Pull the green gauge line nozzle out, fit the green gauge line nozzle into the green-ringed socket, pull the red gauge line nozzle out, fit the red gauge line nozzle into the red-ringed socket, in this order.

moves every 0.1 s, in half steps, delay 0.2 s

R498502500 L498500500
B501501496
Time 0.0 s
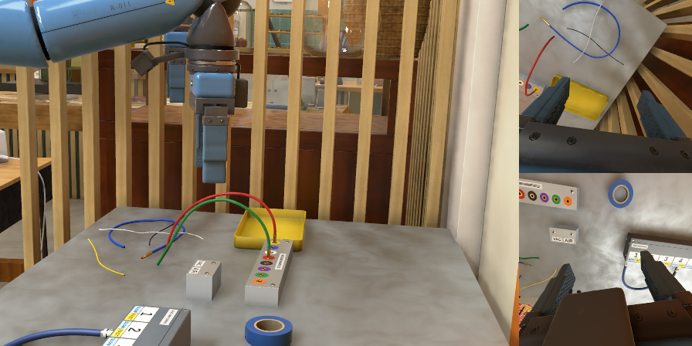C512 R486545467500600500518500402094e410500448 L461532586500600500482500598094e390499559

R498500500 B504502485
B507504471
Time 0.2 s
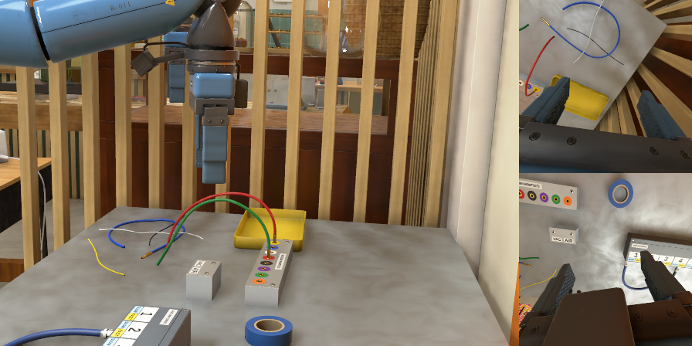C512 R486545466500600500517500402094e410500448 L461532586500600500483500598094e390499559

B511507457
B514509446
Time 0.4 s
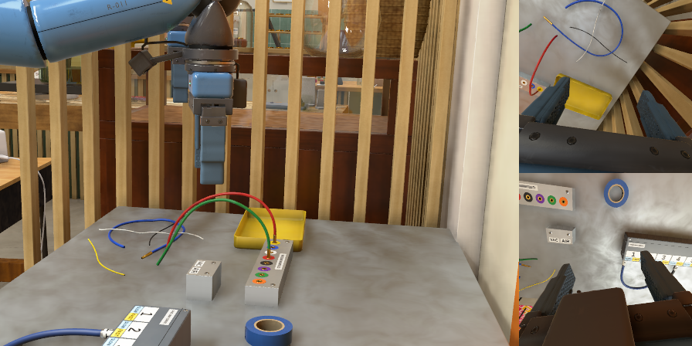C512 R486544463500600500514500401094e409500447 L465532583500600500486500599094e392499559

B516509437
B518510431
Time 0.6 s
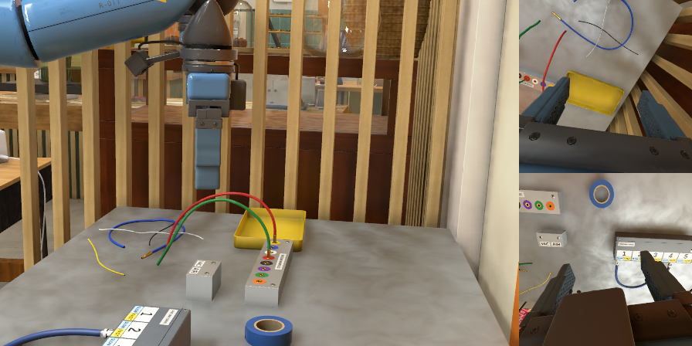C512 R486544456500600500509500400094e409500444 L471532578500600500491500600094e398499557

B519510429
B518510430
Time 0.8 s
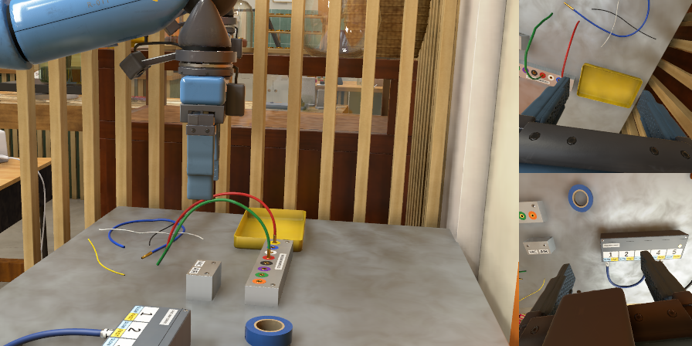C512 R486545445500600500500500400094e407500440 L483532567500600500500500600094e408499553

B516509434
B515509441
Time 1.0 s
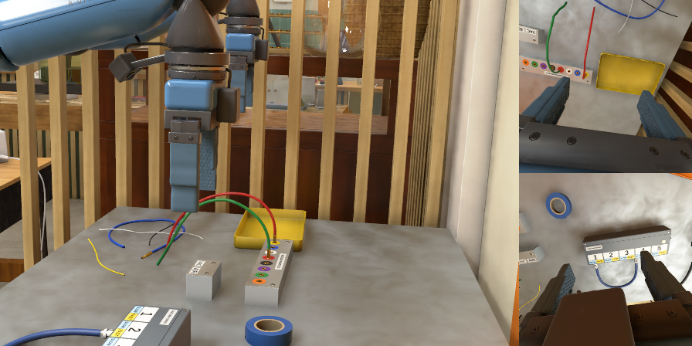C512 R485545432500600500489500401094e406500435 L495532554500600500511500599094e419499548

B513507451
B509505463
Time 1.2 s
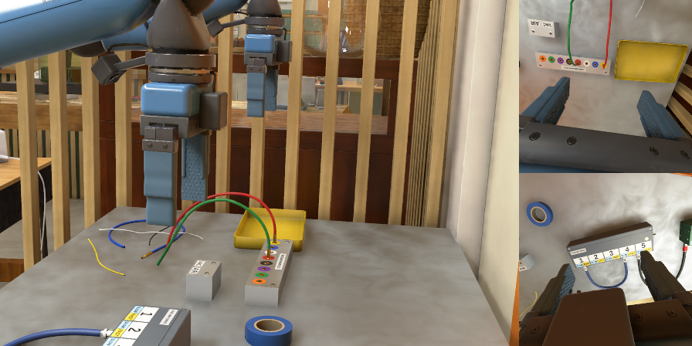C512 R481545416500600500476500403094e403500431 L506532536500600500524500597094e428499542

L497502502 B505503477
hold
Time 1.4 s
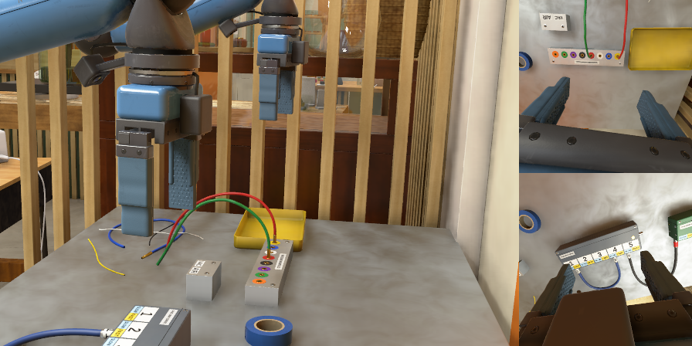C512 R478545408500600500469500405094e401500428 L511532526500600500531500595094e434499537

hold
L495500503500498500495 B500500500
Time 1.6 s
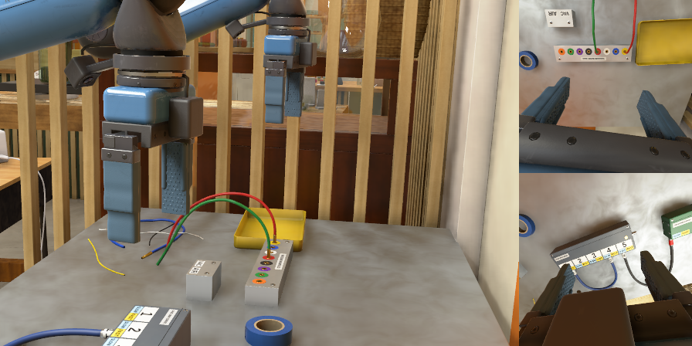C512 R477545405500600500467500406094e400500427 L513533522499600500533500594094e437499534

L495506503498488501500
L498516504498474504484
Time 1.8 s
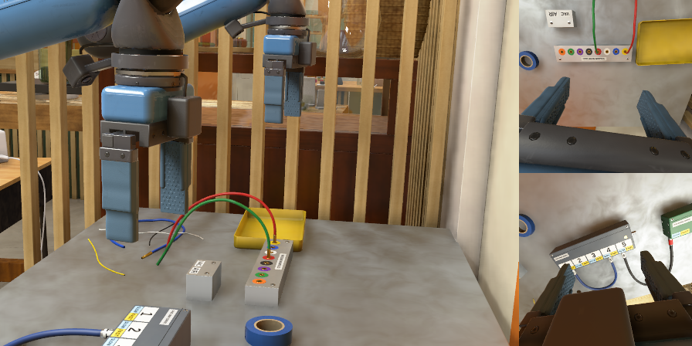C512 R476545405500600500467500406094e400500427 L513532522500600500533500594094e437499534

L497526507495456508500
L495532510495442510484
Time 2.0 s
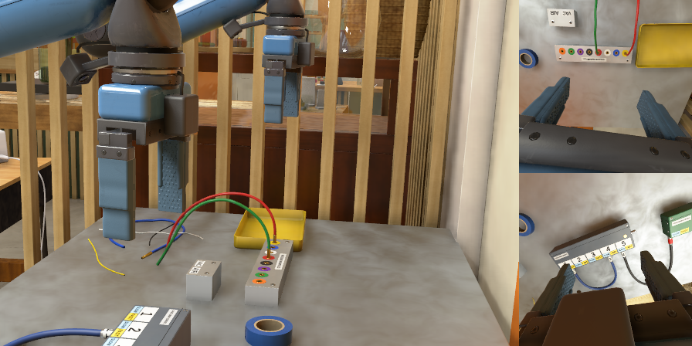C512 R476545406500600500467500406094e400500427 L512533522499600499527501596090e437499534

L491534512493436511500
L491532512492434510488
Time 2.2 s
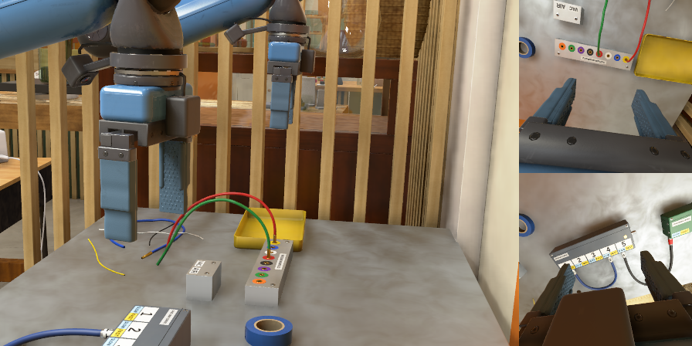C512 R476545405500600500467500406094e400500427 L512536523496600497508503600071e438499535

L490532511494434509500
L490534511495434510489
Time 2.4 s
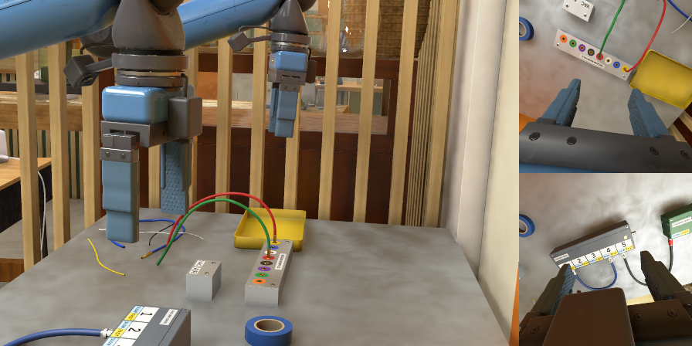C512 R476545405500600500467500406094e400500427 L512539524493600494489505599067e438499536

L493534511493434511500
L495534510492432510489
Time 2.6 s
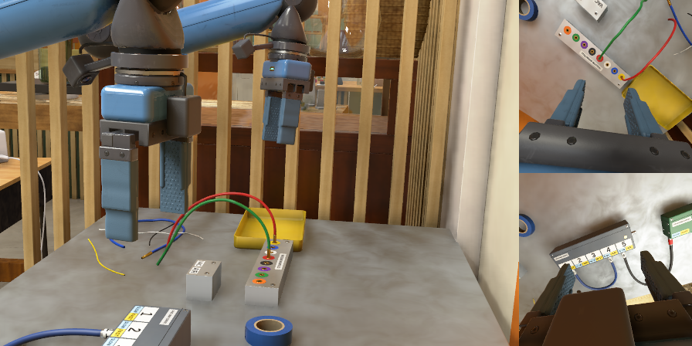C512 R476545406500600500467500406094e400500427 L511544526491599489458507590048e437500537

L495536510492432510500
L495536510493434511489
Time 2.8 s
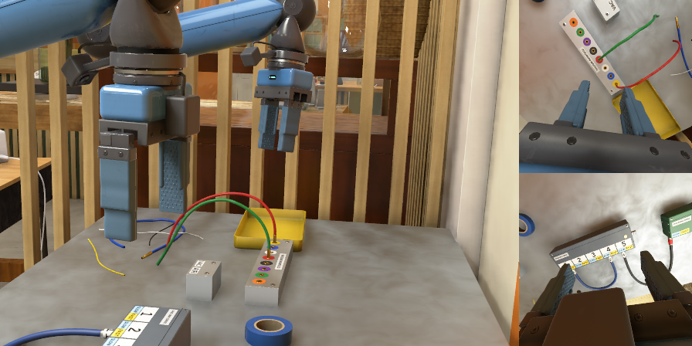C512 R476545406500600500467500406094e400500427 L510547527490598483436507576037e436500539

L495532510495434510500
L495530510495438510495
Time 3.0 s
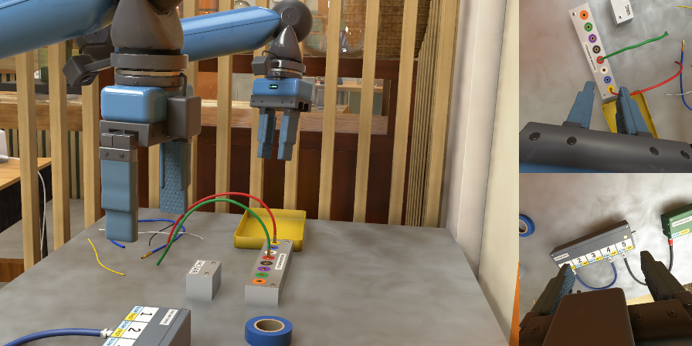C512 R476545405500600500467500406094e400500427 L510550528491597479422506562032e435501540

L496524509495452508500
L497518507498466504500
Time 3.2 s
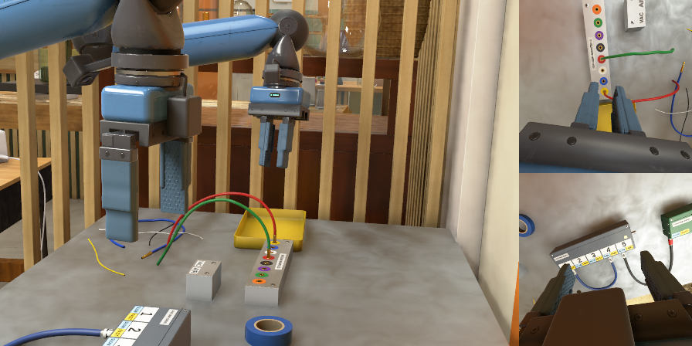C512 R476545405500600500467500406094e400500427 L510554529492597475409503540021e434502542

L497510502498482501500
hold
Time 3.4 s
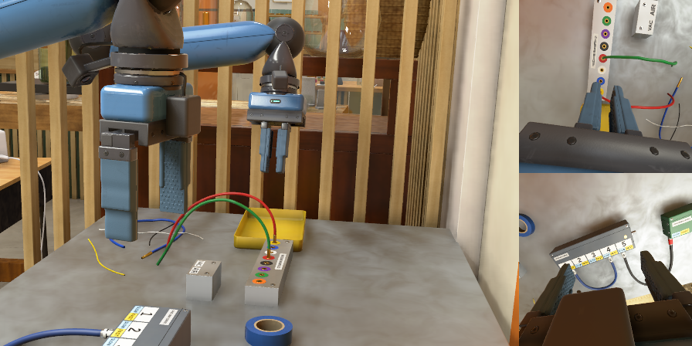C512 R476545406500600500467500406094e400500427 L509557530494596472402501522016e432502543

hold
hold
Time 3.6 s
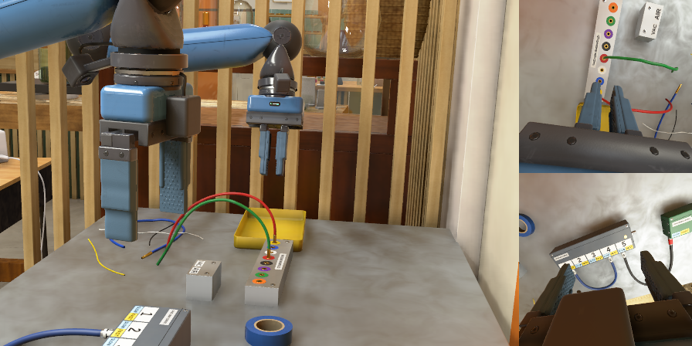C512 R476545406500600500467500406094e400500427 L509558530496596471401500514016e431503543

hold
hold
L497502502
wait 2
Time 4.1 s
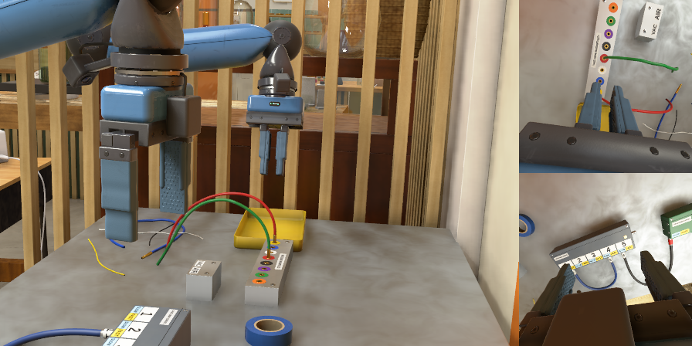C512 R476545405500600500467500406094e400500427 L509558530496596471401500514016e431503543

hold
L501516494
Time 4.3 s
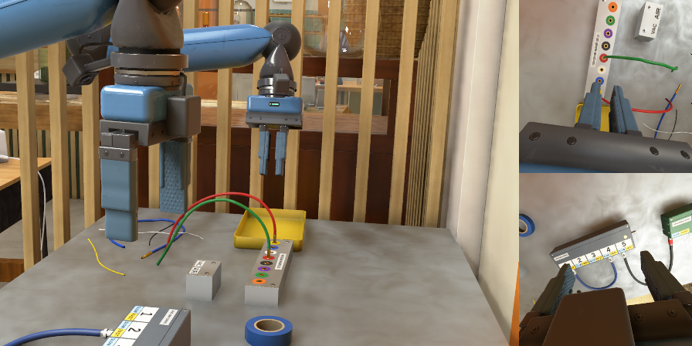C512 R476545405500600500467500406094e400500427 L509558531496596471401500514016e431503543

L503534486
L503554479500502500500
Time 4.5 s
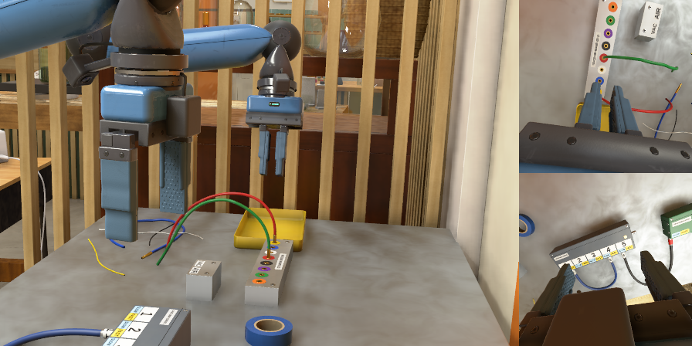C512 R476545405500600500467500406094e400500427 L509558530496596471401500514016e431503543

L503570475
L499576472
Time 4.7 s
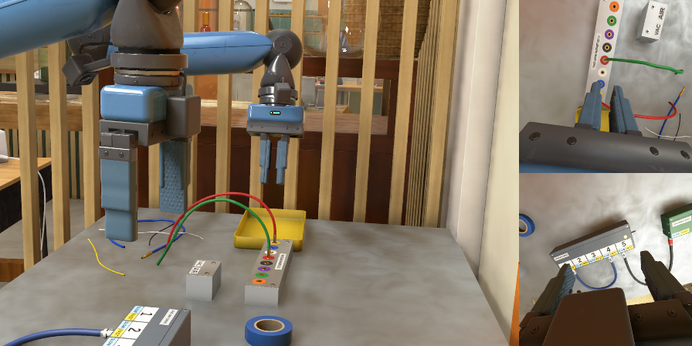C512 R476545405500600500467500406094e400500427 L509561529496596471401500514016e432503542

L498572473
L495562477
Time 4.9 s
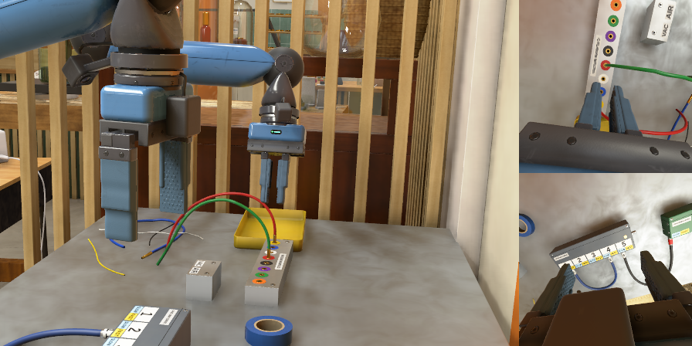C512 R476545405500600500467500406094e400500427 L510571525495596471401499515016e433502542

L495548484
L497534488
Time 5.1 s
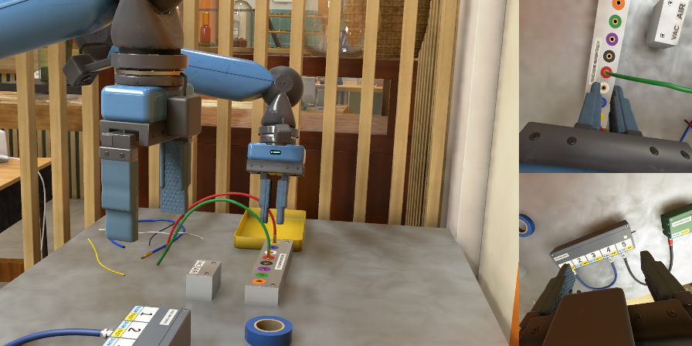C512 R476545405500600500467500406094e400500427 L509579522495596471401499515016e435501540

L496526490
L497522492
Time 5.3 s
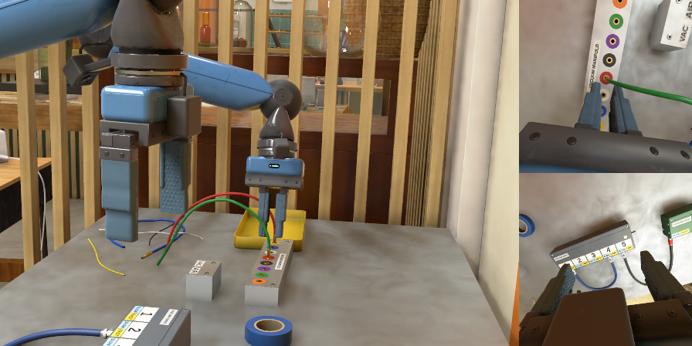C512 R476545405500600500467500406094e400500427 L509584521495596471401500515016e436500540

L499520494
L500512496
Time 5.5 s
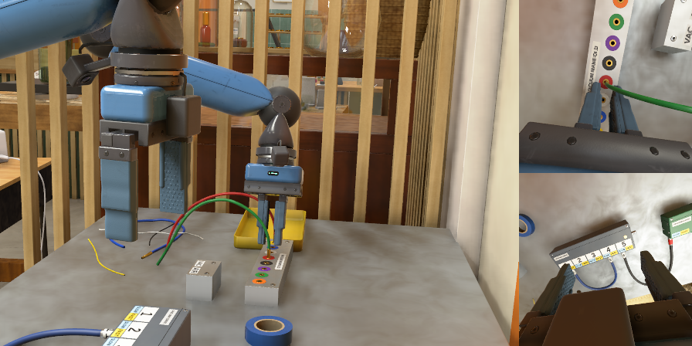C512 R476545405500600500467500406094e400500427 L509586520495596471401500515016e438500539

hold
L498502501
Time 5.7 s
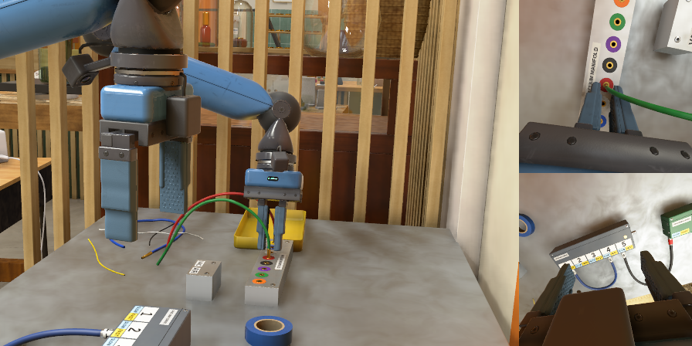C512 R476545405500600500467500406094e400500427 L509588519495596471401500515016e439499539

hold
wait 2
L500502500
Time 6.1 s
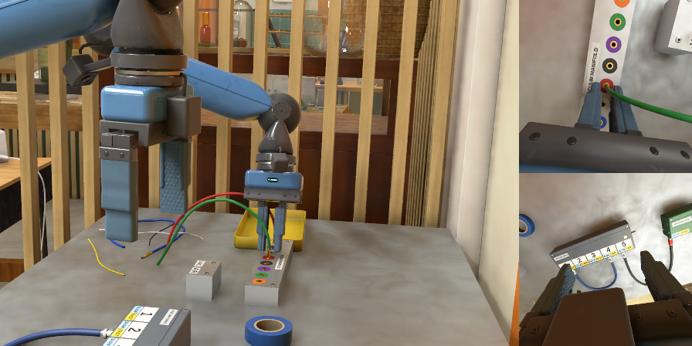C512 R476545405500600500467500406094e400500427 L509588519496596471401500515016e439499539

hold
hold
hold
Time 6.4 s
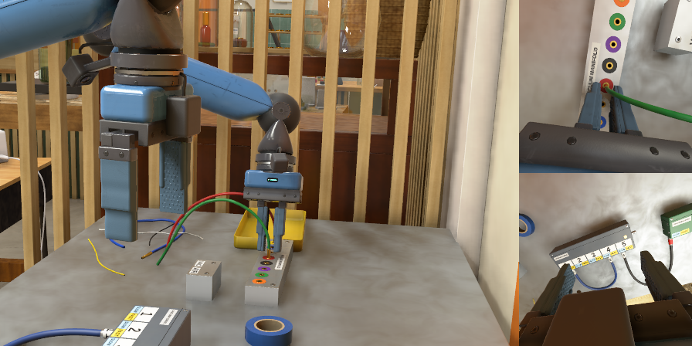C512 R476545405500600500467500406094e400500427 L509588519496596471401500515016e439499539

L500502500500500500484
hold
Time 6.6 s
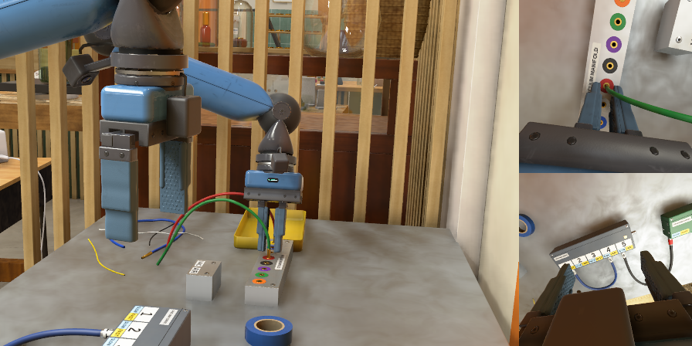C512 R476545405500600500467500406094e400500427 L509588519496596471401500515016e439499539

hold
hold
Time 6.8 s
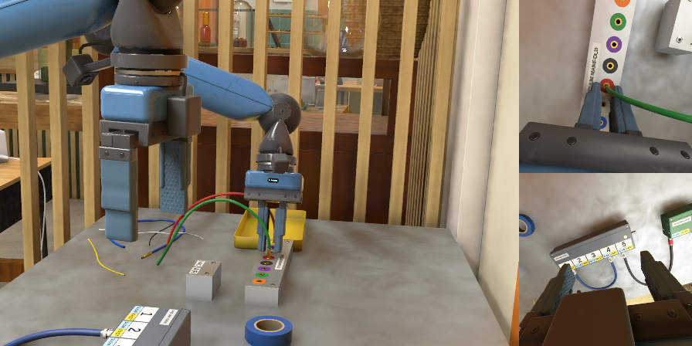C512 R476545405500600500467500406094e400500427 L509589519495596471401500515016e439499539

hold
hold
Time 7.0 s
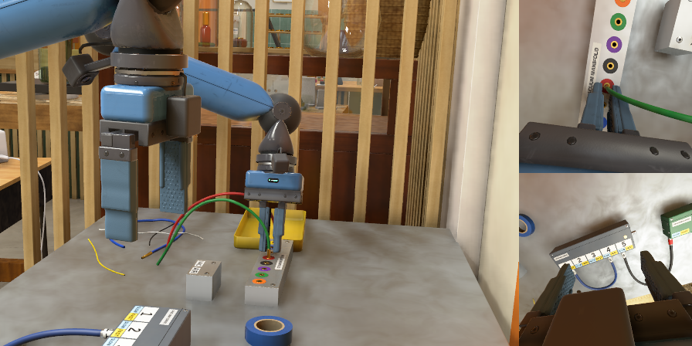C512 R476545405500600500467500406094e400500427 L509589519495596471401500515006e439498539

hold
hold
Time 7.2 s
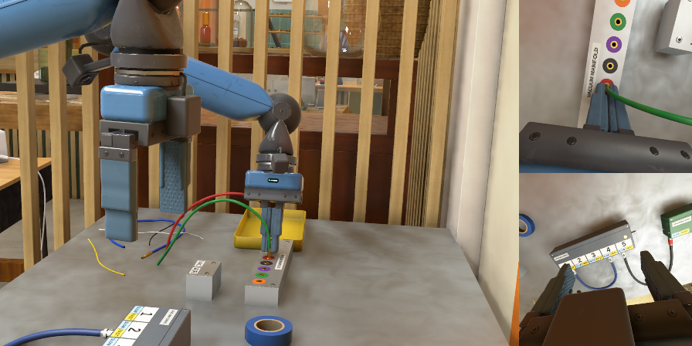C512 R476545405500600500467500406094e400500427 L509589519495596471401500515005e439498539

hold
L500492500
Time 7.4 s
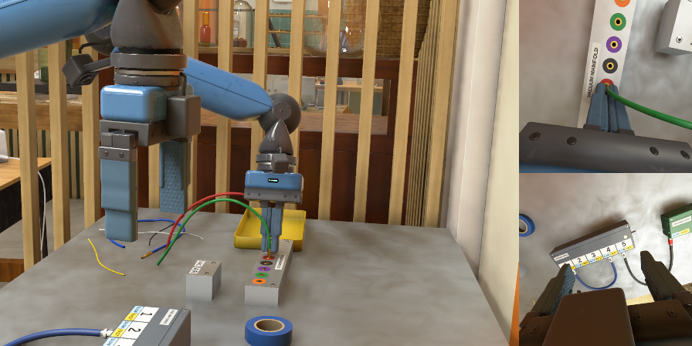C512 R476545405500600500467500406094e400500427 L509589519495596471401500515004e439498539

L498484501
L498478501
L498476501
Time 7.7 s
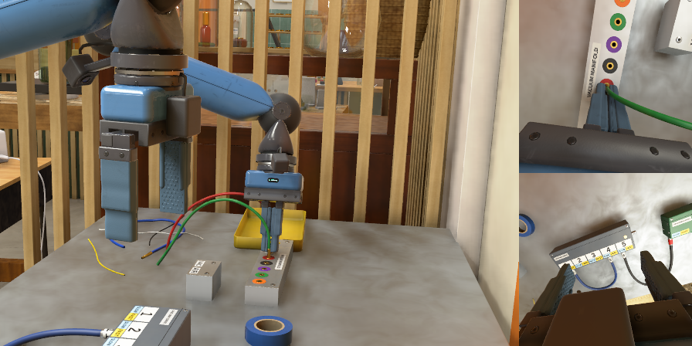C512 R476545405500600500467500406094e400500427 L509588519495596471401500515004e439499539

L499470498
L496466493
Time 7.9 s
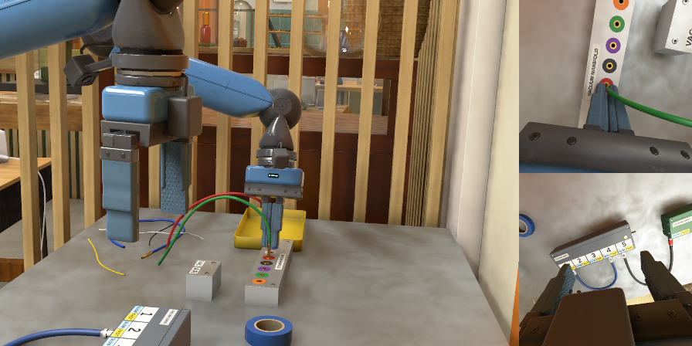C512 R476545405500600500467500406094e400500427 L509586519495596471401500515004e437500539

L494474468
L491486440
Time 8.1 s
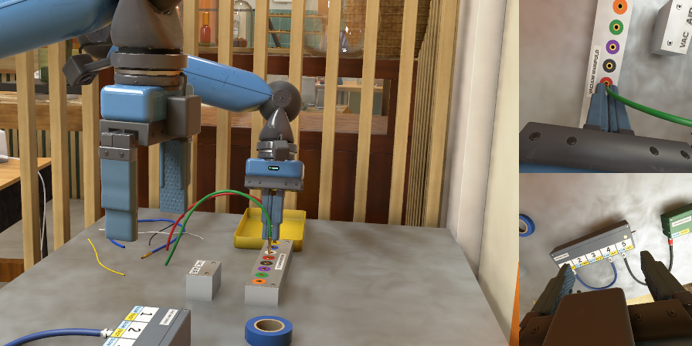C512 R476545405500600500467500406094e400500427 L509582519496596471401500515004e436500539

L488494423
L488500423
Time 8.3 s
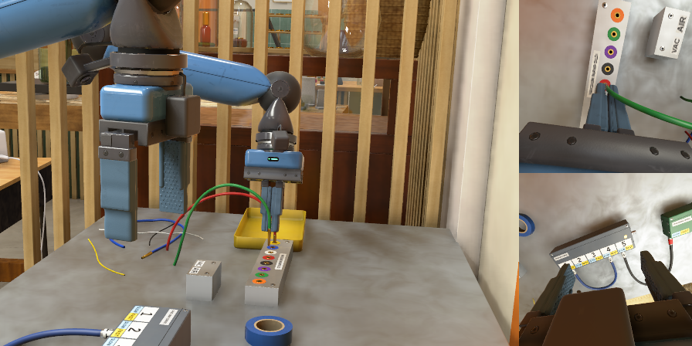C512 R476545406500600500467500406094e400500427 L509579516496596471401500515004e434501538

L489514441
L493528462
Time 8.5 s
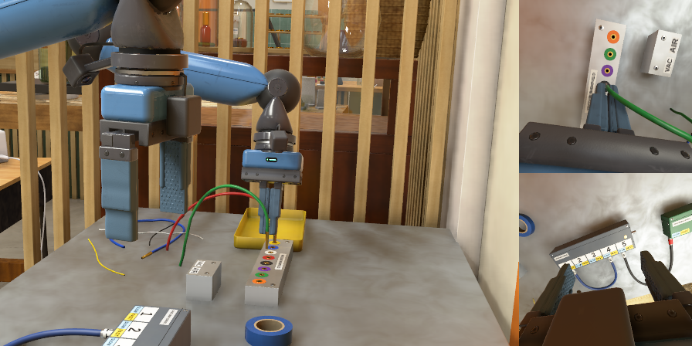C512 R476545406500600500467500406094e400500427 L508578510496596471401500515004e433502535

L495530484
L499522498
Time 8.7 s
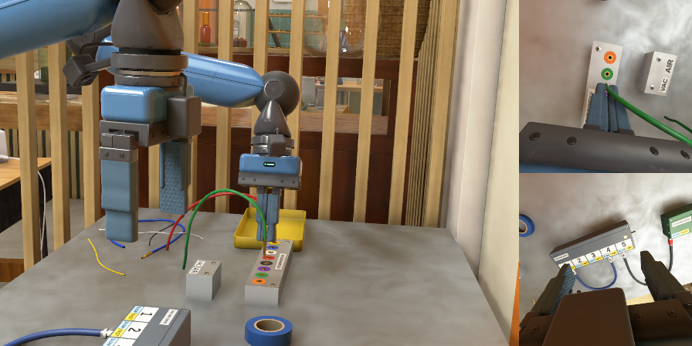C512 R476545405500600500467500406094e400500427 L507579500495596472401500515004e434501532

L501512502
hold
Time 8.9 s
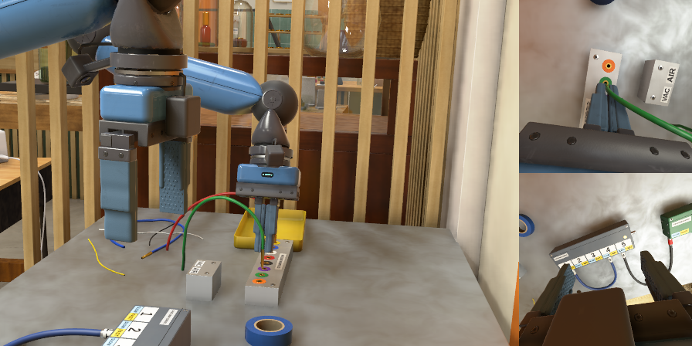C512 R476545405500600500467500406094e400500427 L506583498495596471401500515004e435501531

hold
hold
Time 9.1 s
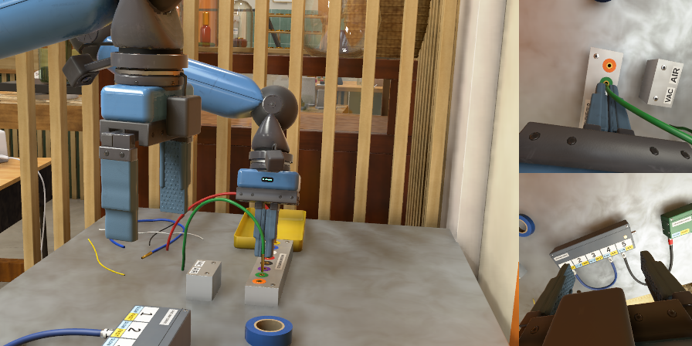C512 R476545406500600500467500406094e400500427 L506584498495596471401500515004e435500531

hold
L497502499
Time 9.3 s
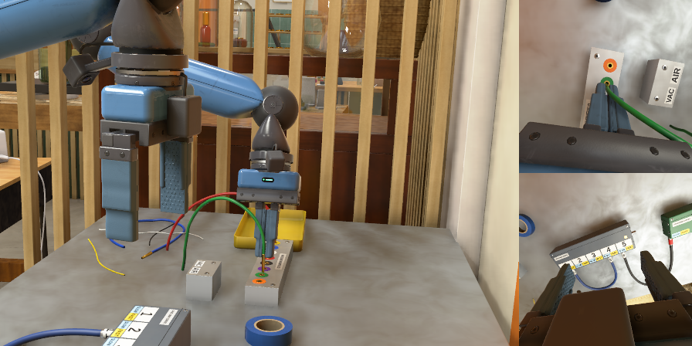C512 R476545406500600500467500406094e400500427 L506584498496596471401500515004e435500531

L496504500
L497508499
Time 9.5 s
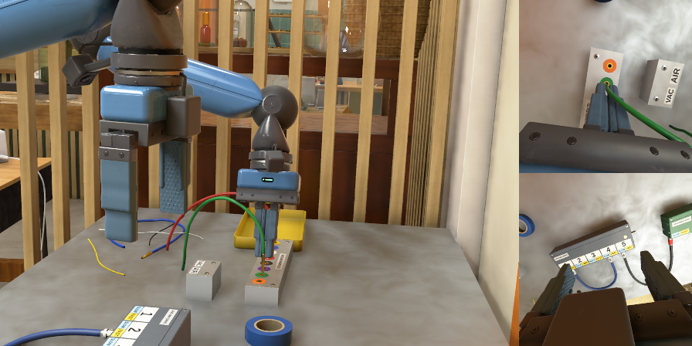C512 R476545405500600500467500406094e400500427 L506584498496596471401500515004e435500531

L498510501
L498510501
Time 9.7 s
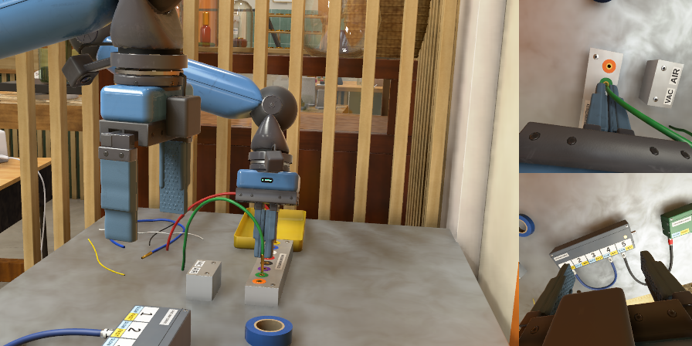C512 R476545405500600500467500406094e400500427 L506584498495596471401500515004e435500531

L498510501
hold
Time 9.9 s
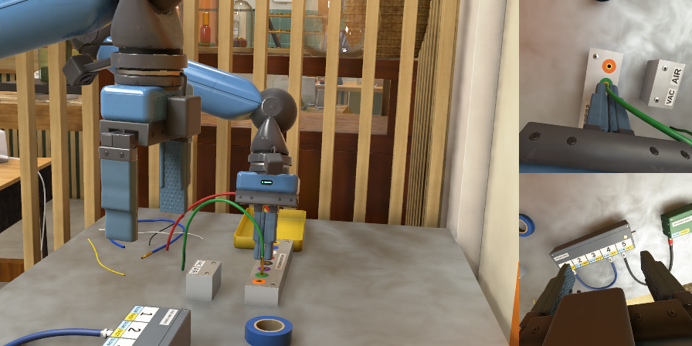C512 R476545406500600500467500406094e400500427 L506585498495596471401500515004e436500531

hold
hold
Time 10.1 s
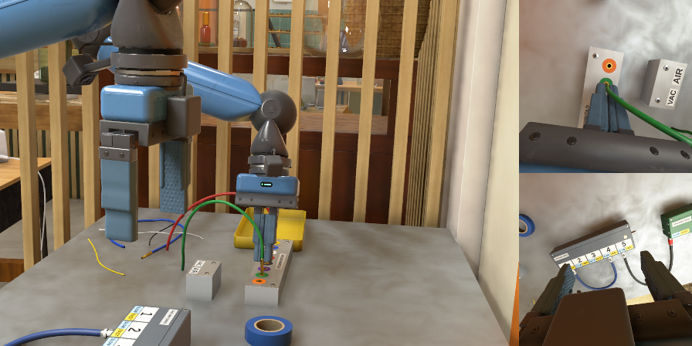C512 R476545405500600500467500406094e400500427 L506586498496596471401500515004e436500531

L499510498
L499514498
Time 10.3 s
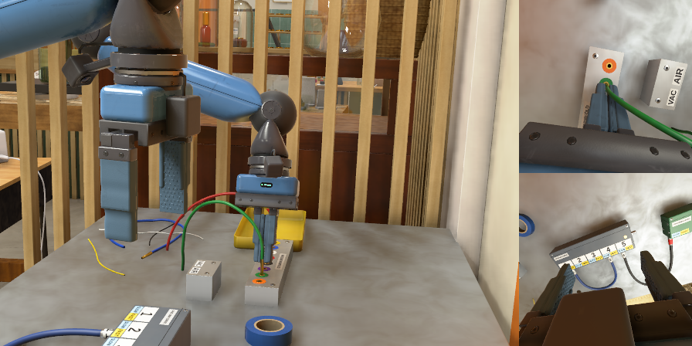C512 R476545405500600500467500406094e400500427 L506586498496596471401500515004e436500531

L497516499
L497516499
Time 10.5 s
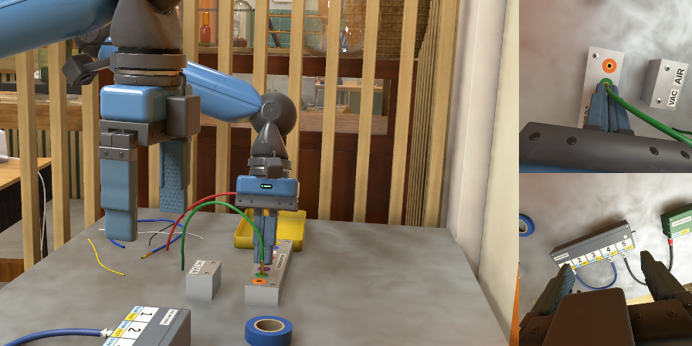C512 R476545405500600500467500406094e400500427 L506586498496596471401500515004e436500531

L497518499
L497520499
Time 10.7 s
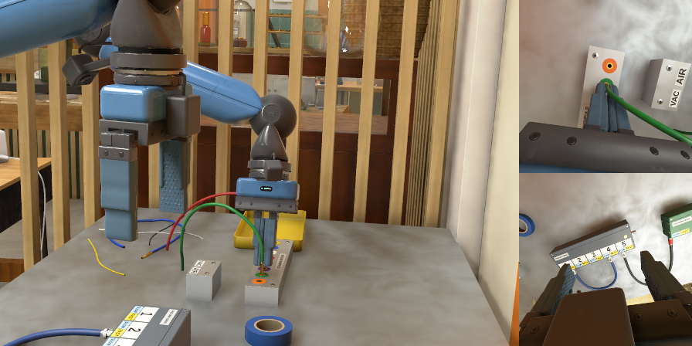C512 R476545406500600500467500406094e400500427 L506587498496596471401500515004e437499531

L499516498
hold
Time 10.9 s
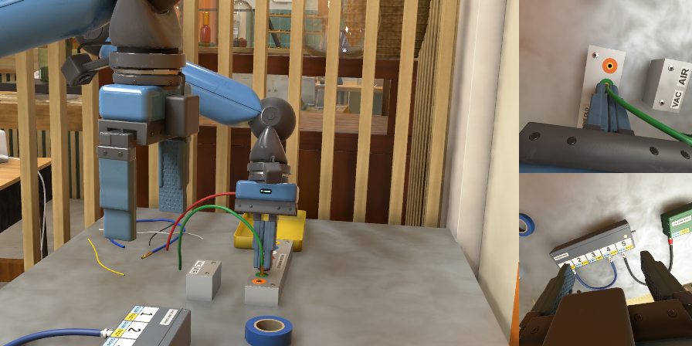C512 R476545406500600500467500406094e400500427 L506589498496596471401500515005e438499531

L497514499500500500500
hold
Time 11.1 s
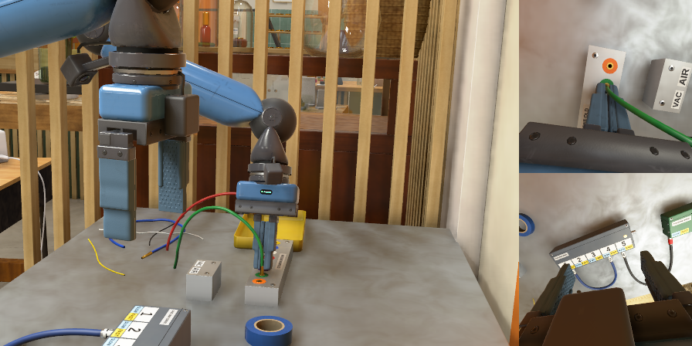C512 R476545406500600500467500406094e400500427 L506589498496595471401500515004e438498531

L497512499
L497506499
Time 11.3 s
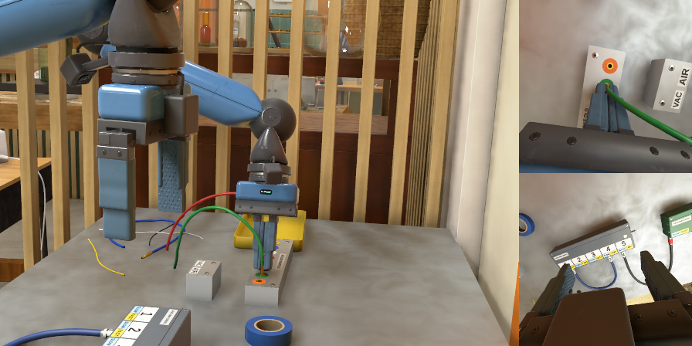C512 R476545406500600500467500406094e400500427 L506589498496595470401500515004e438498531

L497500499
L497498499
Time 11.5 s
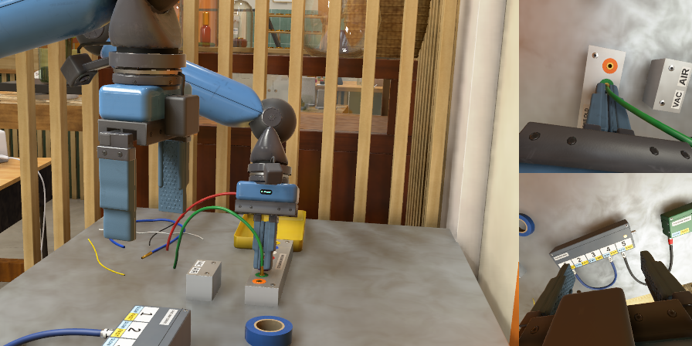C512 R476545406500600500467500406094e400500427 L506589498496595470401500515004e438499531

hold
hold
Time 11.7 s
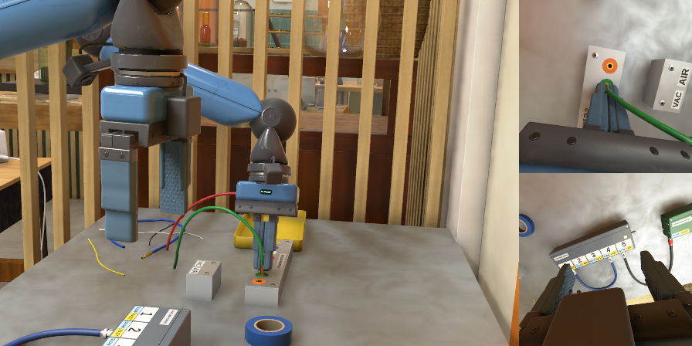C512 R476545405500600500467500406094e400500427 L506589498496596471401500515004e437499531

hold
hold
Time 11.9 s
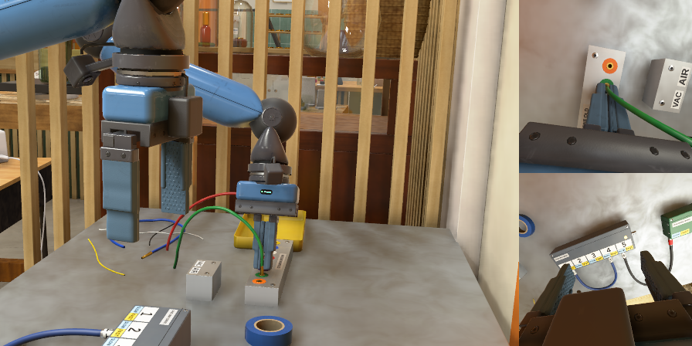C512 R476545405500600500467500406094e400500427 L506589498496596471401500515004e437499531

L499500498500500500512
hold
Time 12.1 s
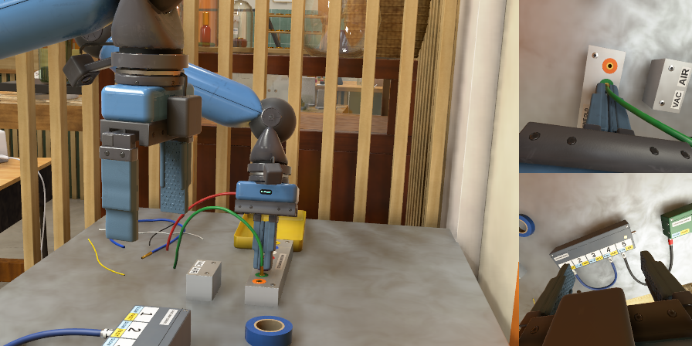C512 R476545405500600500467500406094e400500427 L506589498496596471401500515004e437499531

hold
hold
hold
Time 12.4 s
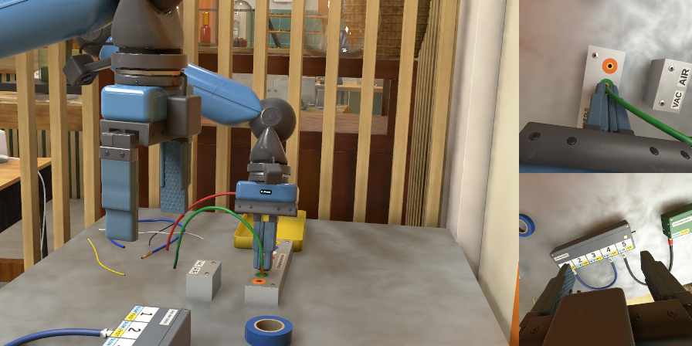C512 R476545406500600500467500406094e400500427 L506589498496596471401500515009e437499531

hold
hold
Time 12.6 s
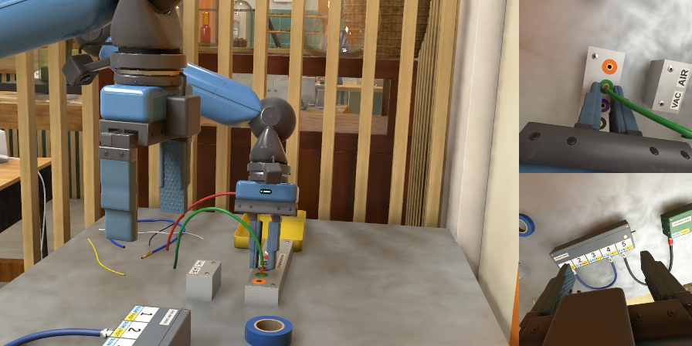C512 R476545405500600500467500406094e400500427 L506588498496596471401500515016e437499531

hold
L500488507
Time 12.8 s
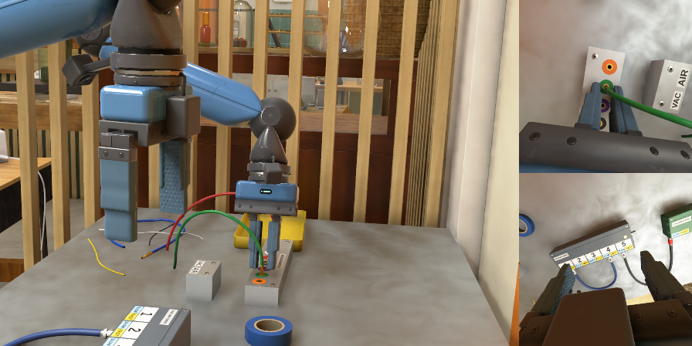C512 R476545405500600500467500406094e400500427 L506588498496596471401500515016e437499531

L500472512
L502456518
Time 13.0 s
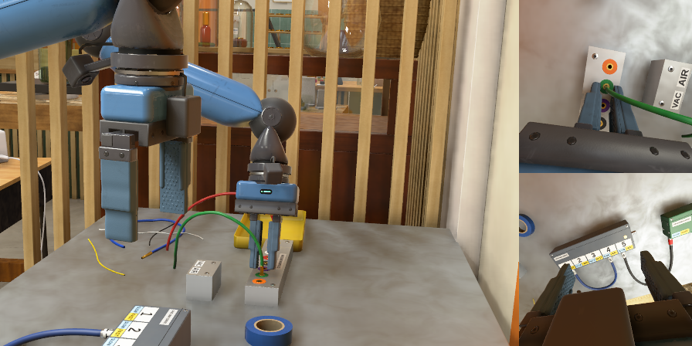C512 R476545405500600500467500406094e400500427 L506588498496596471401500515016e437499531

L502442522
L502426529
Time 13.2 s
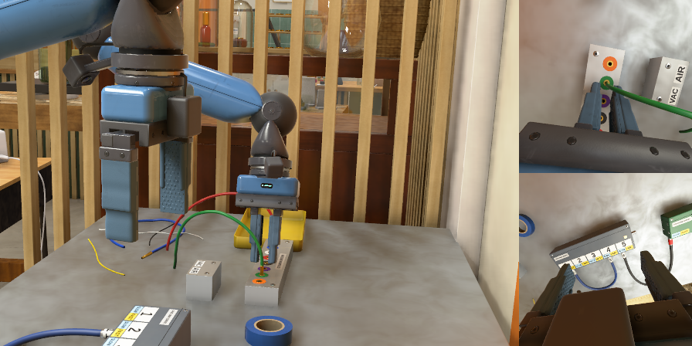C512 R476545405500600500467500406094e400500427 L506585499496596471401500515016e435500532

L504420540
L508440563
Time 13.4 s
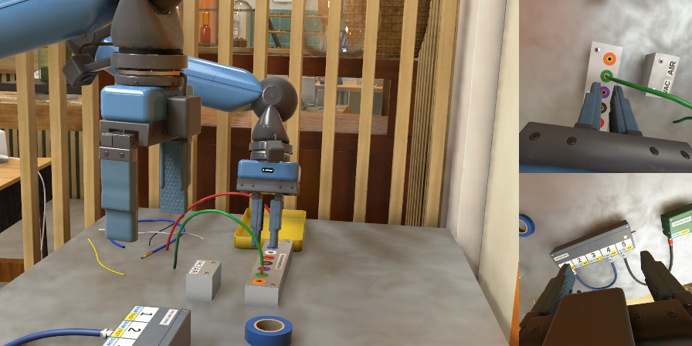C512 R476545405500600500467500406094e400500427 L507579502496596471401500515016e433502533

L512466584
L515486597
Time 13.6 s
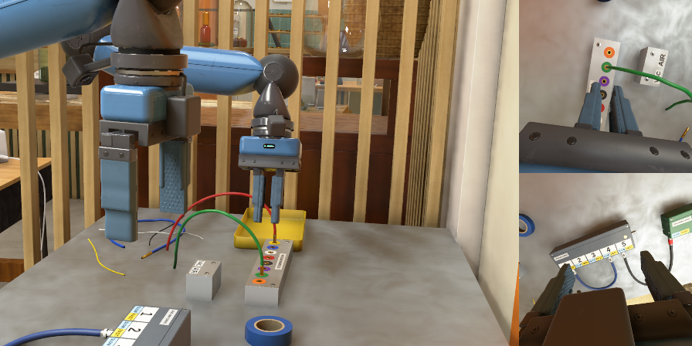C512 R476545405500600500467500406094e400500427 L507569506496596471401501515016e431503535

L515498599
L513502600
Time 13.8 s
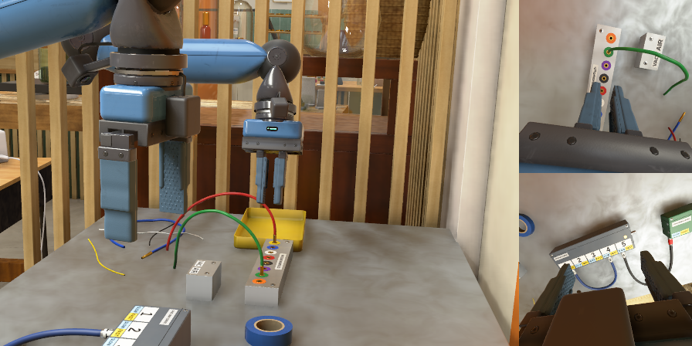C512 R476545405500600500467500406094e400500427 L508565515496596471401500515016e431503538

L513504598
L512516587
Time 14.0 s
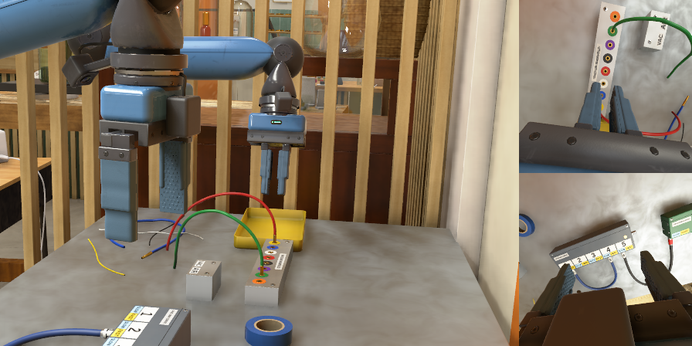C512 R476545405500600500467500406094e400500427 L510565526496595471401500515016e433502542

L508532570
L503552531
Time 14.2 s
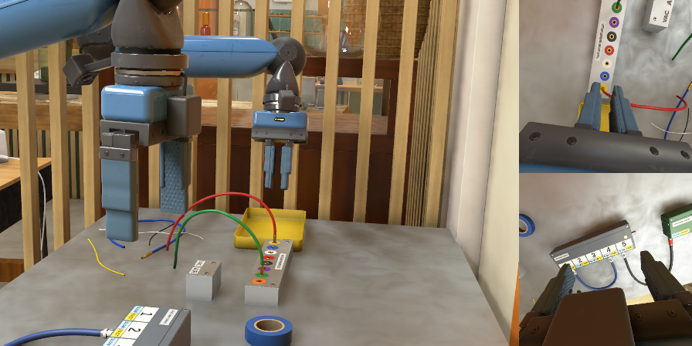C512 R476545406500600500467500406094e400500427 L511565534496595471401500515016e435501545

L497568492
L496570474
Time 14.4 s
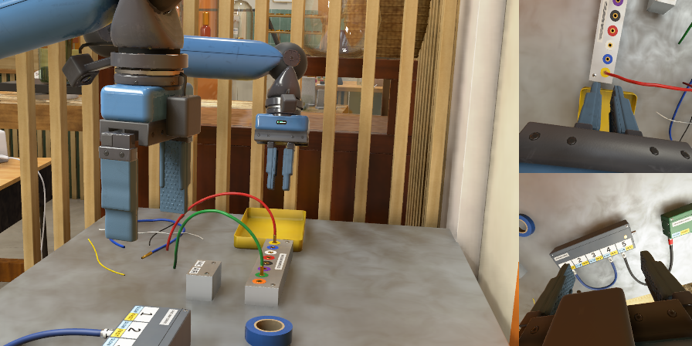C512 R476545406500600500467500406094e400500427 L513568545496595470401500515016e438499549

L497558476
L497542483
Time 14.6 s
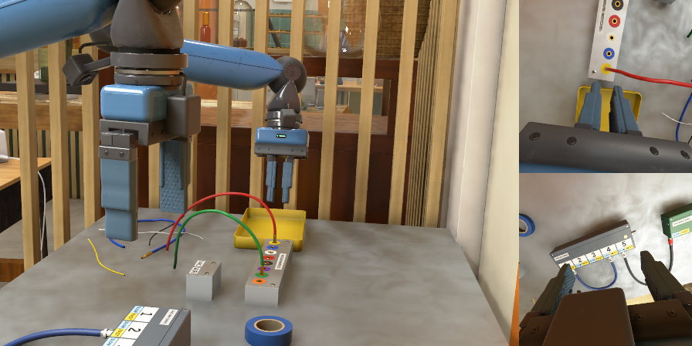C512 R476545406500600500467500406094e400500427 L513576545495595470401500515016e439498549

L496530490
L497524492
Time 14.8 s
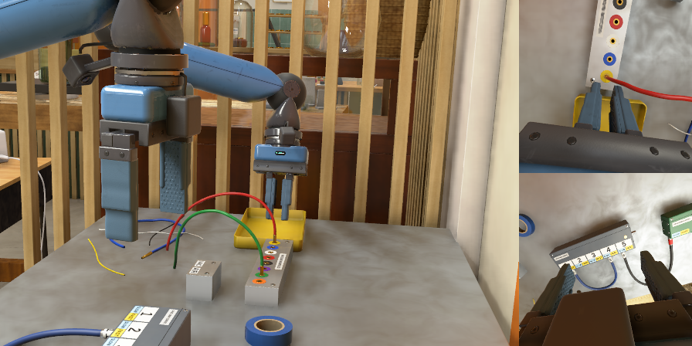C512 R476545405500600500467500406094e400500427 L512582542495596471401500515016e442497548

L497522492
hold
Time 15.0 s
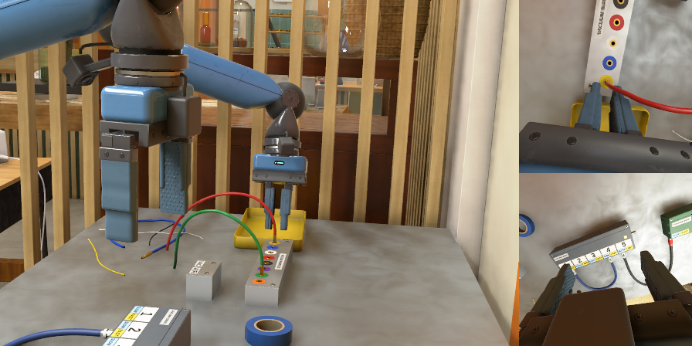C512 R476545405500600500467500406094e400500427 L512586541495596471401500515016e443496548

L500504500
hold
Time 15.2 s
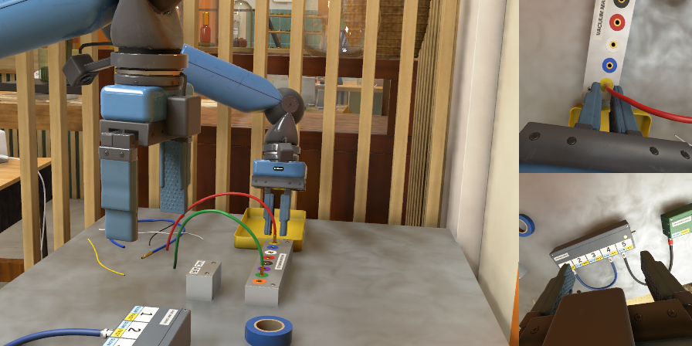C512 R476545406500600500467500406094e400500427 L512588540495596471401500515016e445495548

hold
L498502501500500500484
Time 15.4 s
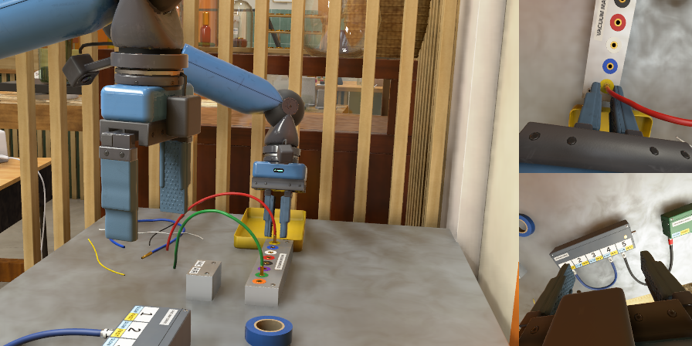C512 R476545406500600500467500406094e400500427 L512588540496596471401500515016e445495548

hold
hold
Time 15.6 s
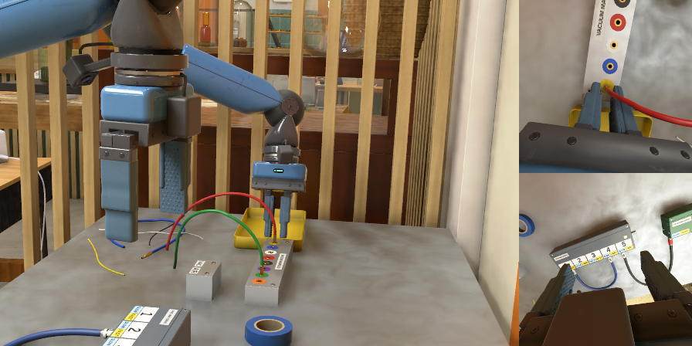C512 R476545405500600500467500406094e400500427 L512589540496596471401500515016e445495548

L500500500
hold
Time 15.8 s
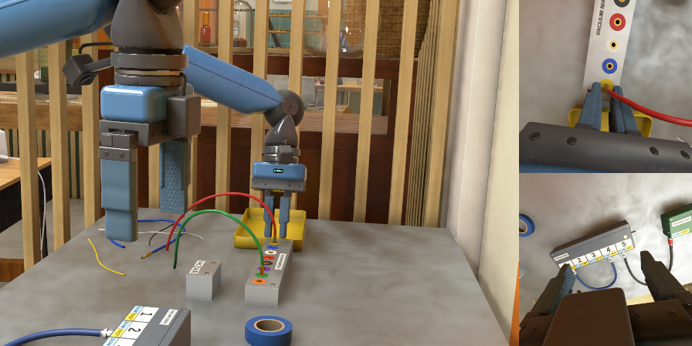C512 R476545405500600500467500406094e400500427 L512589540496596471401500515008e445495548

hold
hold
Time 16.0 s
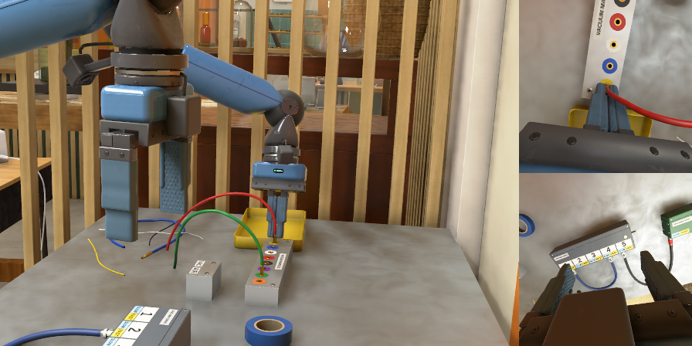C512 R476545406500600500467500406094e400500427 L512589540495596471401500515005e445495548

hold
hold
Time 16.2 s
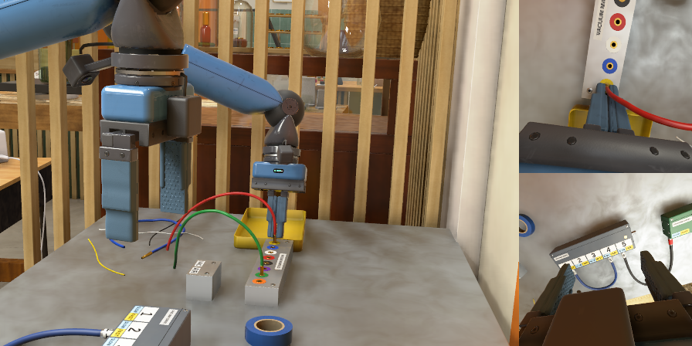C512 R476545406500600500467500406094e400500427 L512589540495596471401500515004e445495548

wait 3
L500492500
L500482500
L500478500
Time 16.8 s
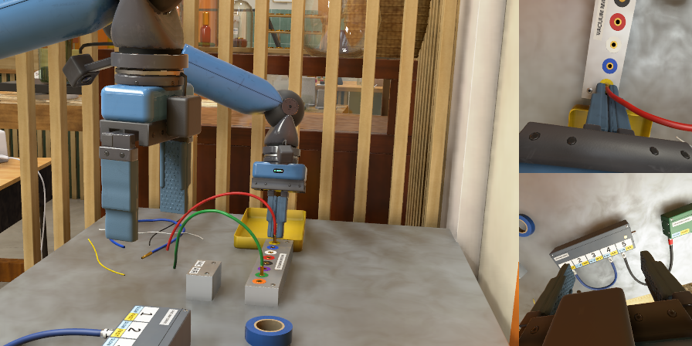C512 R476545406500600500467500406094e400500427 L512589540495596471401500515004e445495548

L500476500
L499470498
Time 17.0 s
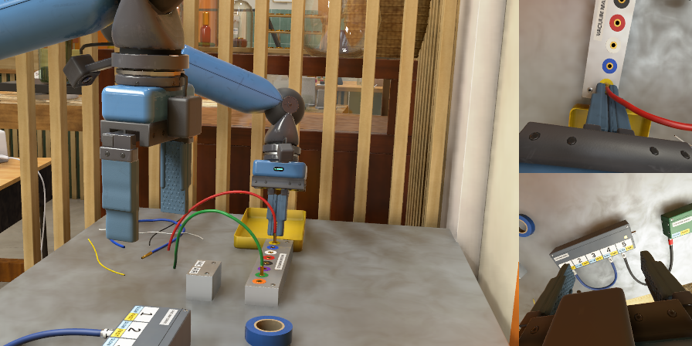C512 R476545406500600500467500406094e400500427 L512588540495596471401500515004e443496547

L496466493
L492474468
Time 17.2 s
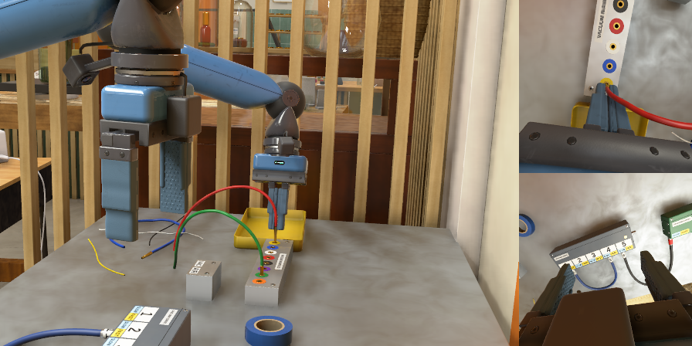C512 R476545405500600500467500406094e400500427 L512584540496596471401500515004e442497547

L491484440
L488494423
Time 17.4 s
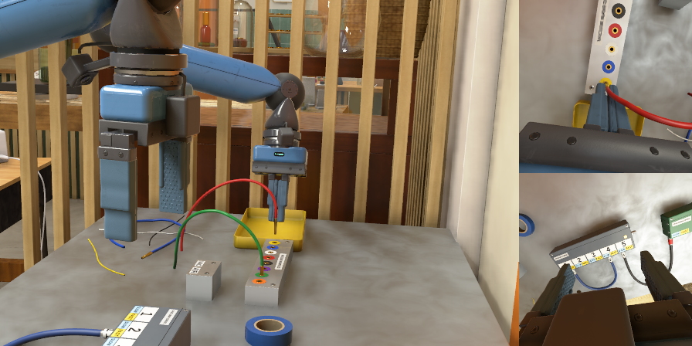C512 R476545405500600500467500406094e400500427 L512581539496596471401500515004e439498547

L486502424
L487516442
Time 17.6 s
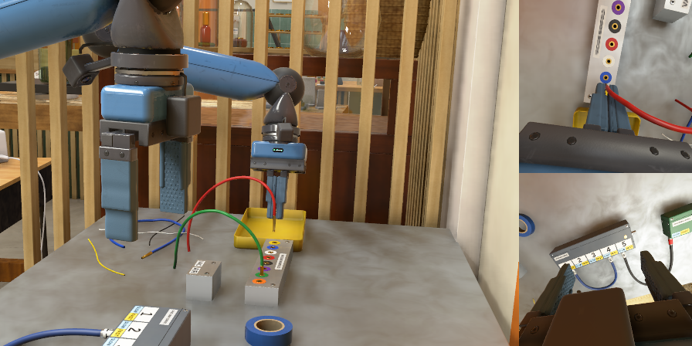C512 R476545406500600500467500406094e400500427 L511578533496596471401500515004e437500544

L493528462
L497528483
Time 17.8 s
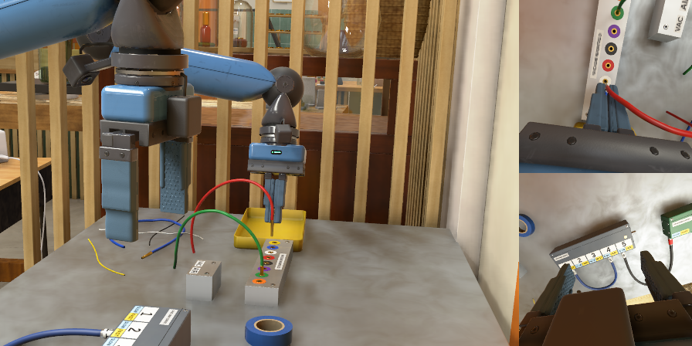C512 R476545406500600500467500406094e400500427 L510578526495596471401500515004e435501541

L501522497
L500512500
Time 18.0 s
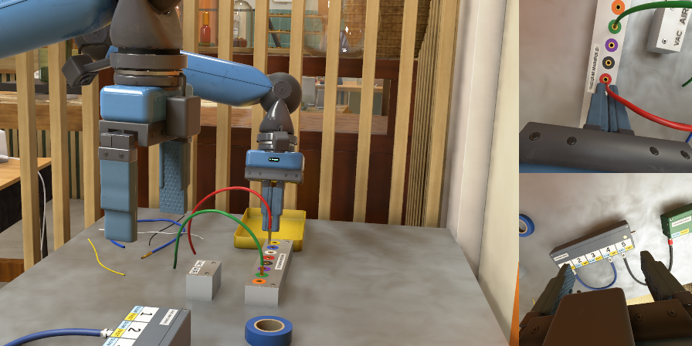C512 R476545405500600500467500406094e400500427 L509581519495596471401500515004e435501539

L498506501
hold
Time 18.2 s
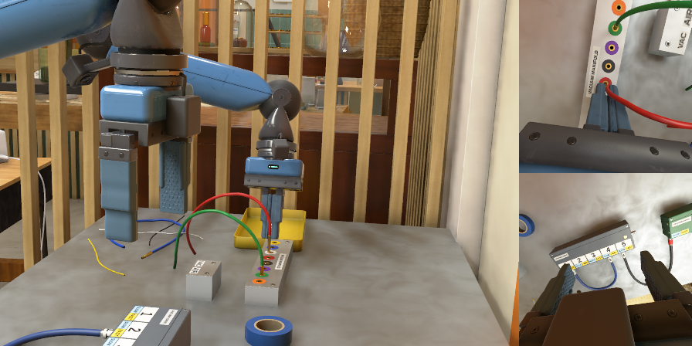C512 R476545405500600500467500406094e400500427 L509583519496596471401500515004e436500539

hold
hold
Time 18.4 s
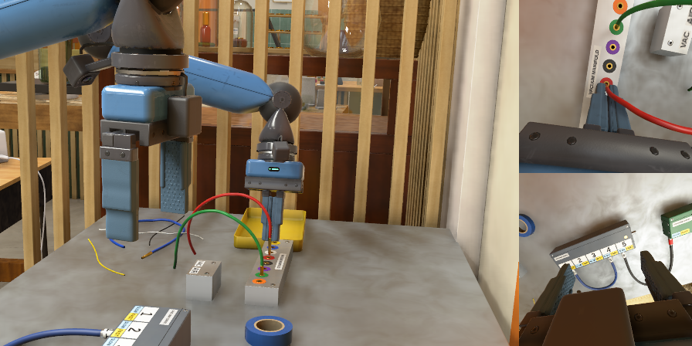C512 R476545406500600500467500406094e400500427 L509584519496596471401500515004e437500539

hold
L497504499
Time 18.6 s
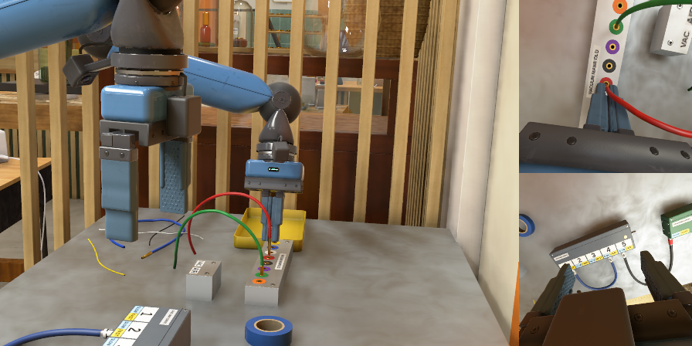C512 R476545405500600500467500406094e400500427 L509584519496596471401500515004e437500539

L497506499
L497508499
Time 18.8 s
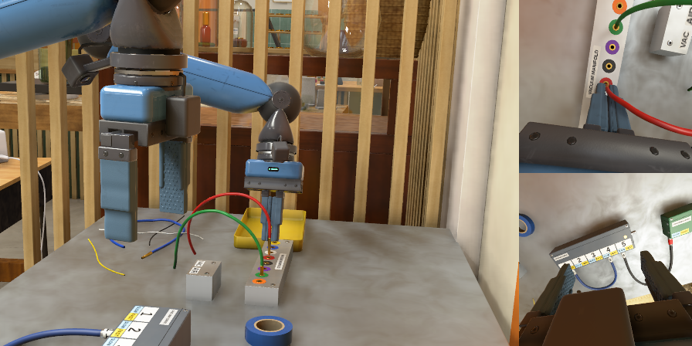C512 R476545405500600500467500406094e400500427 L509584519496596471401500515004e437500539

L500510500
L500510500
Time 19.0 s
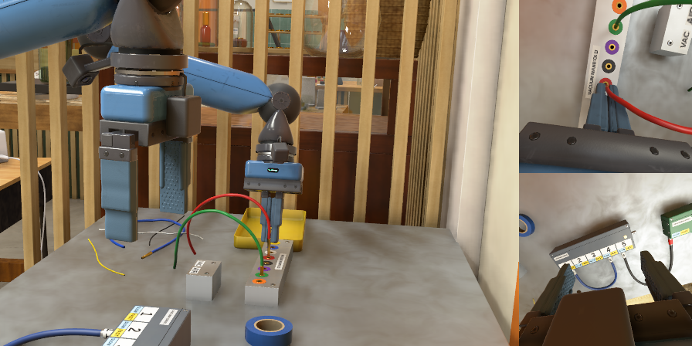C512 R476545406500600500467500406094e400500427 L509584519496596471401500515004e437500539

L498506501
hold
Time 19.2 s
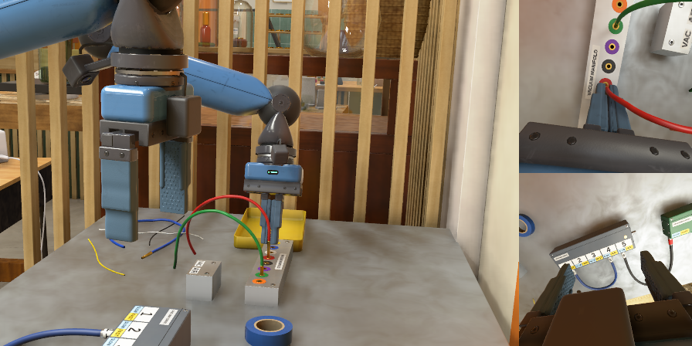C512 R476545405500600500467500406094e400500427 L509585519496596471401500515004e437500539

hold
L498508501
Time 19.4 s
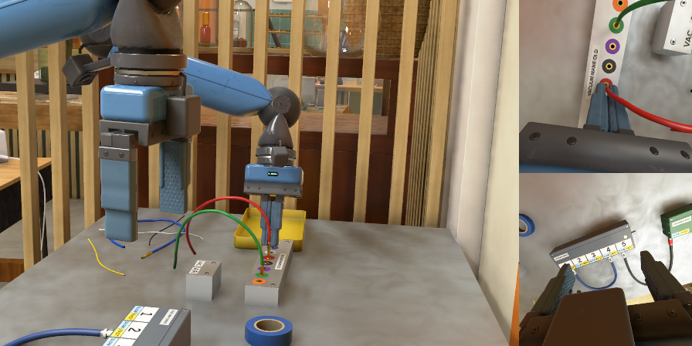C512 R476545405500600500467500406094e400500427 L509586519496596471401500515004e437500539

L498514501
L498516501
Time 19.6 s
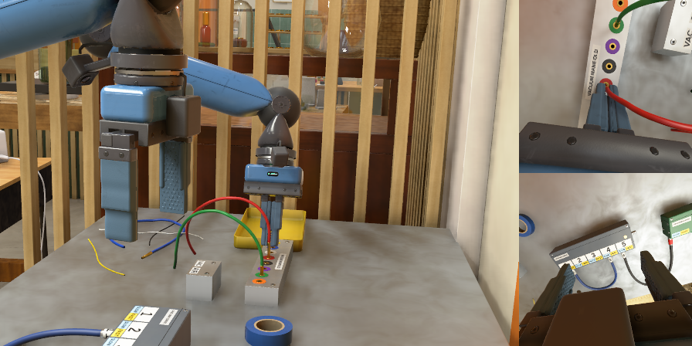C512 R476545405500600500467500406094e400500427 L509586519496596471401500515004e437500539

L500516500
L498518501
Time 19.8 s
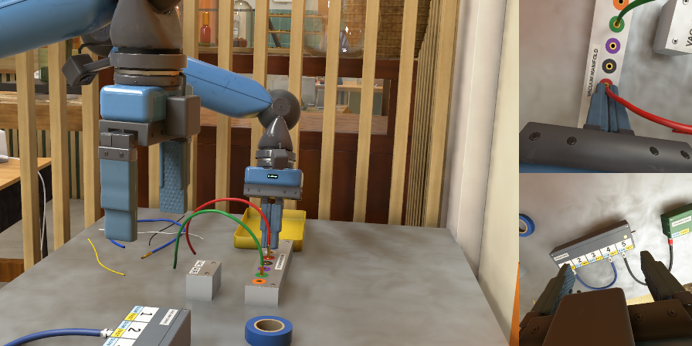C512 R476545405500600500467500406094e400500427 L509587519496596471401500515004e438499539

L498520501
hold
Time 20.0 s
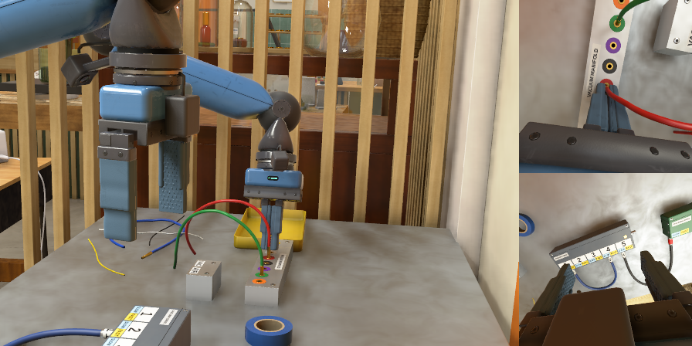C512 R476545405500600500467500406094e400500427 L509588519495595470401500515004e439499539

L497512499
hold
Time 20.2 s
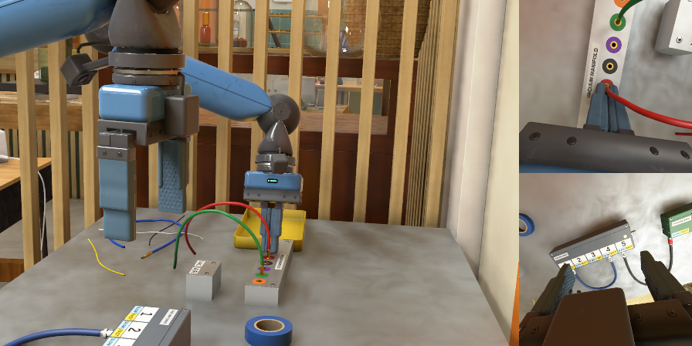C512 R476545405500600500467500406094e400500427 L509589519496595470401500515004e440498539

hold
L498504501
L498498501
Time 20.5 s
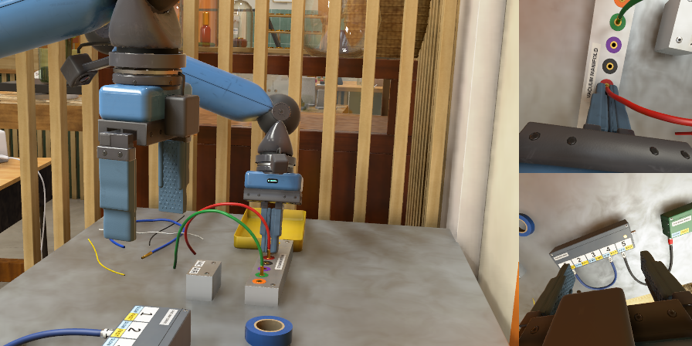C512 R476545405500600500467500406094e400500427 L509589519496595470401500515004e440498539

hold
hold
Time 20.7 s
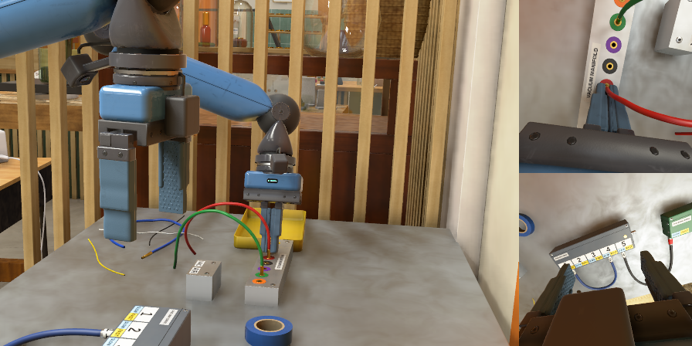C512 R476545405500600500467500406094e400500427 L509589519496596471401500515004e439498539

hold
hold
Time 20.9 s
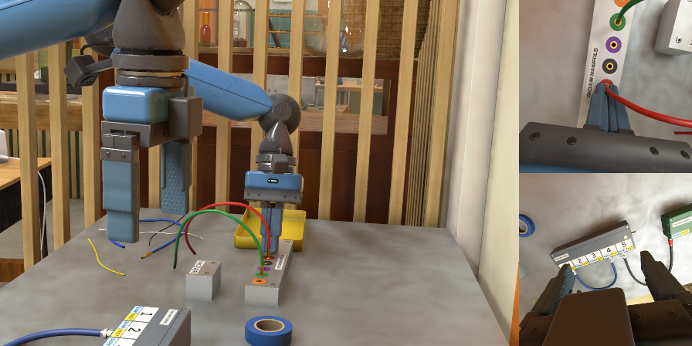C512 R477545405500600500467500406094e400500427 L509589519495596471401500515004e439499539

L500498500500500500512
hold
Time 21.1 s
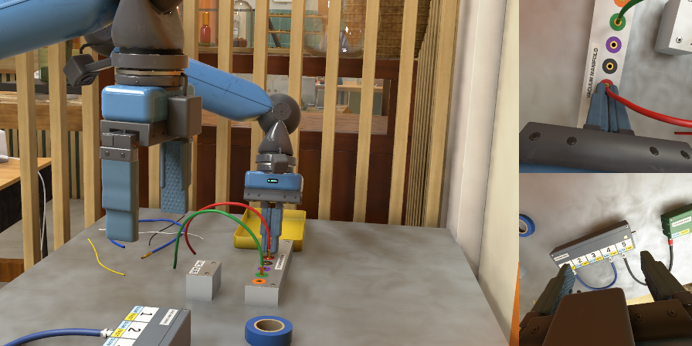C512 R476545405500600500467500406094e400500427 L509589519496596471401500515004e439499539

hold
hold
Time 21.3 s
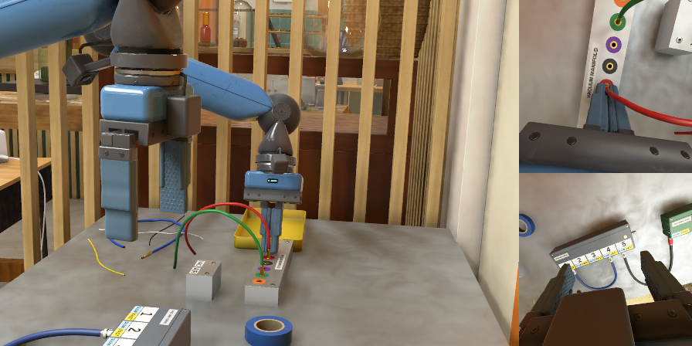C512 R476545405500600500467500406094e400500427 L509589519496596471401500515004e439499539

hold
L496502500
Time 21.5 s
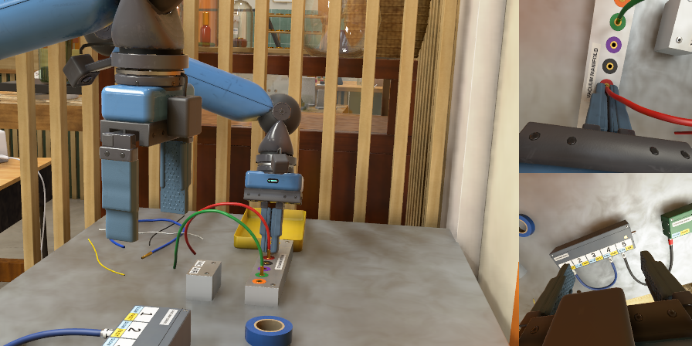C512 R476545405500600500467500406094e400500427 L509588519495596471401500515013e439499539

L497502502
L499488506
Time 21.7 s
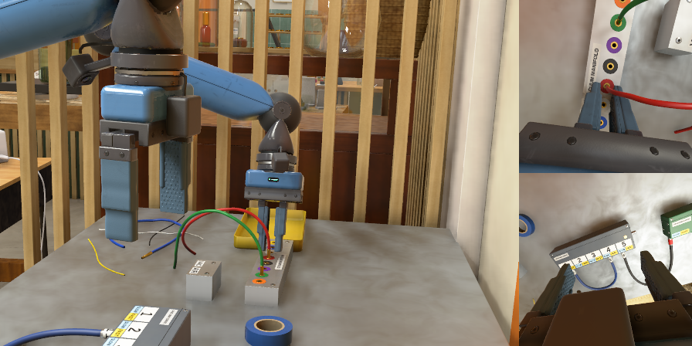C512 R476545405500600500467500406094e400500427 L509588519496596471401500515016e439499539

L502472511
L502456518
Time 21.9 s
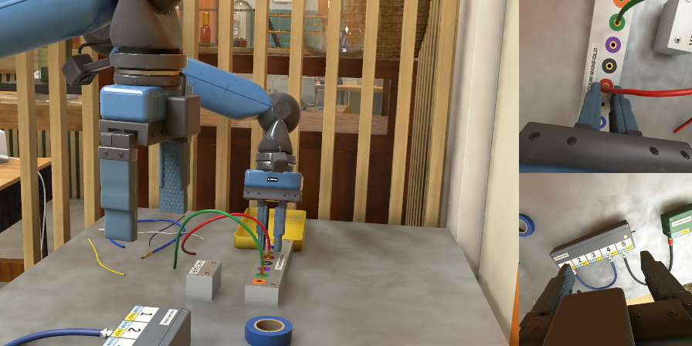C512 R476545405500600500467500406094e400500427 L509588519495596471401500515016e439499539

L502440522
L501424528
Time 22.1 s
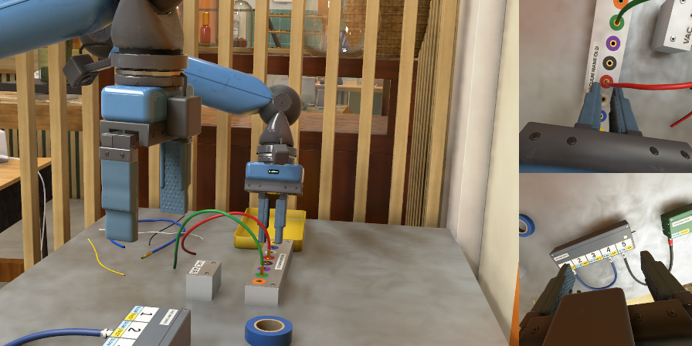C512 R476545405500600500467500406094e400500427 L509585520496596471401500515016e437500539

L502410534
L504404537
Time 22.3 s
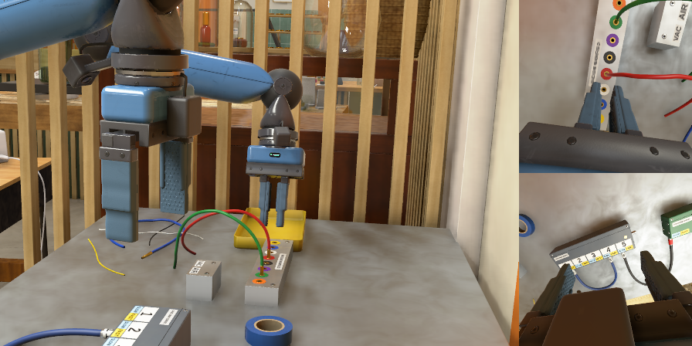C512 R476545405500600500467500406094e400500427 L510576523496596471401500515016e435501540

L505408535
L504428528
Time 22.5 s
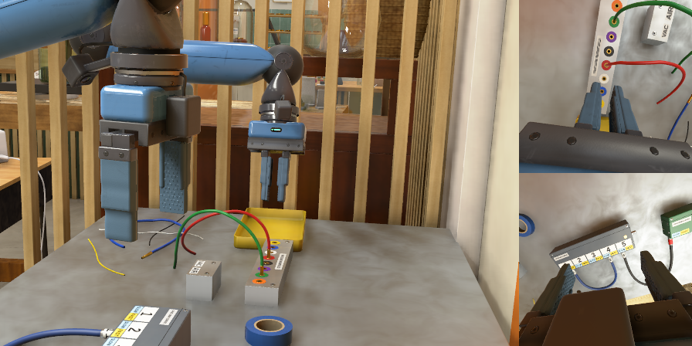C512 R476545405500600500467500406094e400500427 L510566527496596471401500515016e433502542

L502450518
L501474509
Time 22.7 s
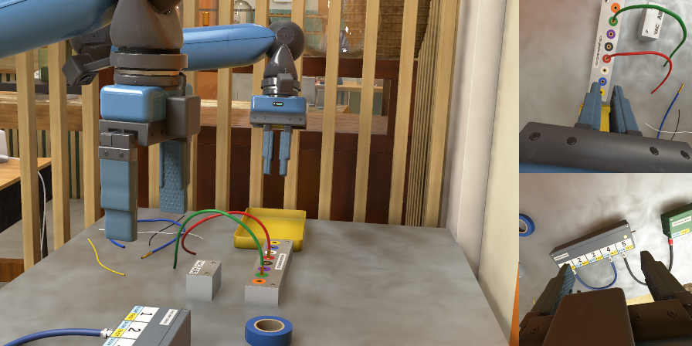C512 R476545405500600500467500406094e400500427 L511556531496596471401500515016e433502543

hold
hold
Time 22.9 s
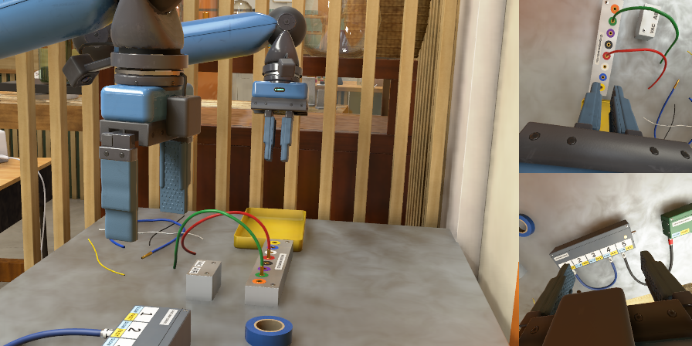C512 R476545406500600500467500406094e400500427 L511552532496596471401500515016e433502544

hold
hold
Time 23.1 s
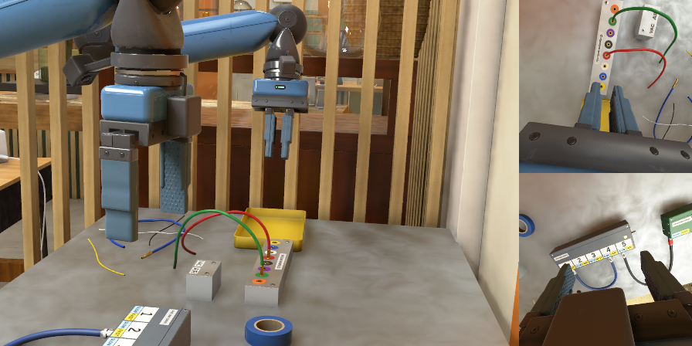C512 R476545405500600500467500406094e400500427 L511551533496596471401500515016e434502544

hold
L498502501
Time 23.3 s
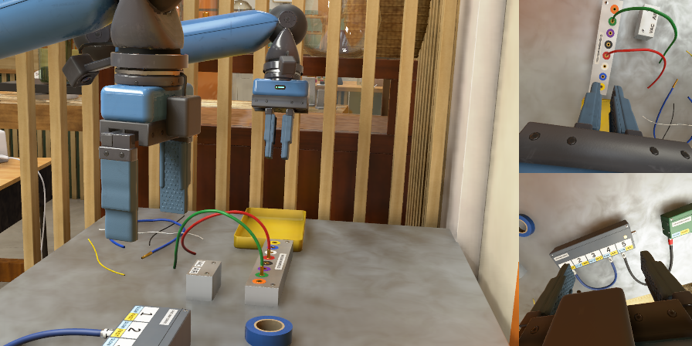C512 R476545405500600500467500406094e400500427 L511551533495596471401500515016e434502544

hold
hold
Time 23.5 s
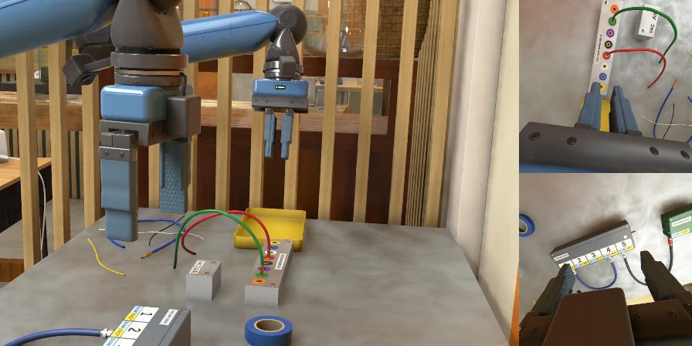C512 R476545405500600500467500406094e400500427 L511551533495596471401500515016e434502544

hold
hold
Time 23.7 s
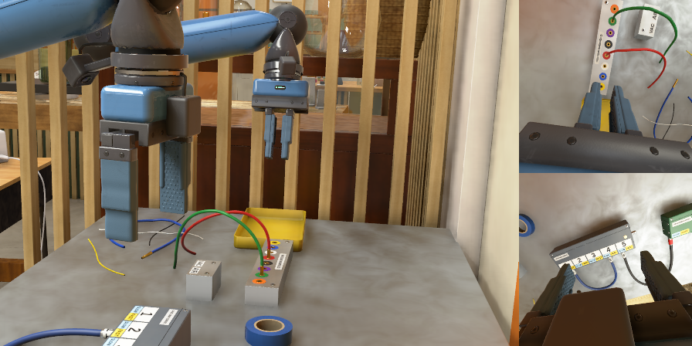C512 R476545405500600500467500406094e400500427 L511551533495596471401500515016e434502544

done
